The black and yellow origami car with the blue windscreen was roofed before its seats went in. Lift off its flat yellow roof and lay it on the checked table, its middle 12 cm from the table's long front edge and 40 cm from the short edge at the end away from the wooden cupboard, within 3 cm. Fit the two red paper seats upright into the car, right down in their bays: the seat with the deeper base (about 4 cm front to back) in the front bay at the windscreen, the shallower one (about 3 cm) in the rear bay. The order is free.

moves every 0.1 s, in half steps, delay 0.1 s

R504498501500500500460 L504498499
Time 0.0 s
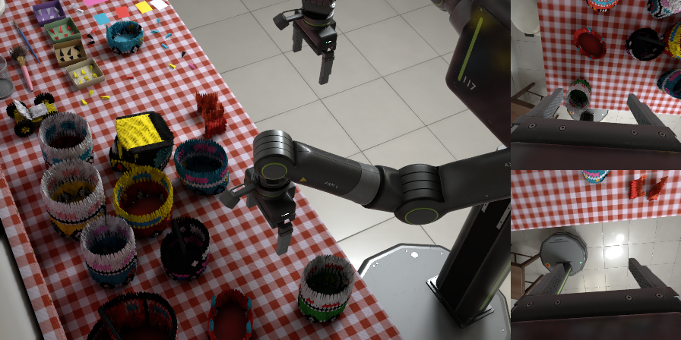C551 R542773545500600500453500588110e568714613 L516775433500600500453500588110e585747435

R481498506496506498460 L499494496500500502500
R448500511493516495460 L491488493497500508500
R427502515487524494460 L481480488496500512500
R419504516481526493460 L476476485496498514500
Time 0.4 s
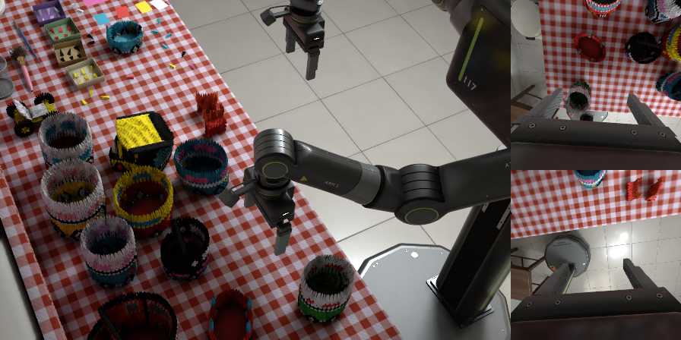C551 R532773547503600494463507592078e567712613 L514773432495600498453499588110e585746434

R419506516478528495462 L472470480496498516500
R426506513476528499500 L468466480494500517500
R430506511474526501500 L467458478493500519500
R432506509473526503500 L465454475493498521500
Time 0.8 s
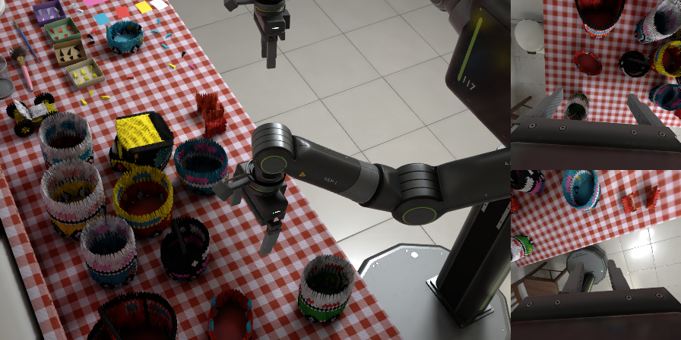C551 R514775550503597475483525595040e567714613 L506765427483598494452497588110e583742432

R434506508473526503500 L463450475493498521500
R434506508473526505500 L461446475493500523500
R436506508473524507500 L461444475493500523500
R439506506473524507500 L461440475493500523500
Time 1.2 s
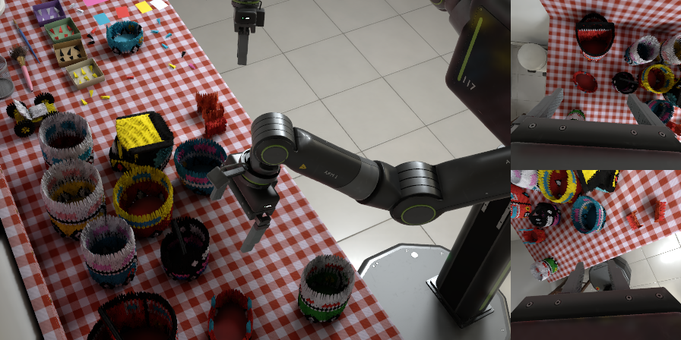C551 R501777552496591458498542591040e567719612 L498756423469594490452494588110e581739429

R439506506471524506500 L463436475493500525500
R440506508473524507500 L467436476493500525500
R438506508473526509500 L469434478491500523500
R441506506473526509500 L471436478493500521500
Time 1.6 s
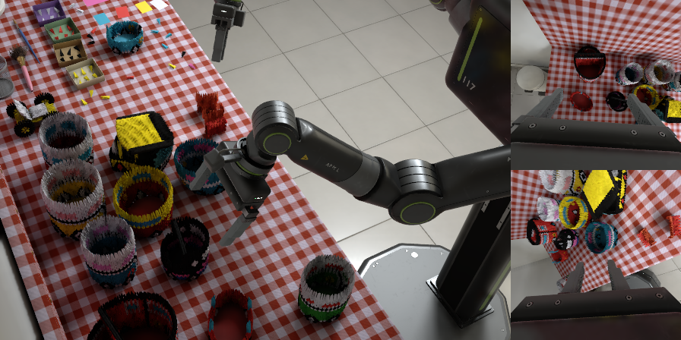C551 R486779554483579441512561579040e566727609 L489742417452586484454490588110e579734426

R441506506475526509500 L474436481493500521500
R440506508475526509500 L478440481493500519500
R440508508475526509500 L482444484493500519500
R440510508475526509500 L486450486496500518500
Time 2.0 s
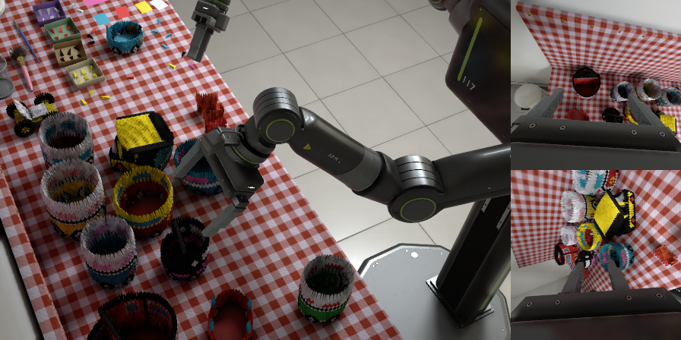C551 R472781556466565432521576561040e564736605 L483729413440577480455488589110e577728424

R441510506475526509500 L487454488496500514500
R443512507477526507500 L491462491496500512500
R453510506481524506500 L497476496497500508500
R469508504487518504500
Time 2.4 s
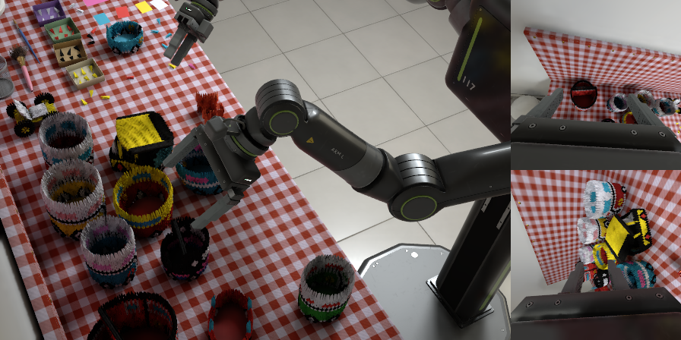C551 R458784557449549429527587541040e560744597 L479720411433570478456486589110e576725422

R486502502494510503500
R498498502 L506498499
hold
hold
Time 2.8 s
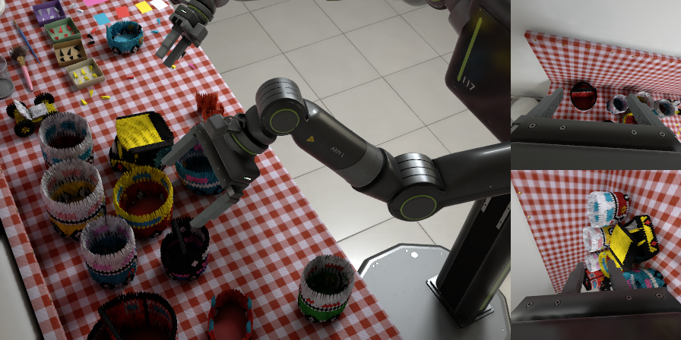C551 R455785558444545431528589535040e559747594 L479719411432570478457486589110e576725422

hold
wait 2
R506494499 L508498499
R506492499
R506494499
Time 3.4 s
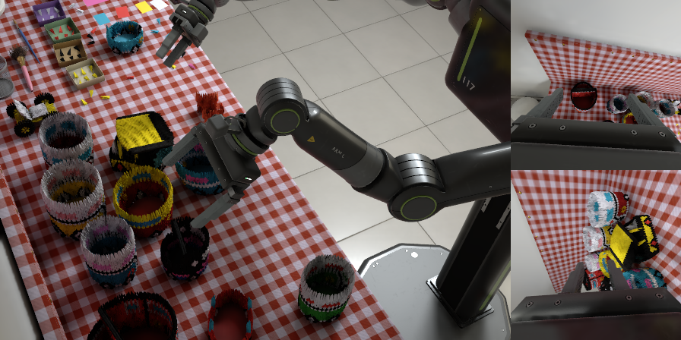C551 R455785558444545431528589536040e559747595 L480719411432570478457486589110e576725422

L506496499
hold
L504498499
R504502499 L504504499
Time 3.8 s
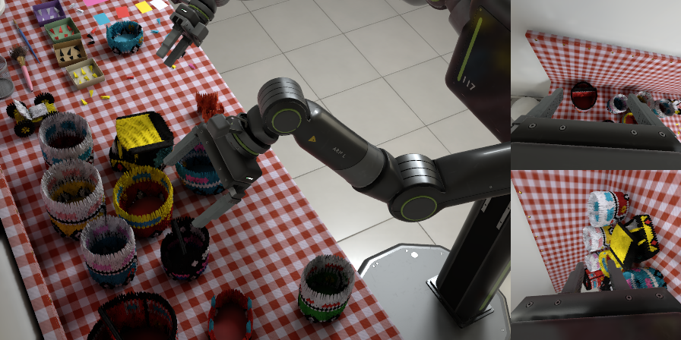C551 R455785558444545431528589536040e559746595 L480719411432570478457486589110e576725422

R504514499e491522491 L504516499e498510500
R504530499e491538491 L504530501e498526500
R502542498e491546489 L504544501e498536502
R502546500e490546487 L502546500e500540502
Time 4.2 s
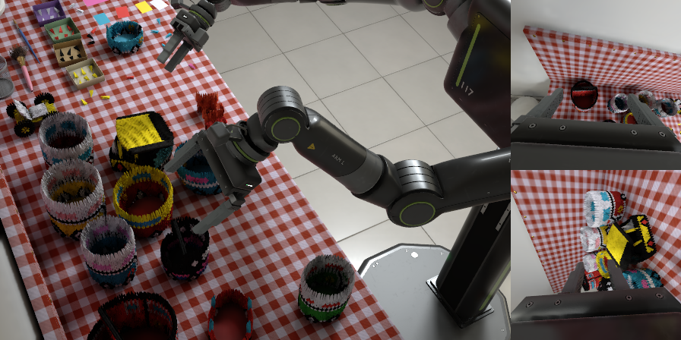C551 R455790558444545431528589536040e559750595 L480724411432570478457486589110e576729422

R504542501e491544489 L504544499e500538502
R504534499e493542491 L506538499e498534500
R504532499500500500500e493542493 L506536499e498532500
R504538499e491544491 L504540499e498534500
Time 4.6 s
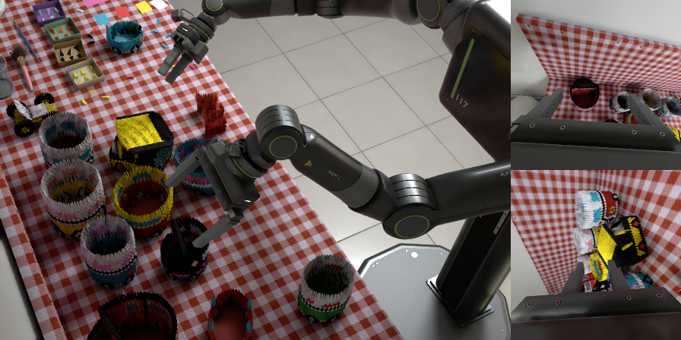C551 R455800558444545430528589535040e559760594 L480734411432570478457486589110e576739422

R504538499e491544491 L504538499e498534500
R502534498e493542493 L504536499e498532500
R502534500e493542493 L504536501e498534500
R504538501e493544493 L504540501e498536502
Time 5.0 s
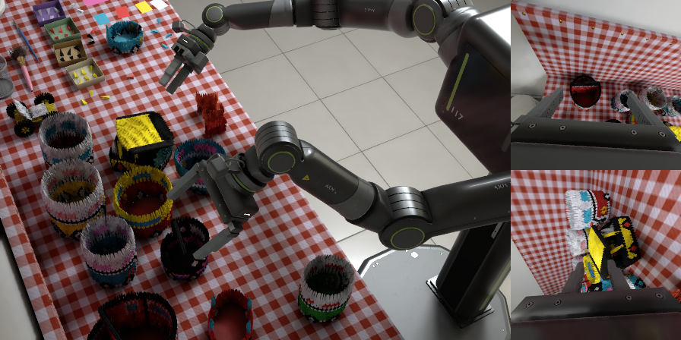C551 R455809558444545430528589535040e559769594 L480743411432570478457486589110e576747422

R504534499e495542493 L504536499e498534500
R504524499e494536497 L504526499e496526498
R504510499e494522497 L504510499
hold
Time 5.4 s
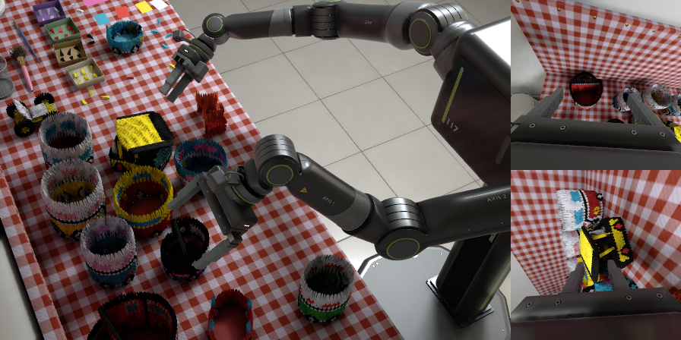C551 R455816558444545430528589535040e559778595 L480751411432570478457486589110e576756422

hold
hold
hold
R492516487
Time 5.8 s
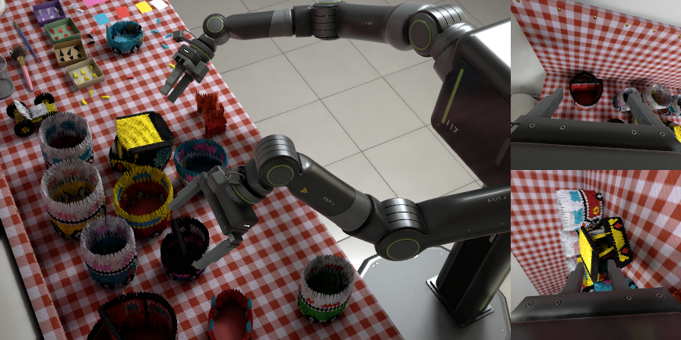C551 R455816558444545430528589535040e559778595 L480750411432570478457486589110e576756422

R479532473500502500500
R474532464500504500500
R476524467
R480512469
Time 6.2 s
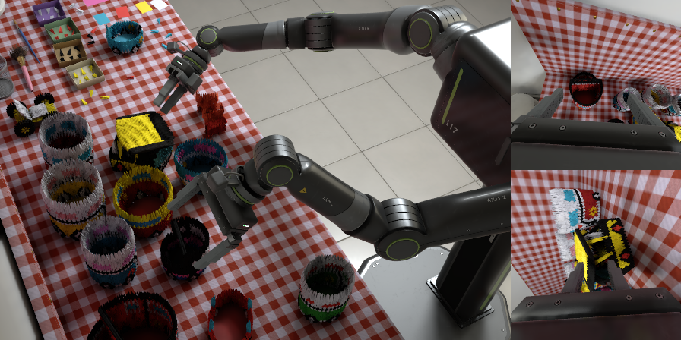C551 R450822552443545431529589535040e555782588 L480751411432570478457486589110e576756422

R482504471500500500497 L506498501
R483500474
R485496476
R490488485
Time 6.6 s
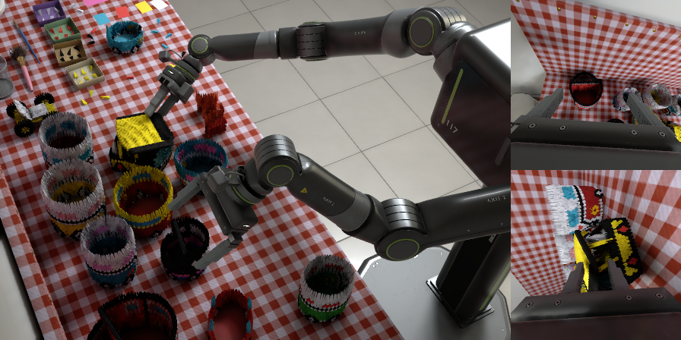C551 R445824546443545431529589535040e549783579 L480750411432570478457486589110e576756422

R499478494
R504474499502500502497
R504472499
R502474498500500500497
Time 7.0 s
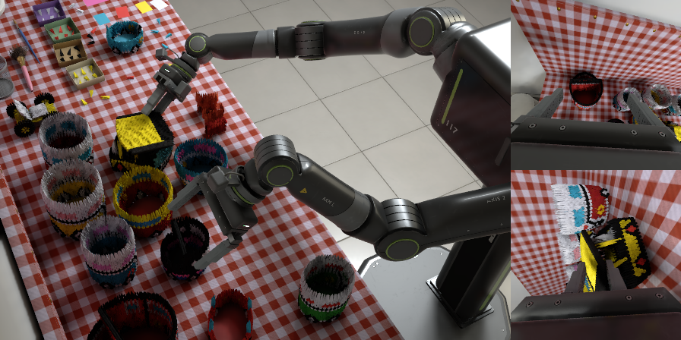C551 R444820545443545431528589535034e549783580 L480750411432570478457486589110e576756422

R501474496
R501474496500500500497
R501474496
R501474496500500500497
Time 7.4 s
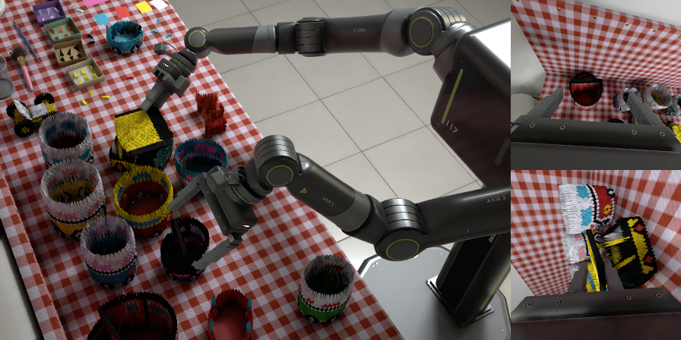C551 R444815544443546431529589535028e549781582 L480751411432570478457486589110e576756422

R501476494
R502484496500500502497
hold
R504498499500502500497
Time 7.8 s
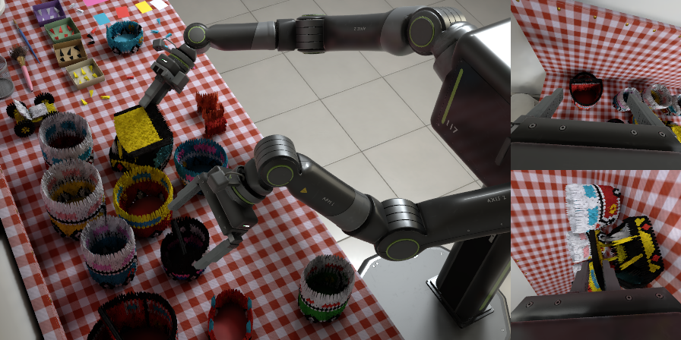C551 R443811544443545431528589535022e548780583 L480750411432570478457486589110e576756422

hold
R504498499500500500497
hold
R502496498500500500497
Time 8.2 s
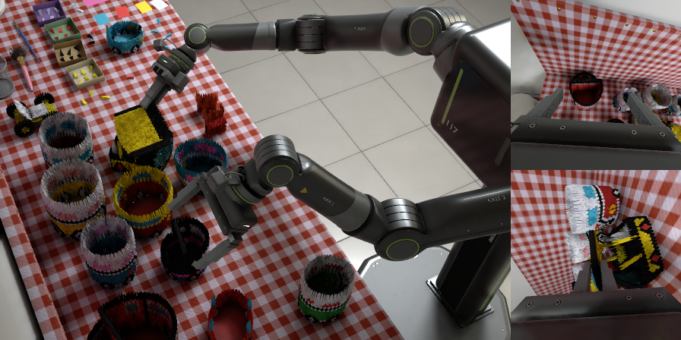C551 R443811544443545432529589535016e549780583 L480750411432570478457486589110e576756422

hold
R504496499500500500497
hold
R504496501500500500497
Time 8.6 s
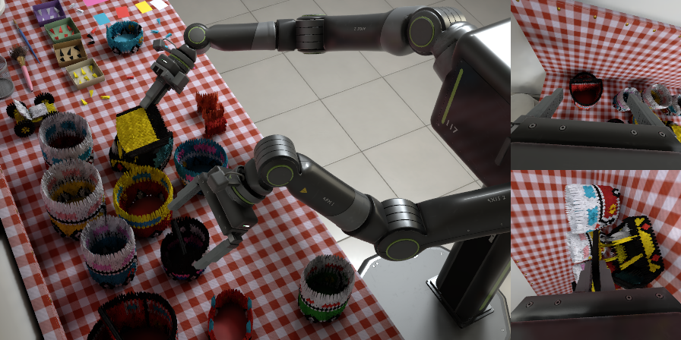C551 R443811544443546432529589535011e548780583 L480751411432570478457486589110e576756422

hold
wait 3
R504474499
R509454495500498502500
R531450480498492502500
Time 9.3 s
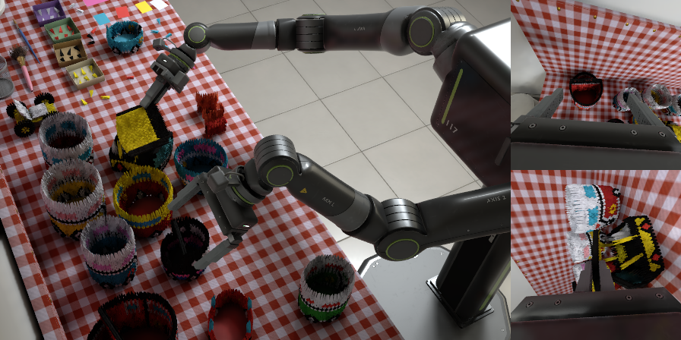C551 R443808543443546432529589535011e549778585 L480751411432570478457486589110e576756422

R557460461498486502500
R577478448498482502500
R589494439496478501500
R591504437496476501500
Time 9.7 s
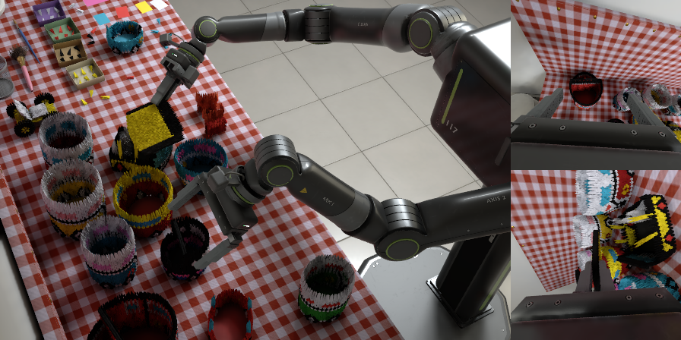C551 R454802536449544426525590537011e554778591 L480750411432570478457486589110e576756422

R591508437496476501500
R591512437496476499500
R591514437496476499500
R591516439496476501500
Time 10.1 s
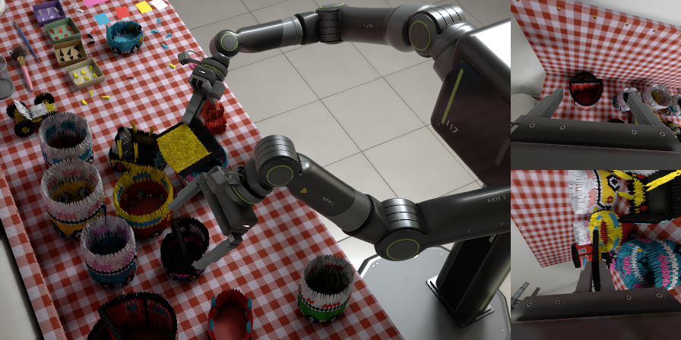C551 R473804523463542417518591538011e562781595 L480751411432570478457486589110e576756422

R590520441496476501500
R588524441496476501500
R586526441496478501500
R586532441496478501500
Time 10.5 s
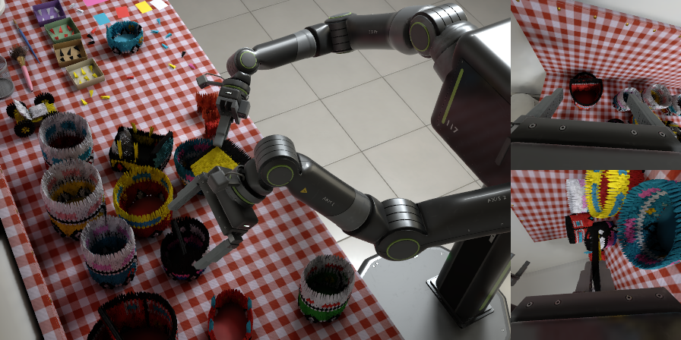C551 R492809509477539411510592538011e569789594 L480750411432570478457486589110e576756422

R586536445496476501500
R581546448498476502500
R573556453498478502500
R559566463496478499500
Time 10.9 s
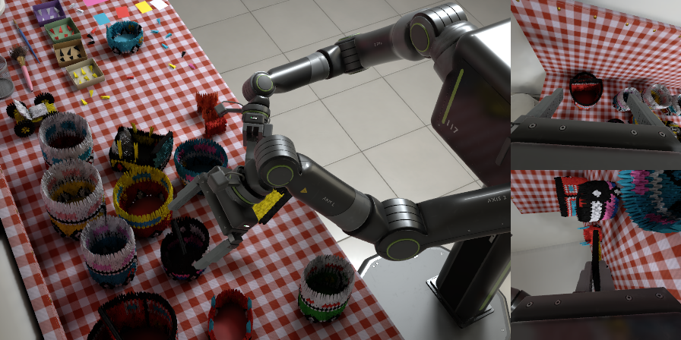C551 R512819496495536407502593536011e580803583 L480750411432570478457486589110e576756422

R542572475496480499500
R524562487498488500500
R511548495500494500500
R504536499
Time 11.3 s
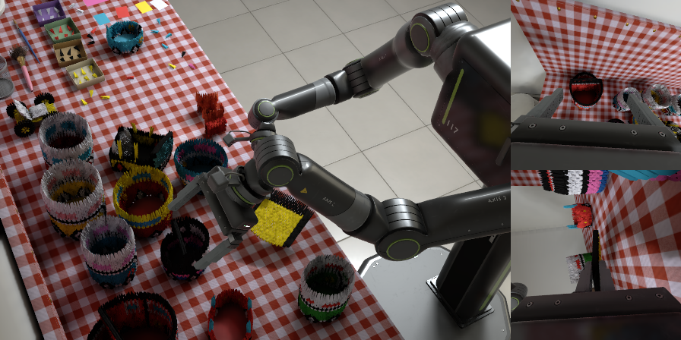C551 R520832491505534406498594534011e583809575 L480751411432570478457486589110e576756422

R502528500
R502516500
hold
hold
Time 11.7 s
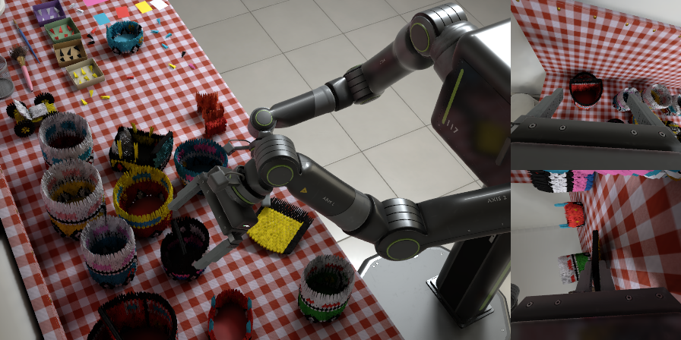C551 R520839491506534406498594534011e583811572 L480750411432570478457486589110e576756422

hold
hold
R500498500
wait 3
R502500500500500500509
hold
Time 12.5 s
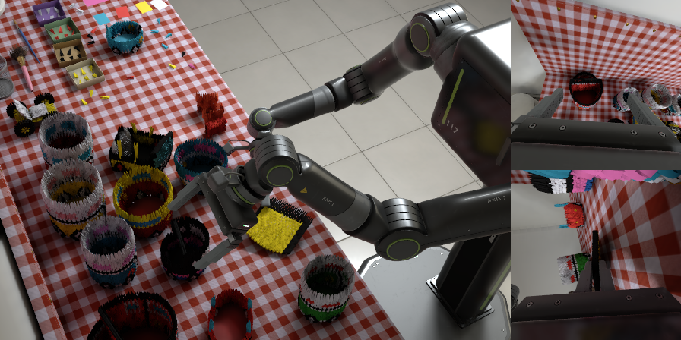C551 R520839491506534406498594534011e583811572 L480751411432570478457486589110e576756422

hold
hold
hold
hold
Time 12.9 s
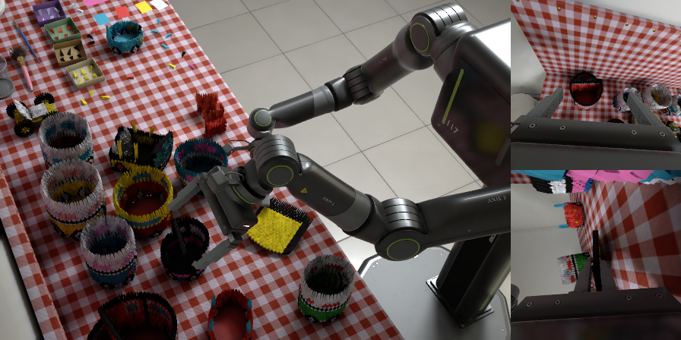C551 R520839491506534406498594534020e583811572 L480751411432570478457486589110e576756422

R502502498506500501510
R502510500518500502500
R502516502526500503500
R503522504532500502500
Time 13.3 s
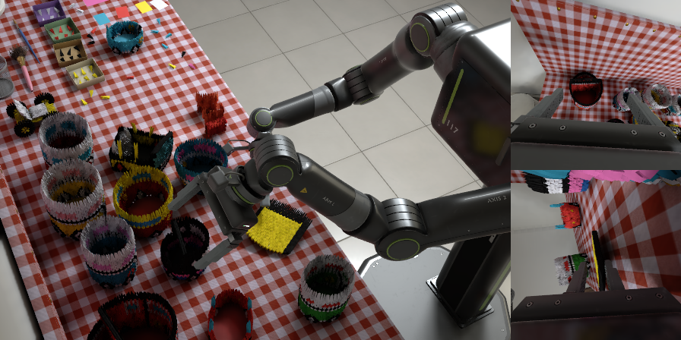C551 R520841491506540408497592540030e583811572 L480751411432570478457486589110e576756422

R503522510532500502500
R500516518528500502500
R500508528520500503500
R499500536512500502500
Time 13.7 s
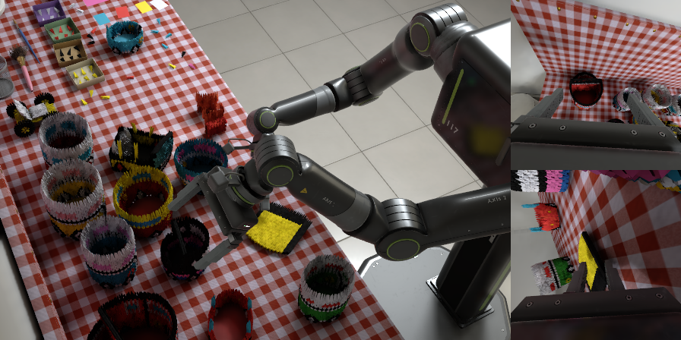C551 R519846494505561421496579561030e582810572 L480751411432570478457486589110e576756422

R501486540508500501500
R501466536506500501500
R501464524504500501500
R501480508
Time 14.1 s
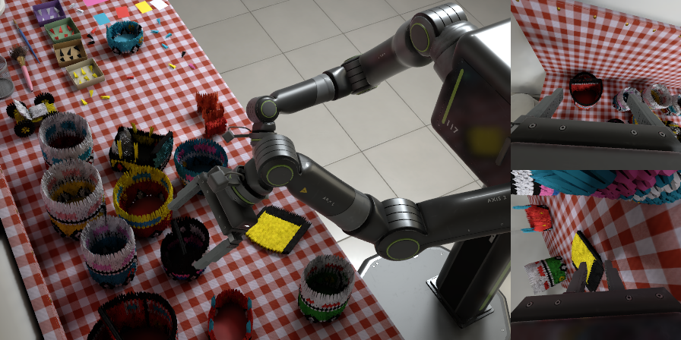C551 R519842502505565424495576565030e581807579 L480750411432570478457486589110e576756422

hold
R502498498
hold
R496486514506500499491
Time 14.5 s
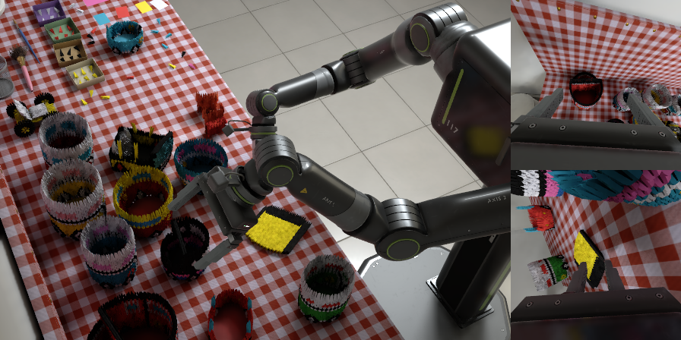C551 R519840503505566425495575566030e580805581 L480751411432570478457486589110e576756422

R485462534517498496500
R470450557525496495500
R460456577531496494500
R454466591533496494500
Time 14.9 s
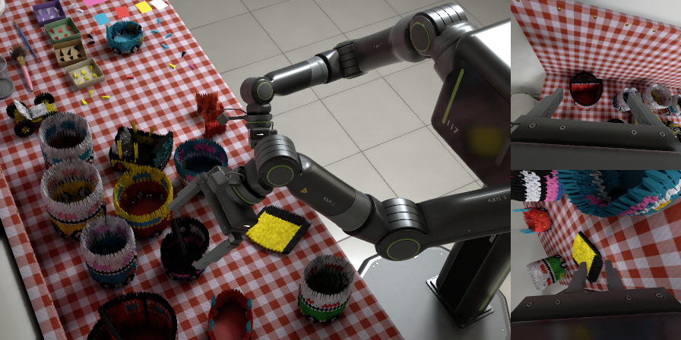C551 R515834510507574433496568574030e574799586 L480750411432570478457486589110e576756422

R451472597533496494500
R451478597533496492500
R451480597533496492500
R451482599533496494500
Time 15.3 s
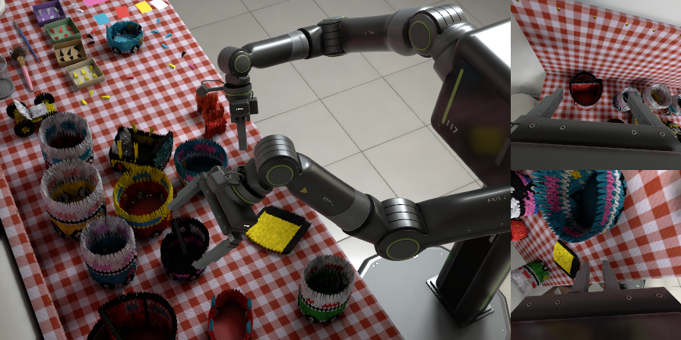C551 R504828531513587453497548588021e562786590 L480750411432570478457486589110e576756422

R451484599535494494500
R449486600535494494500
R449488600533496494500
R451490599535496494500
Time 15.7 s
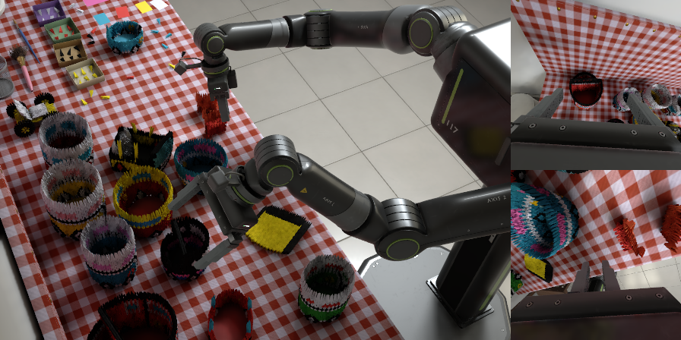C551 R492824553519595477495525597021e552779587 L480750411432570478457486589110e576756422

R451492599535496494500
R459498585529496496500
R472504563523496497500
R485506536516496498500
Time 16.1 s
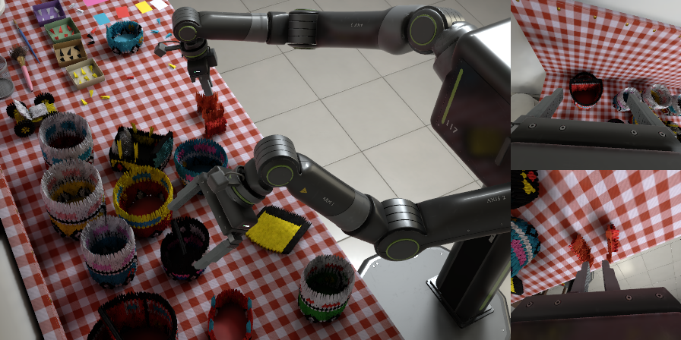C551 R481823574524597499494502600021e541773579 L480751411432570478457486589110e576756422

R496502514
hold
hold
hold
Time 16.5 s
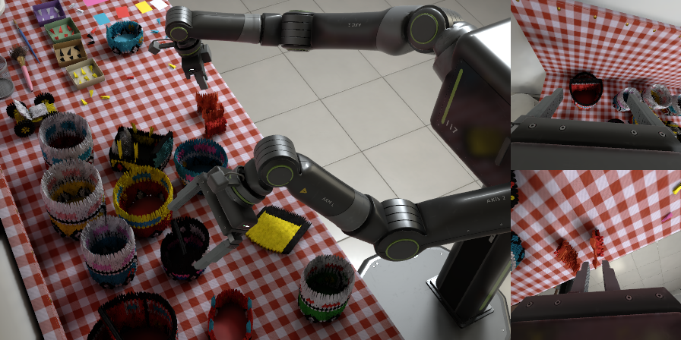C551 R479823579525596507492495600021e539772576 L480750411432570478457486589110e576756422

hold
hold
R506498497
hold
R506498499
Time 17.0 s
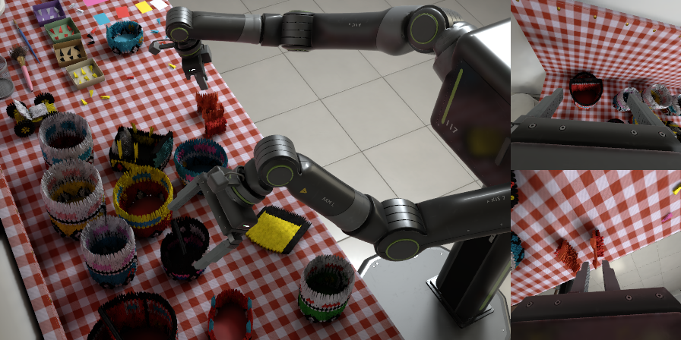C551 R479824579525596507492495600021e539772576 L480751411432570478457486589110e576756422

hold
hold
R506514501500498500500
R510528501500494500500
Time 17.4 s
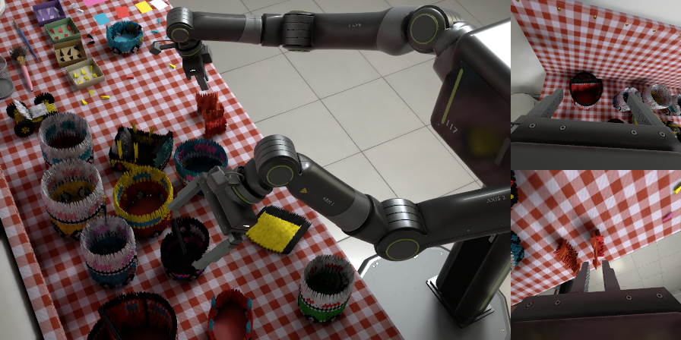C551 R479824579525597507492495600021e539773576 L480750411432570478457486589110e576756422

R512532500
R510528499
R508526501
R508526501500500502497
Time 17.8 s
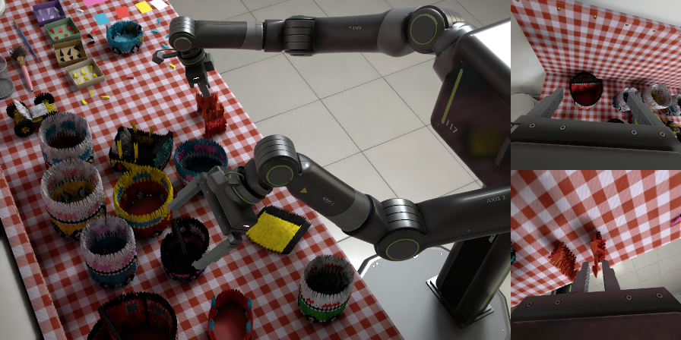C551 R480832580525596507490495599021e540775576 L480750411432570478457486589110e576756422

R508524499
R506522499
R506512499
R504502499500500500497
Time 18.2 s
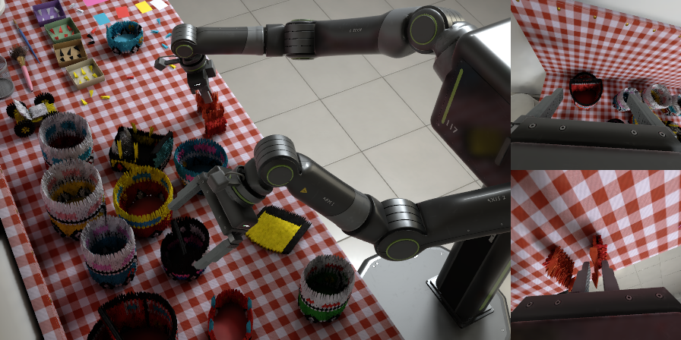C551 R481838580525597507490495599018e541778574 L480751411432570478457486589110e576756422

hold
R504496501500500500497
hold
R504496499502500500497
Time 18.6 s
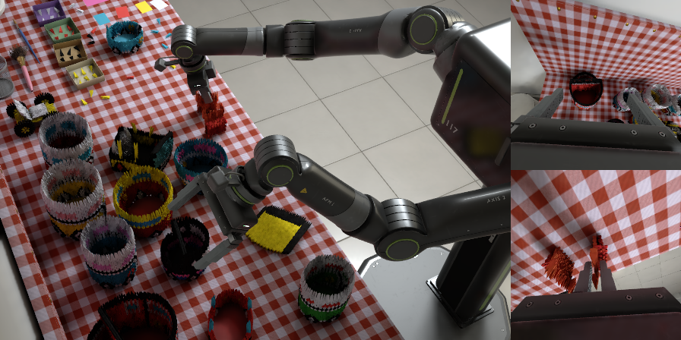C551 R481838580525596507489495599013e541778574 L480751411432570478457486589110e576756422

hold
R504496499500500500497
hold
hold
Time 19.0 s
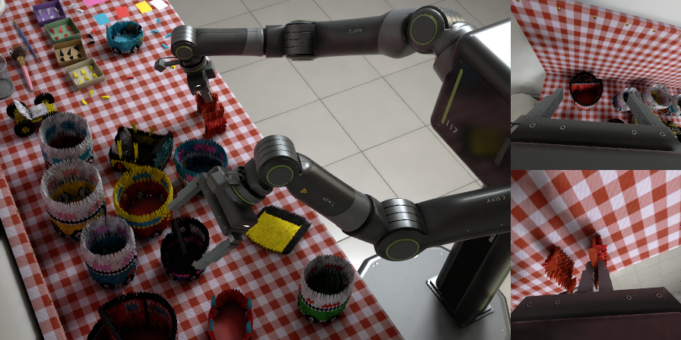C551 R481837580526596508489495599007e541778574 L480751411432570478457486589110e576756422

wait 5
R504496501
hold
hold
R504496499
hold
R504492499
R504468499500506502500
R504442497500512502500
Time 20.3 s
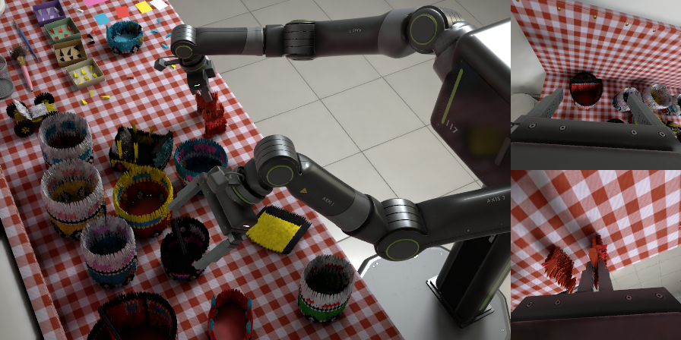C551 R481837580526596508489495599007e541777574 L480751411432570478457486589110e576756422

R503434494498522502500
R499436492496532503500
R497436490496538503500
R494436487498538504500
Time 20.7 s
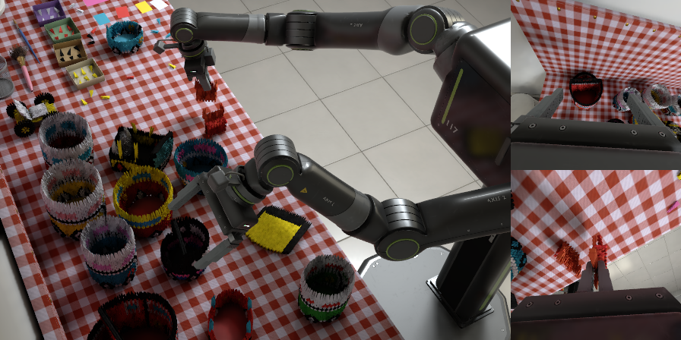C551 R480824579524597502506496600007e541773579 L480750411432570478457486589110e576756422

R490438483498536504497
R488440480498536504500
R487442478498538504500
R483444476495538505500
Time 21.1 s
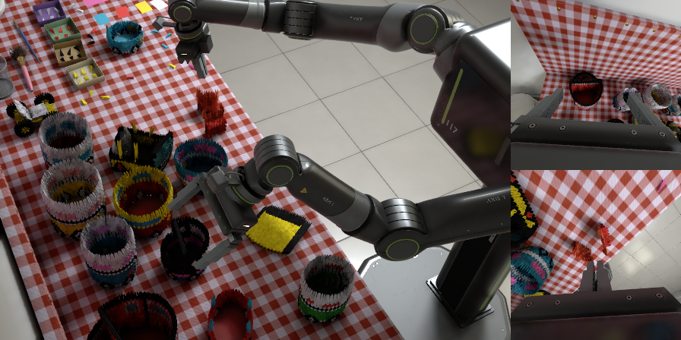C551 R478811576521598494534499594004e540767582 L480751411432570478457486589110e576756422

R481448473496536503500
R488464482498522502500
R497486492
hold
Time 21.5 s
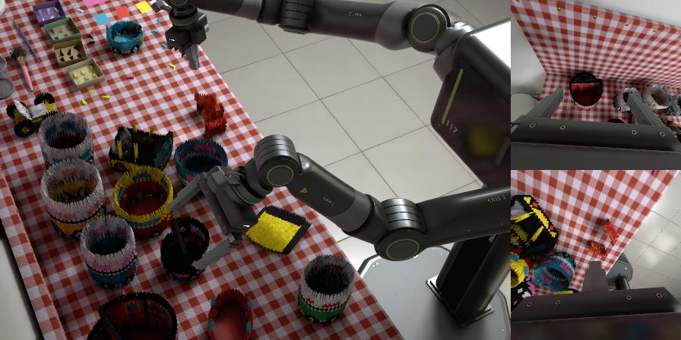C551 R473801571516598487555502583000e537762581 L480750411432570478457486589110e576756422

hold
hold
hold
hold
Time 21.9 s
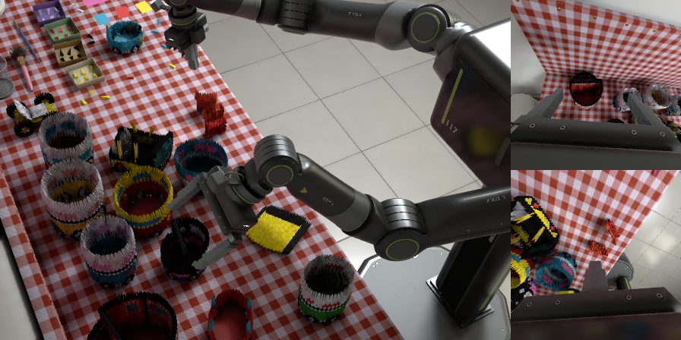C551 R473801571516598487555502583000e537762580 L480750411432570478457486589110e576756422

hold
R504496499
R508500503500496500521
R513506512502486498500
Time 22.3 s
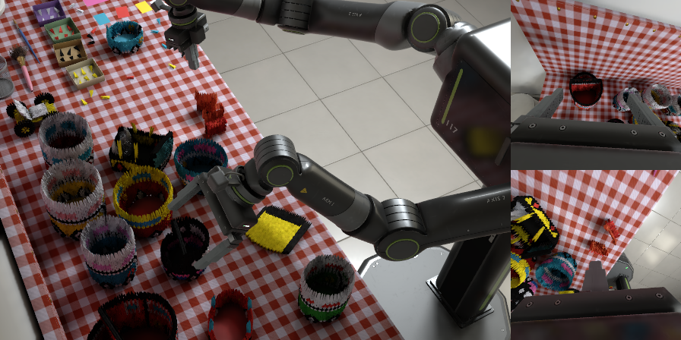C551 R473801571516598487555502583000e537762580 L480751411432570478457486589110e576756422

R516520518502476496500
R518538520502470496500
R518550520502466496500
R516554518504466497500
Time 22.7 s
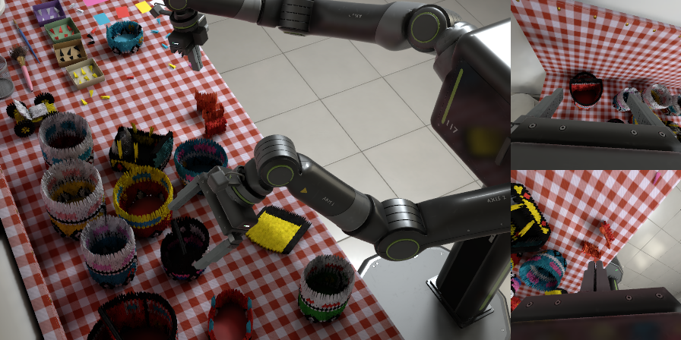C551 R475806574520597491541500591009e537764580 L480750411432570478457486589110e576756422

R516552516504466497500 L504498499
R514552514502468496500
R513546512502472496500
R509532505502478498500
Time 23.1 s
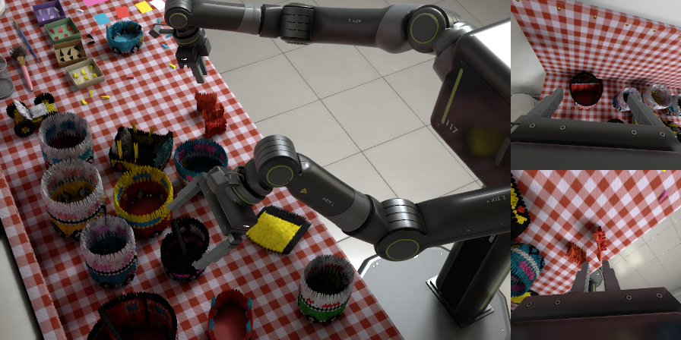C551 R478818578525597499516497599021e538769578 L480751411432570478457486589110e576756422

R508518503502486500500
R506506501
hold
hold
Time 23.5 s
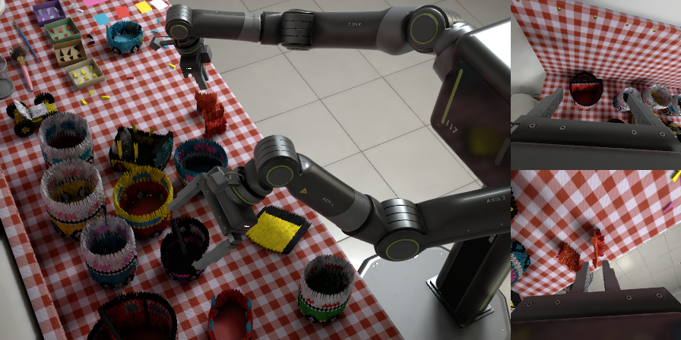C551 R479824580526597503505495600021e539771576 L480751411432570478457486589110e576756422

R506512499500504500500
R510528499500506500500
R510534501
R508528501
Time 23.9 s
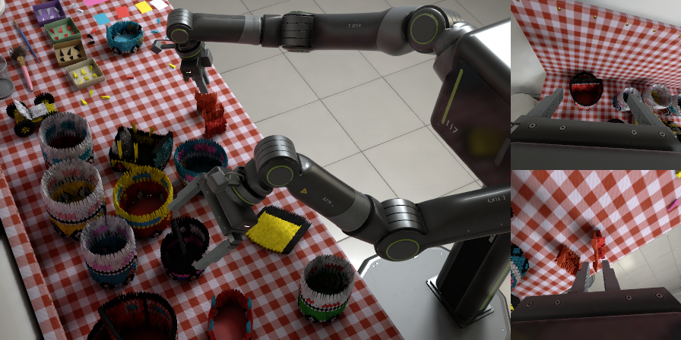C551 R479828580526596503508495600021e539773576 L480751411432570478457486589110e576756422

R508526499
R508524499500500500497
R508524499
R508520499
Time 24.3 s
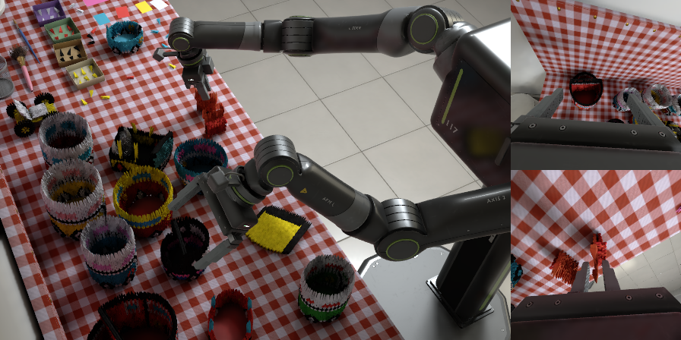C551 R480835580526596502508495600021e539775574 L480751411432570478457486589110e576756422

R506512499
hold
R504496499500500500497
hold
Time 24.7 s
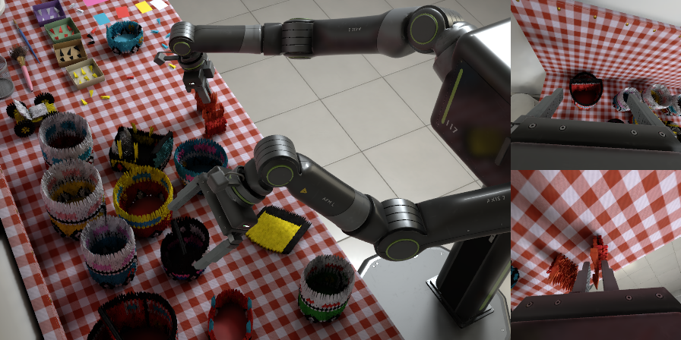C551 R480837580526596502507495600015e539776573 L480751411432570478457486589110e576756422

R504496499500502500497
hold
R504496499502500502497
hold
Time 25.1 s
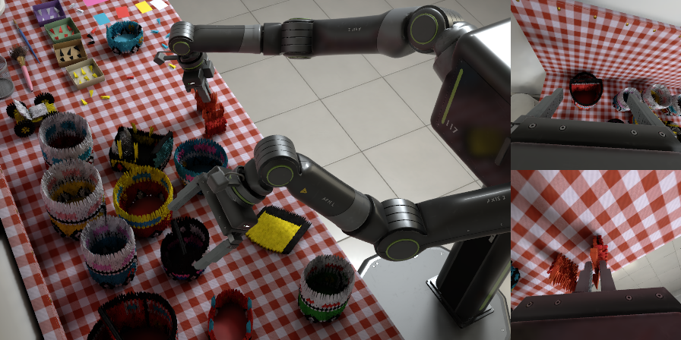C551 R480837580526597503508495600008e540776574 L480751411432570478457486589110e576756422

R506498499500500500497
hold
hold
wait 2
R504468499500504500507
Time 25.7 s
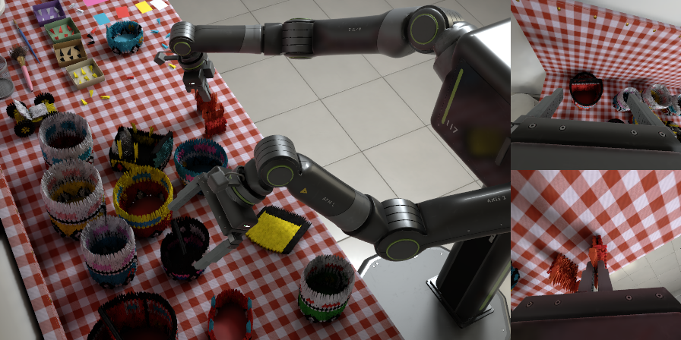C551 R480837580526597503508495600006e540776574 L480751411432570478457486589110e576756422

R504440497498512502500
R501428496498522504500
R501430494498532504500
R495430489498536504500
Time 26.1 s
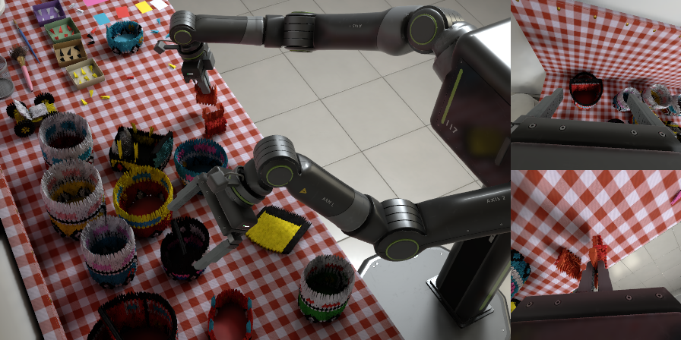C551 R480826579525597499520496598006e541772580 L480750411432570478457486589110e576756422

R492434485498536504500
R488434480496536503500
R487436478496536503500
R483438474497536506500
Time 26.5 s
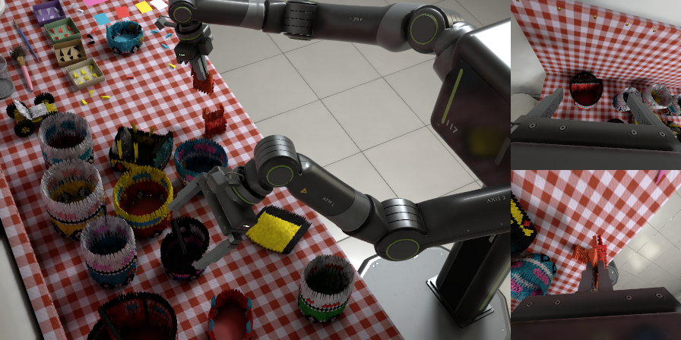C551 R478813576521597491543499590006e540767582 L480751411432570478457486589110e576756422

R479440473497536506500
R476442469498536504500
R474446466498536504500
R470448464497536506500
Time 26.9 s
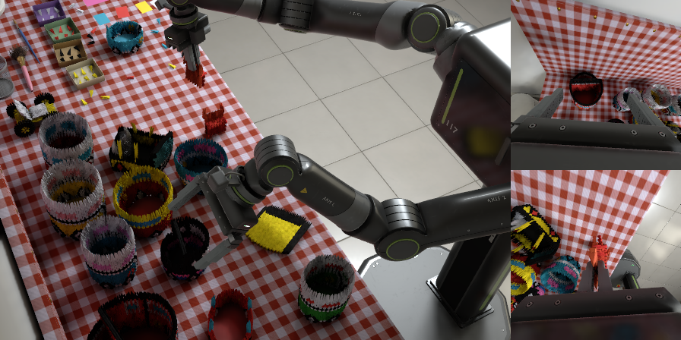C551 R472800571515598484566502575006e537761581 L480750411432570478457486589110e576756422

R468450464497536506500
R467454461498536504500
R467458459498536504500
R465462457497536506500
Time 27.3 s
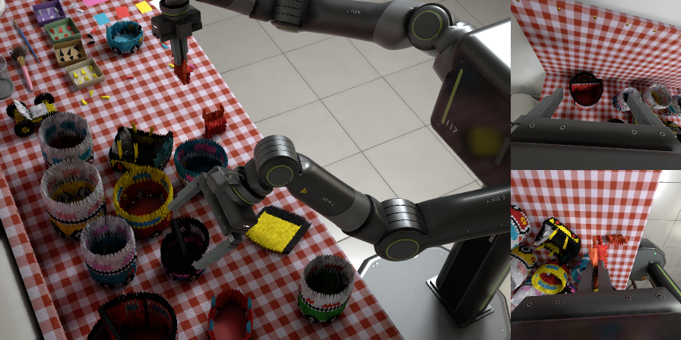C551 R464790563506598479584506554006e532757576 L480750411432570478457486589110e576756422

R463464457497536506500
R462466455497536506500
R460468454497536506500
R460472454497536506500
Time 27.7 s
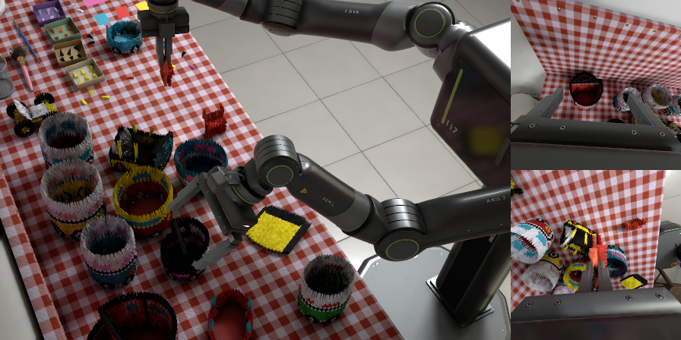C551 R454782552496597477596510525006e526752565 L480751411432570478457486589110e576756422

R460474452497536506500
R460478452497534506500
R460480452497534506500
R460486454498536504500
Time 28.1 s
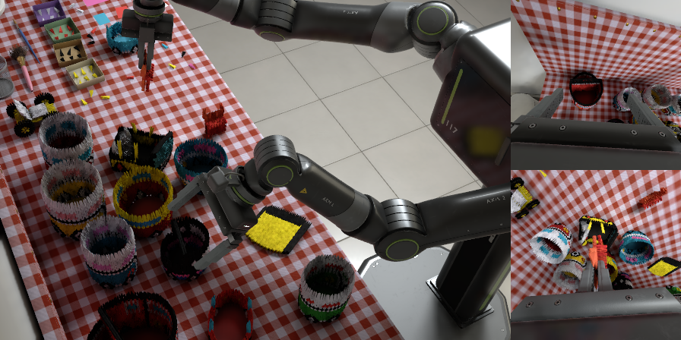C551 R444777542486596477599514498006e521746555 L480751411432570478457486589110e576756422

R461490457498534504500
R470494464498526504500
R483496476499518504500
R495498489
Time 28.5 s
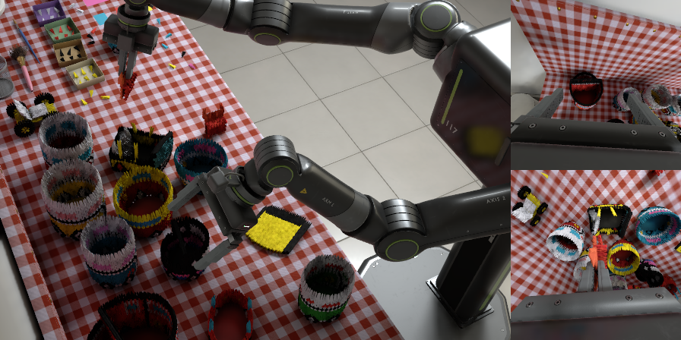C551 R436776534480596479596515477006e519740546 L480751411432570478457486589110e576756422

R504498499500502502500
hold
hold
hold
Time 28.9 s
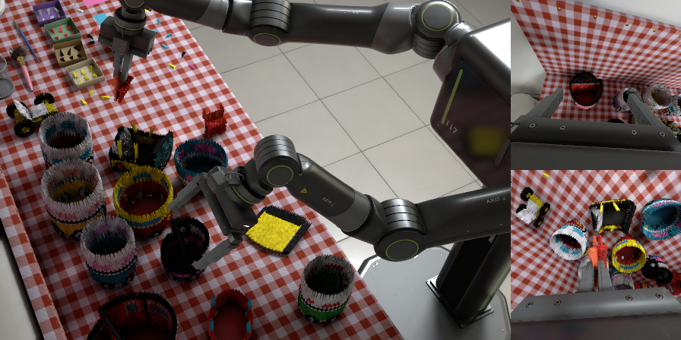C551 R434776533478595479595516473006e518739545 L480750411432570478457486589110e576756422

hold
R512498498
R514498498
hold
hold
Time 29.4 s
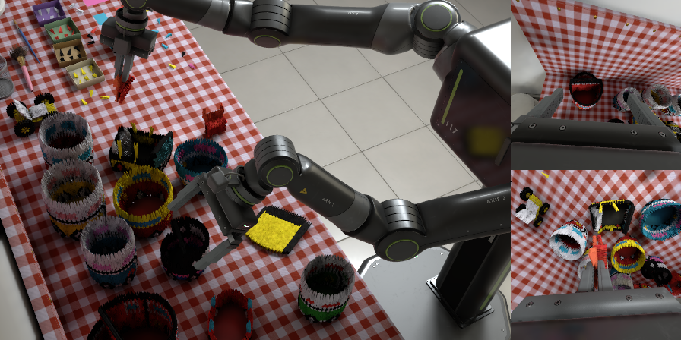C551 R435776533478595480595516474006e519741546 L480751411432570478457486589110e576756422

hold
R508498499 L504500499
R508508499e497500490 L504510499e498504500
R508522499e497514490 L504524501e498520500
R506536499e497528490 L504536501e498532500
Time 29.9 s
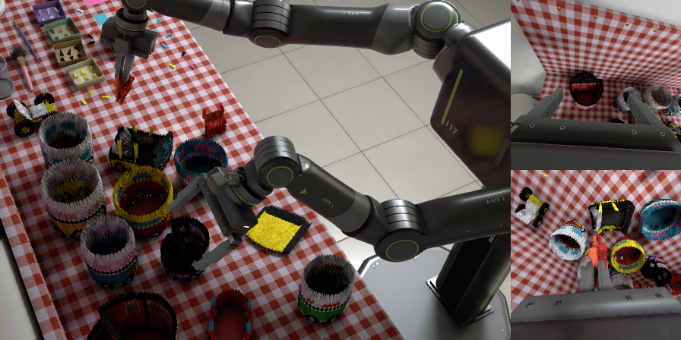C551 R435777533478595479595516474006e519742546 L480752411432570478457486589110e576757422

R506546499e497536492 L504546499e500540500
R508548497e499538492 L504548499e500542500
R508542499e499534492 L504542501e500538500
R508536499e497530492 L504538501e498534500
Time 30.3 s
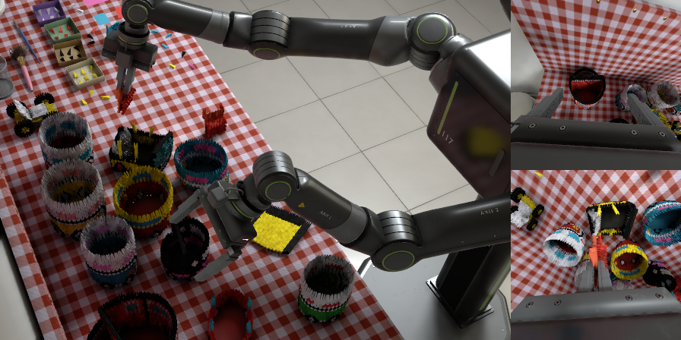C551 R435787532478595479595516474006e519751546 L480762411432570478457486589110e576767422

R508534499e497530492 L504536499e498532498
R508538499e497532492 L504540499e498534498
R508538499e497530492 L504538499e498534498
R506536499e497528490 L504536501e498534500
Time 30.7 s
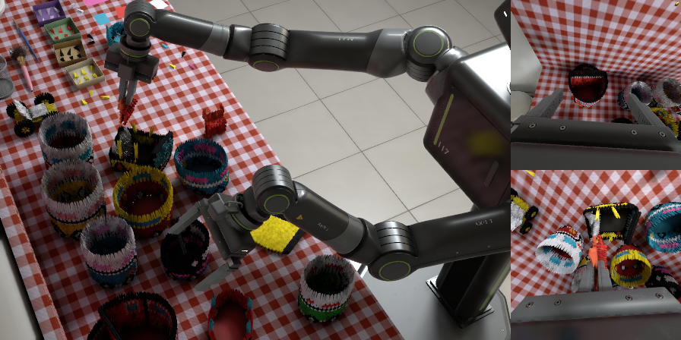C551 R435797532478595479595516474006e519763546 L480772411432570478457486589110e576778422

R506536499e497530490 L504538501e498536500
R508536499e497532492 L504538499e498536498
R508530499e497528492 L504530499e496530498
R508516499e497514492 L504516499e496516498
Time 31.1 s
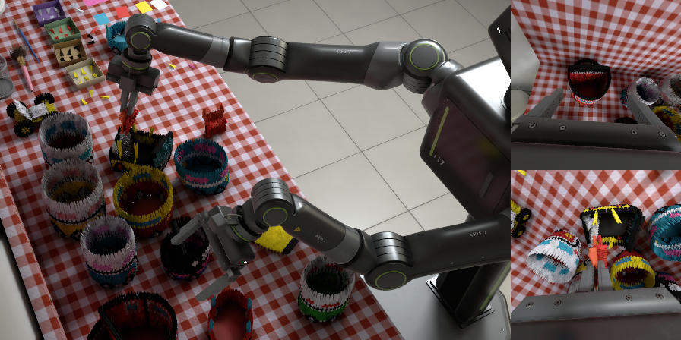C551 R435805532478595479595516474006e519769545 L480780411432570478457486589110e576785422

hold
hold
hold
hold
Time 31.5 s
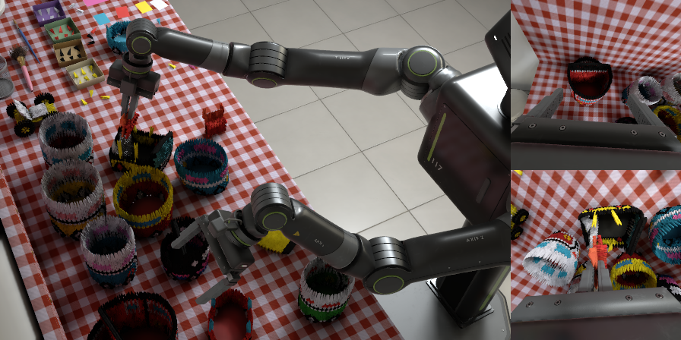C551 R435807532478595479595516474006e519772545 L480782411432570478457486589110e576787422

hold
R504512501500502500500
R504526502
R506534503500502500500
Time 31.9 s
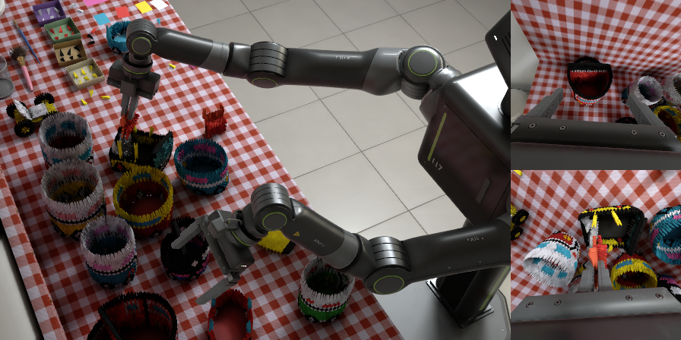C551 R435808533478595480595516473006e519772545 L480782411432570478457486589110e576787422

R506538501
R504538501500502500500
R504538499
R506538499
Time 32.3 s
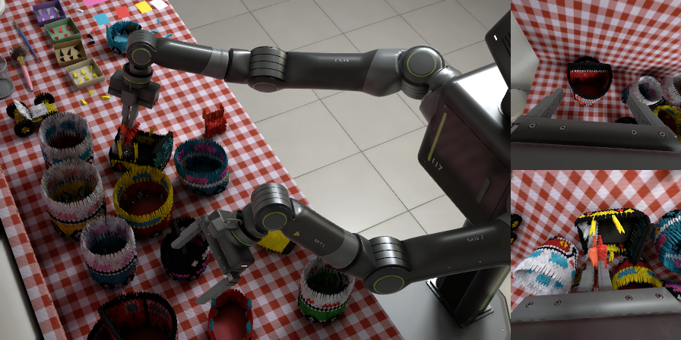C551 R434817533478596480595515472006e519776545 L480782411432570478457486589110e576787422

R508538501
R508534501
R510532499
R512530498500498502500
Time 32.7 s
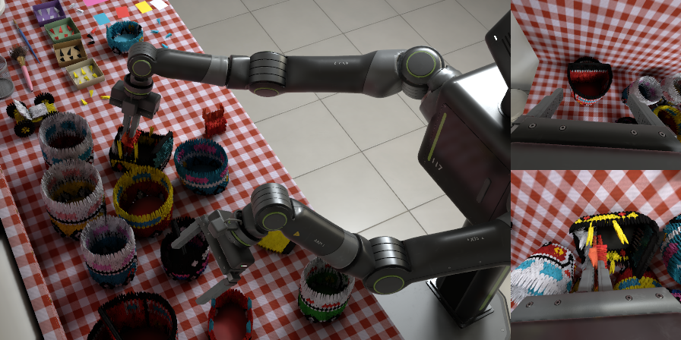C551 R434826533478596480595515472006e520781545 L480782411432570478457486589110e576787422

R514528498500496500500
R514526500500496500500
R512522500500498500500
R512522500
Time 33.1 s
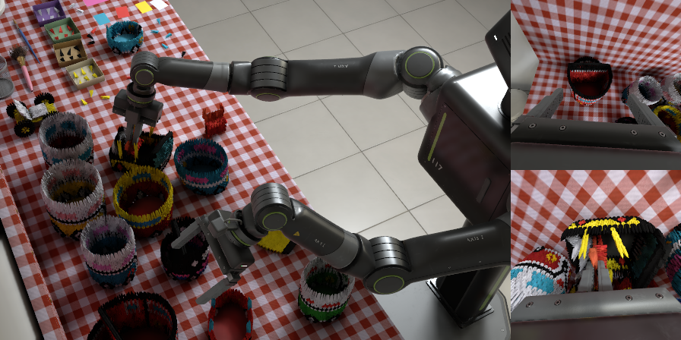C551 R435832533479595479595516474006e521784546 L480782411432570478457486589110e576787422

R510516499
R508508499
hold
L504498501
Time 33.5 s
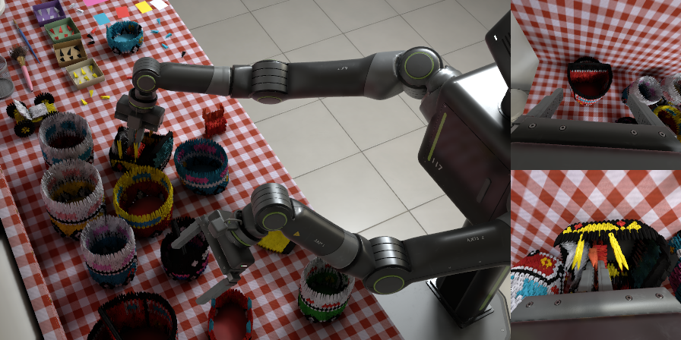C551 R436836533479595479595516474006e521786546 L480782411432570478457486589110e576787422

hold
R508500501500500498510
R508500501500500500506
hold
hold
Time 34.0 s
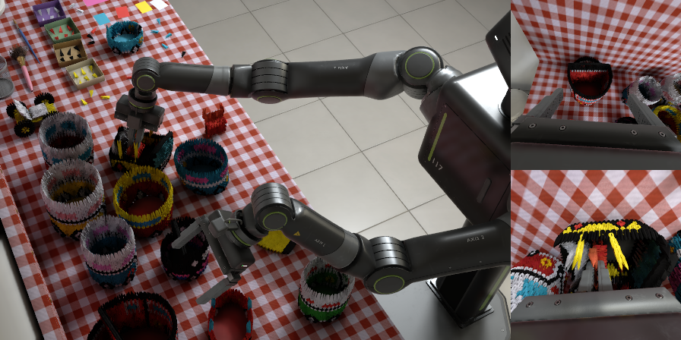C551 R436836533479595479595515474006e521786546 L480782411432570478457486589110e576787422

hold
hold
hold
R502494500502500502500
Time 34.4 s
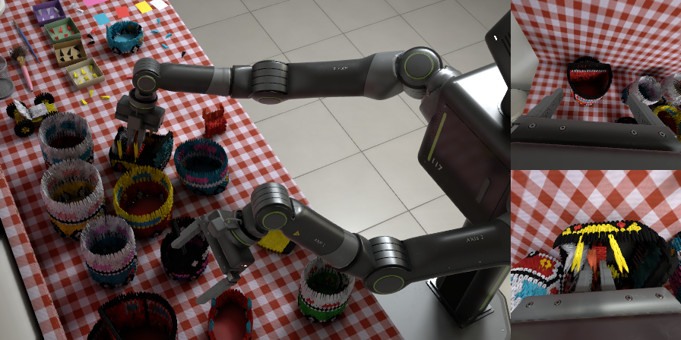C551 R436837533479596479595515474012e521787546 L480782411432570478457486589110e576787422

R496496501501500504500
R496496499501500504500
R500494500501500504500
R506484501
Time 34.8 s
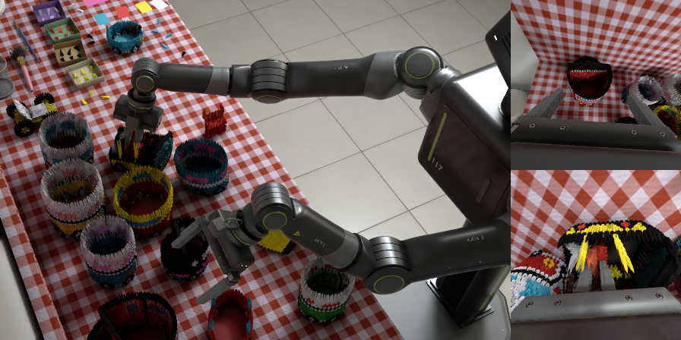C551 R434837534477595480595517474012e521784545 L480782411432570478457486589110e576787422

R510470503
R512454504
R512444502
R512438502 L504498499
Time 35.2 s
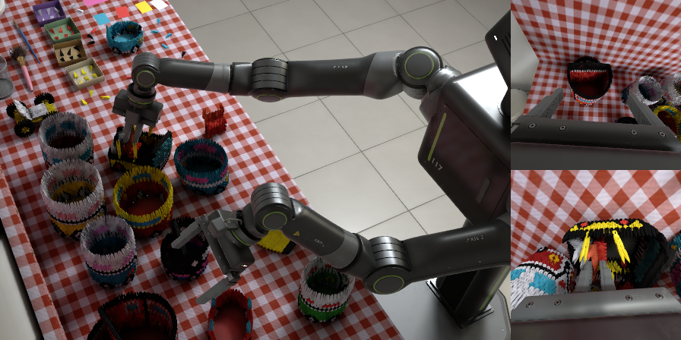C551 R434829534476595480595519474012e521785548 L480782411432570478457486589110e576787422

R512440504
R510460503
hold
hold
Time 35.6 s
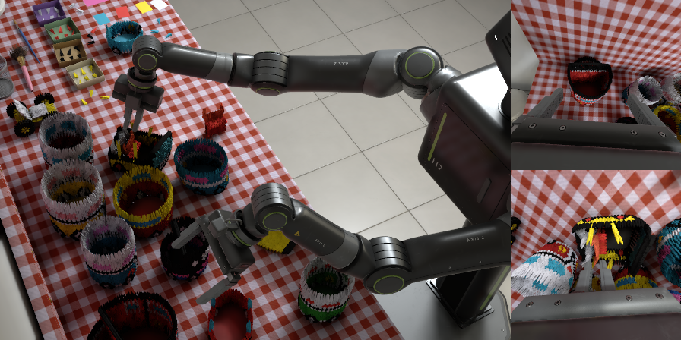C551 R435820535476595480595519474012e521782549 L480782411432570478457486589110e576787422

hold
hold
hold
R504498499
hold
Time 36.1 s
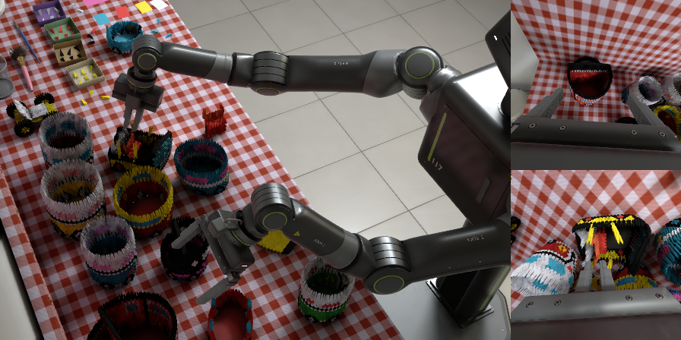C551 R435820535476595480595518474012e521782549 L480782411432570478457486589110e576787422

R504496499
hold
hold
hold
R515494506504488502512
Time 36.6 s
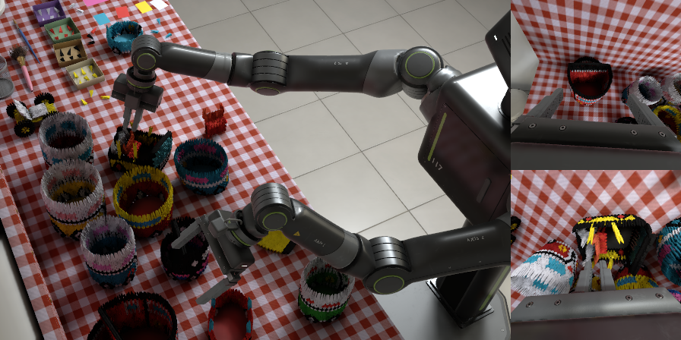C551 R435820535476595480595518474012e521782549 L480782411432570478457486589110e576787422

R525492511506476503500
R530492514507470505500
R532490514509466505500
R534492517509464505500
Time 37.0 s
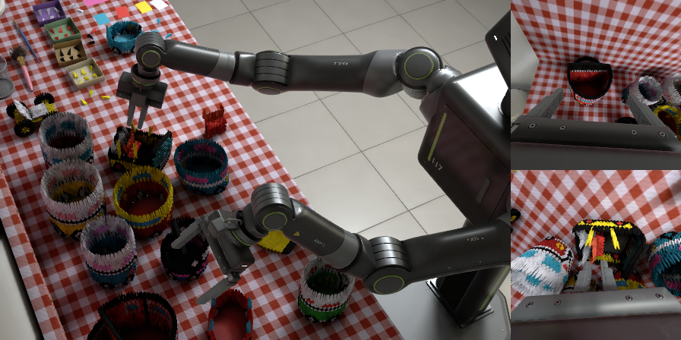C551 R439819537477595481597522493024e523787555 L480782411432570478457486589110e576787422

R534492517509466505500
R534494517509466505500
R532494514509466505500
R532494516509466505500
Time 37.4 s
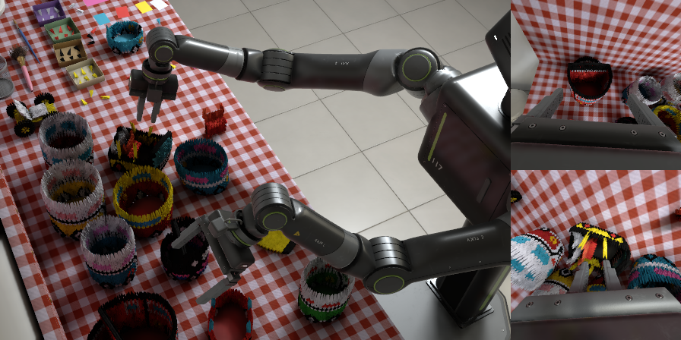C551 R446818541478596482594526521024e527791563 L480782411432570478457486589110e576787422

R532496516510464503500
R534498517512464504500
R532498516509466505500
R532498516509466505500
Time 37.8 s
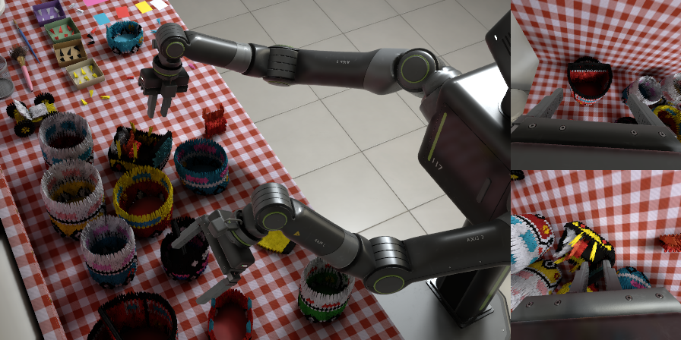C551 R451818544479596484586526544024e530793568 L480782411432570478457486589110e576787422

R532498516509466505500
R534500517509466505500
R532498518509466505500
R532500516509464505500
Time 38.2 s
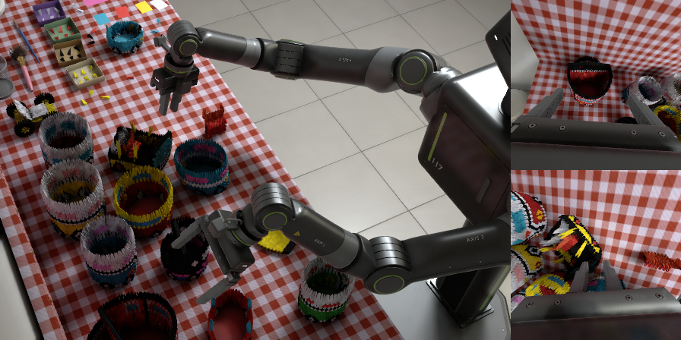C551 R458818548479597485570525567024e534794576 L480782411432570478457486589110e576787422

R532500516511464506500
R532500516512466504500
R532500516510466503500
R532502516509466505500
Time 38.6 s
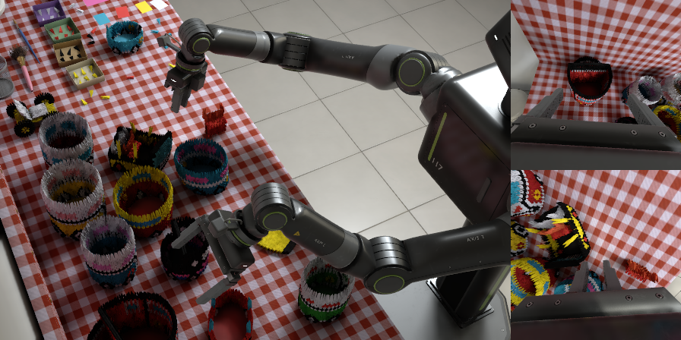C551 R464818552479597488548521585024e539794583 L480782411432570478457486589110e576787422

R532502516509466505500
R530502516509466505500
R530502516509466505500
R532504516509466505500
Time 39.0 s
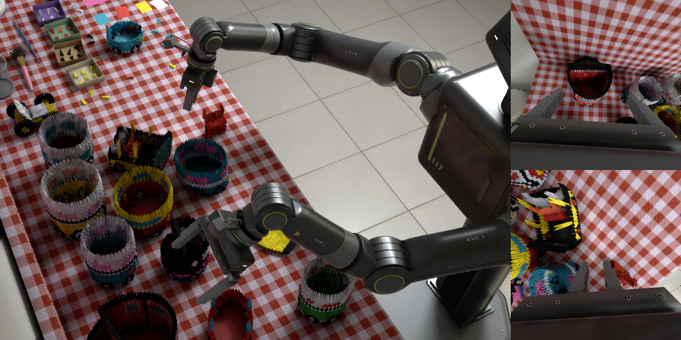C551 R471819556478597489524516596024e545792591 L480782411432570478457486589110e576787422

R532504516510464503500
R530504516510464503500
R530504516509466505500
R532506516509466505500
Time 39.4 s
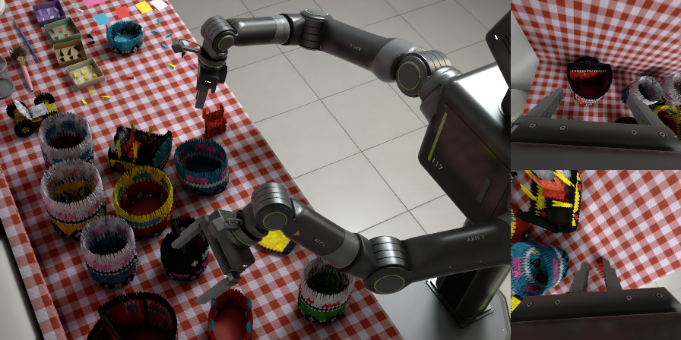C551 R477821559478597490496509600024e551788599 L480782411432570478457486589110e576787422

R532506516509466505500
R530506516509466505500
R528506516509468505500
R523504511508474503500
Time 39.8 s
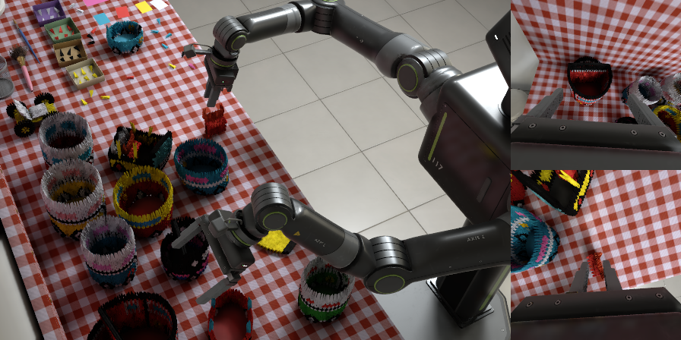C551 R484823563476597492467500594024e559778608 L480782411432570478457486589110e576787422

R517502506506482503500
hold
R506498503
hold
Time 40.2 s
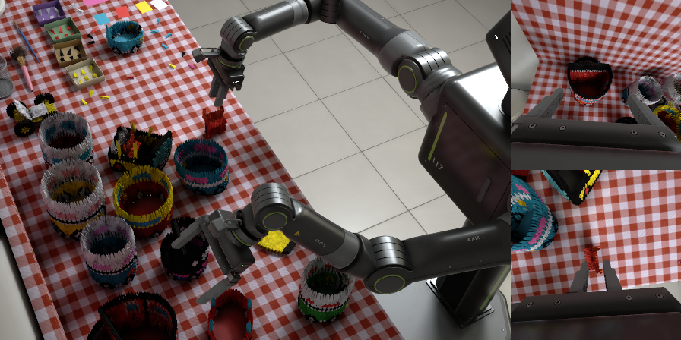C551 R486824564475597492457496590024e561775609 L480782411432570478457486589110e576787422

hold
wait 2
R502498500
R500498502
hold
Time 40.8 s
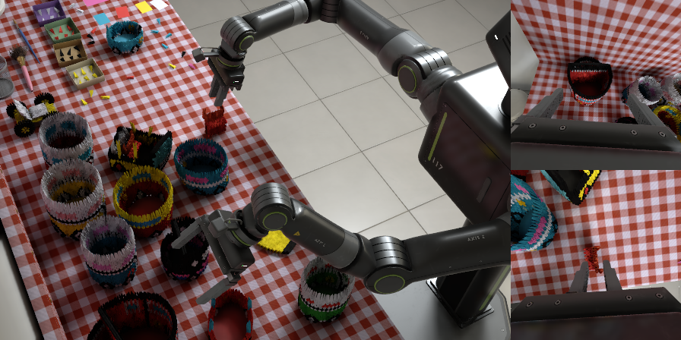C551 R486824565475597492457496590024e561775609 L480782411432570478457486589110e576787422

hold
hold
R504514501500498500500
R504530499500496500500
R502534498
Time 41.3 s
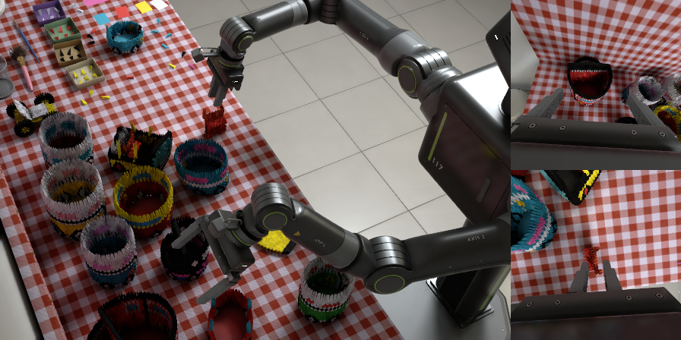C551 R486825565475597492457496590024e561776609 L480782411432570478457486589110e576787422

R500528500
R500526500
R500524498500500500497
R500524498
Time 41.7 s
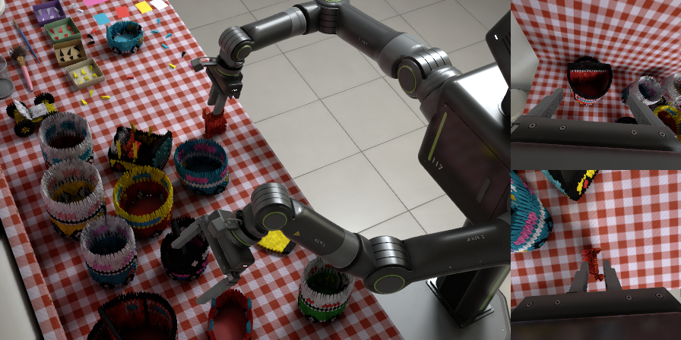C551 R485832565475597492456496590024e561784608 L480782411432570478457486589110e576787422

R500522498
R500514500
R502502500500500502497
hold
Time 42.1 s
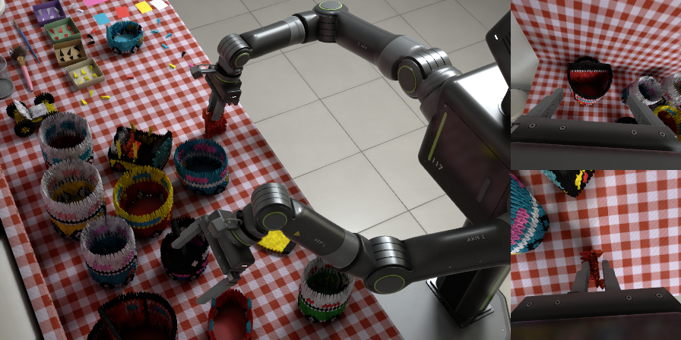C551 R485837564476597492456497590021e561789606 L480782411432570478457486589110e576787422

R504496501500500500497
hold
R502498500500500500497
hold
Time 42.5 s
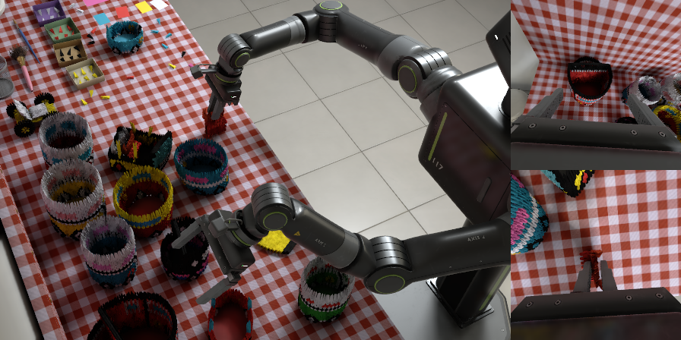C551 R485837564476597491455497589015e561789607 L480782411432570478457486589110e576787422

R504498501502500500497
hold
hold
hold
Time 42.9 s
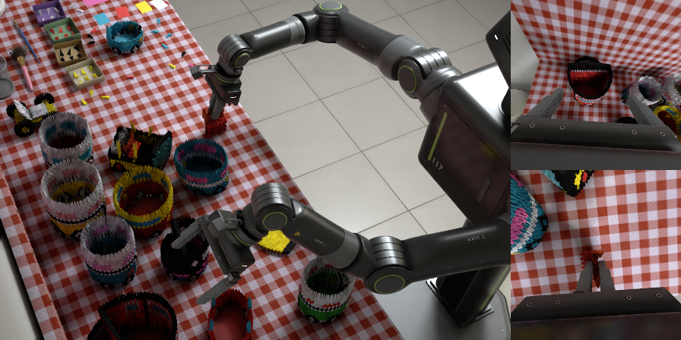C551 R485837564476597492455496589011e561789606 L480782411432570478457486589110e576787422

R501470496500498502500
R495442493500492502500
R484428484503482504500
R473426474505472507500
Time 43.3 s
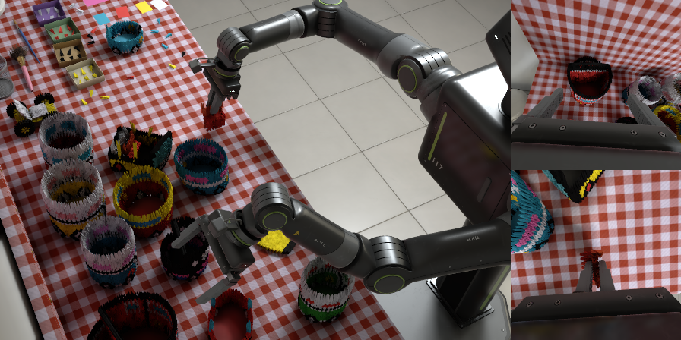C551 R483830563475596491452495587011e560785607 L480782411432570478457486589110e576787422

R466430467505468507500
R460436463505466507500
R455444458505468507500
R450450453505468507500
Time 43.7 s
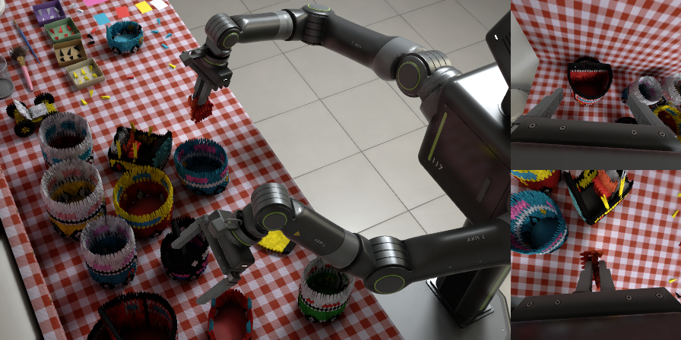C551 R475815556473595489432489573011e551786600 L480782411432570478457486589110e576787422

R446458451505468509500
R444466448505468509500
R442474446505468507500
R442482446505468507500
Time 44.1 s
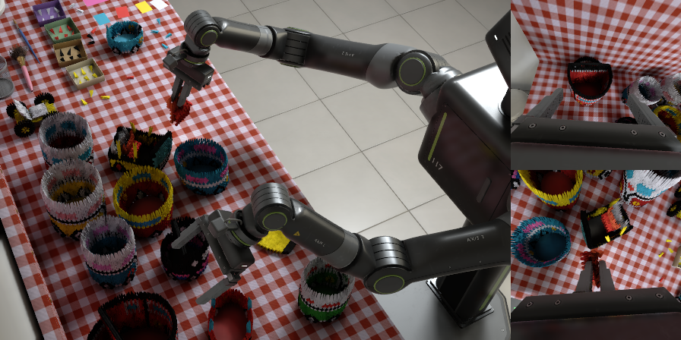C551 R462807545471595485417483553011e537791583 L480782411432570478457486589110e576787422

R442492446507468509500
R444496448507470509500
R457500460503476506500
R473502472501484504500
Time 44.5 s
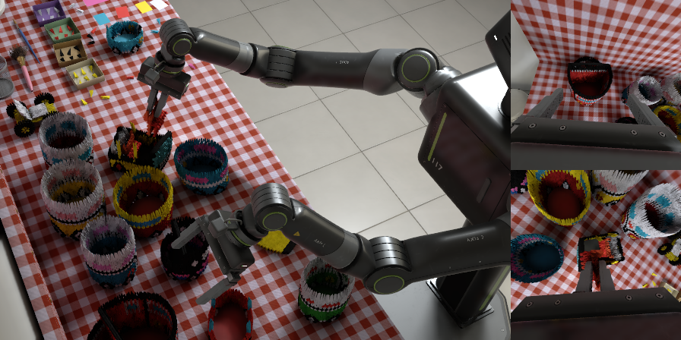C551 R449806533471594482408478532011e527790564 L480782411432570478457486589110e576787422

R489500489501494504500
R498498498
hold
hold
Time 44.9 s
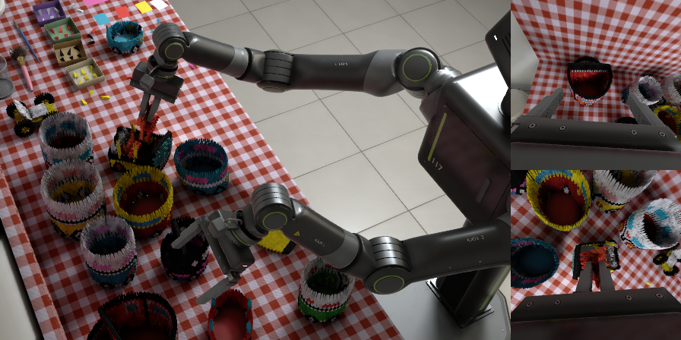C551 R446806531470594481407476527011e525789559 L480782411432570478457486589110e576787422

hold
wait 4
R502514498
R500532498
R498542500
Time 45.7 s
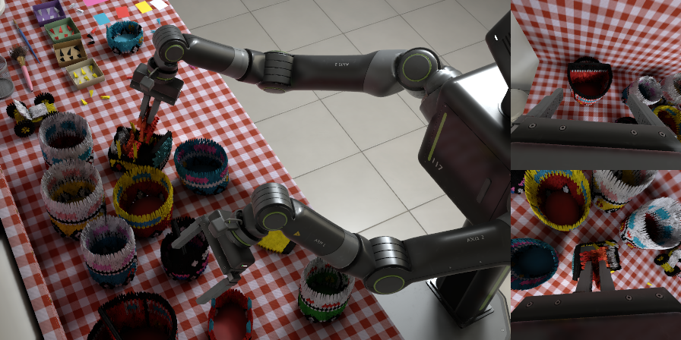C551 R446809531470594481407476527011e525790559 L480782411432570478457486589110e576787422

R498544502
R498546502
R496542501
R500536500
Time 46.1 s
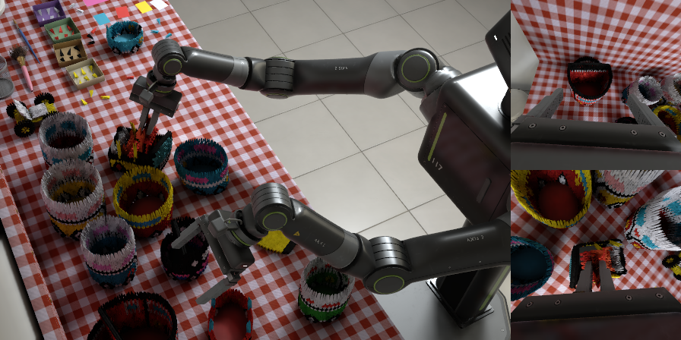C551 R444819531470594481407476527011e527795559 L480782411432570478457486589110e576787422

R506532499
R508528499500500498500
R506528499499500496500
R504528499497500490500
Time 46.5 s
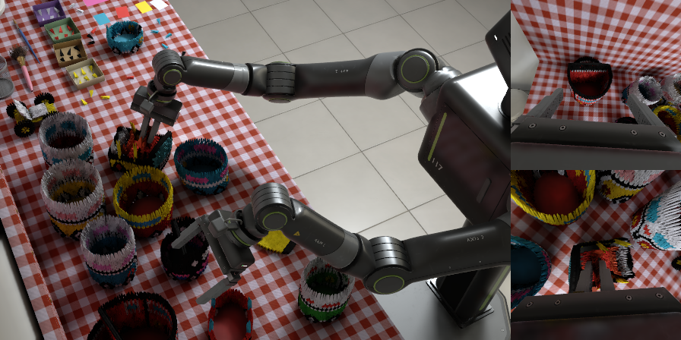C551 R445827531471594481407477527011e528798558 L480782411432570478457486589110e576787422

R502528500496500483500
R500526500496500481500
R500522500496500483500
R502518500496500487500
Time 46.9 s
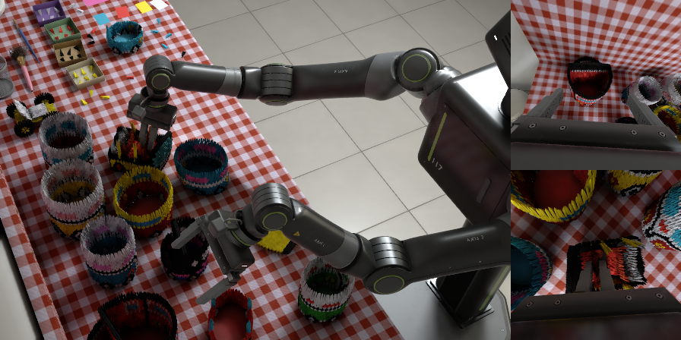C551 R444834531484596478404491528011e525794552 L480782411432570478457486589110e576787422

R504514501497500492500
R504506501
hold
hold
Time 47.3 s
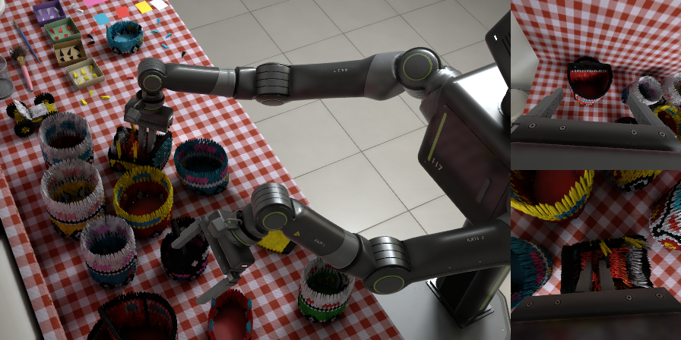C551 R444837531488596476404495528011e524792550 L480782411432570478457486589110e576787422

R504498499500500500507
hold
hold
hold
R506496501
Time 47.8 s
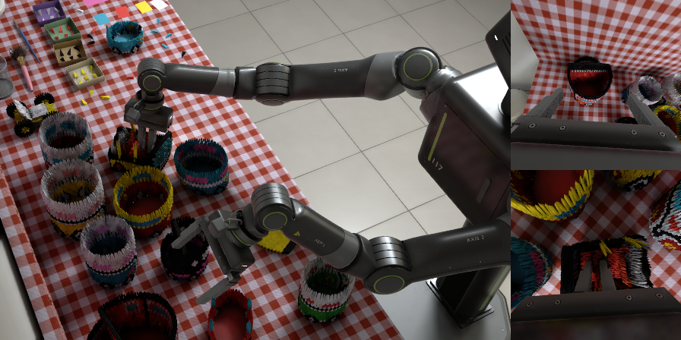C551 R444837531489596476404495528018e523791549 L480782411432570478457486589110e576787422

R508484501
R508468503
R506454503
R506442503500500502540
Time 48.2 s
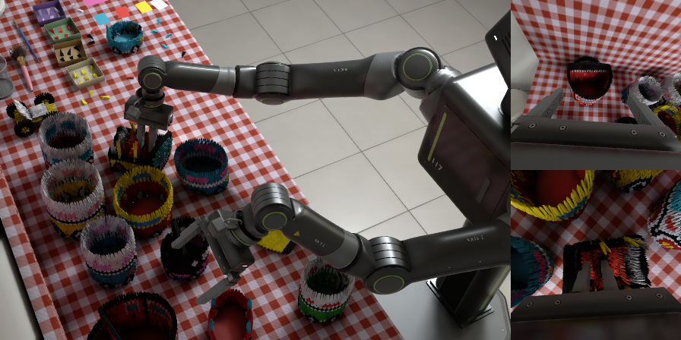C551 R444834532488596476404495528018e523791550 L480782411432570478457486589110e576787422

R508432503501502504540
R507428505503502508540
R512438504504504515540
R518452504505506523539
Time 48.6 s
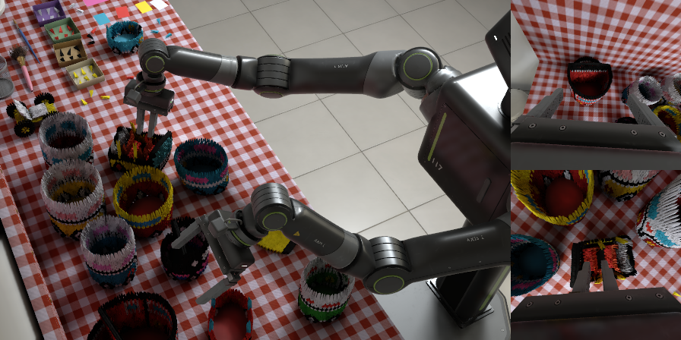C551 R444818533483596478405490529028e524789555 L480782411432570478457486589110e576787422

R526462503505508527500
R534466502504508529500
R540470501506508531500
R544472502506508533500
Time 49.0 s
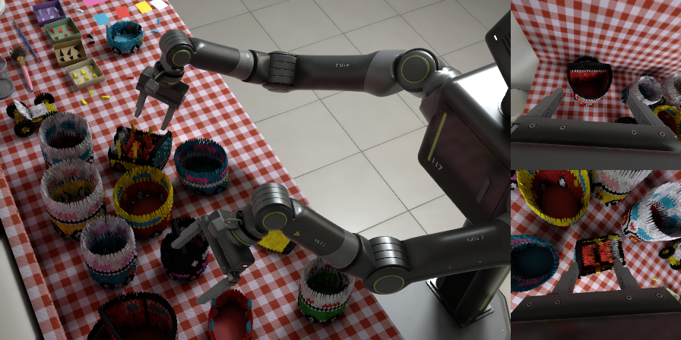C551 R450811533462591484411469533060e532797568 L480782411432570478457486589110e576787422

R548474502506508533500
R552476503508508533500
R552478503508508533500
R552480503506508533500
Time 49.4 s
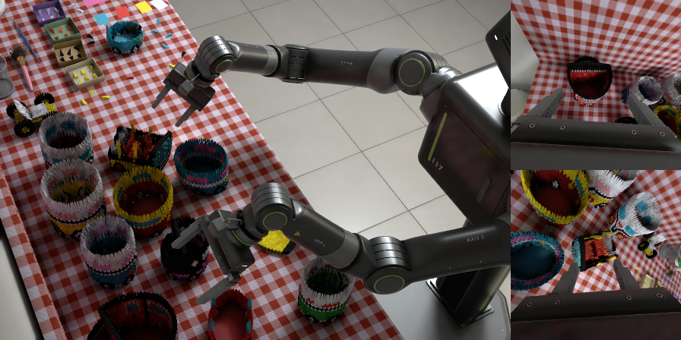C551 R461806534439579492424446537060e541801582 L480782411432570478457486589110e576787422

R548484502506508531500
R540488501505506525500
R524494501502504514500
hold
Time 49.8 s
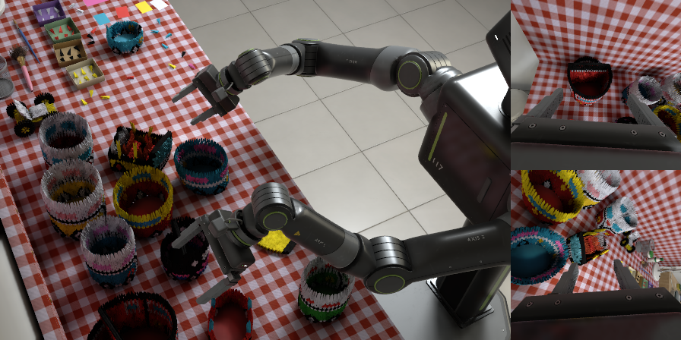C551 R469803535425566498439431538060e547803587 L480782411432570478457486589110e576787422

hold
hold
hold
hold
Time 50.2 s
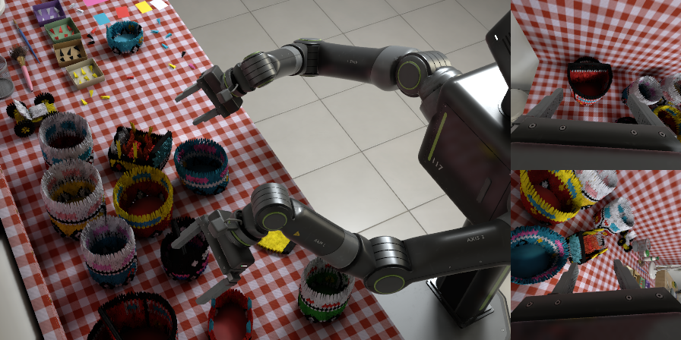C551 R470803535423564499440429538060e548803588 L480782411432570478457486589110e576787422

hold
hold
hold
hold
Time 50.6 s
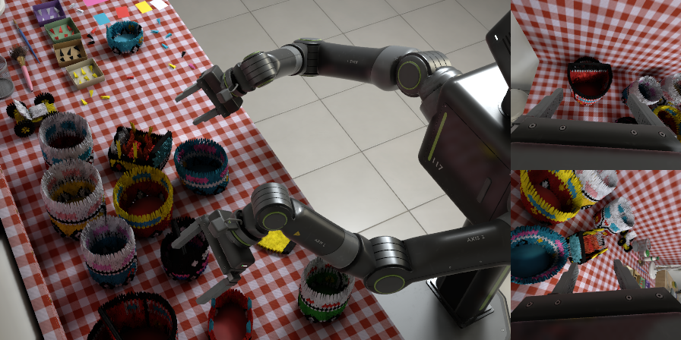C551 R470803535423564499440429538060e548803588 L480782411432570478457486589110e576787422

hold
hold
hold
hold
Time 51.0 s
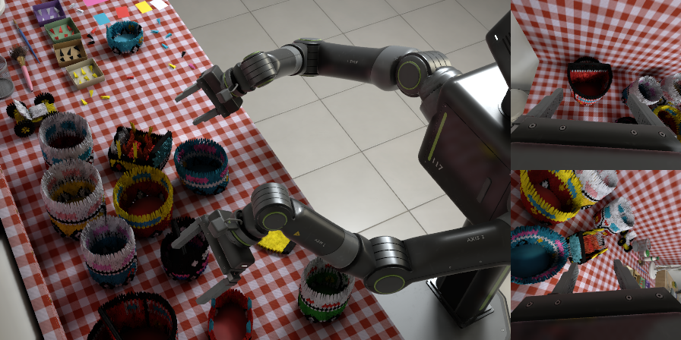C551 R470803535423564499440429538060e548803588 L480782411432570478457486589110e576787422

done
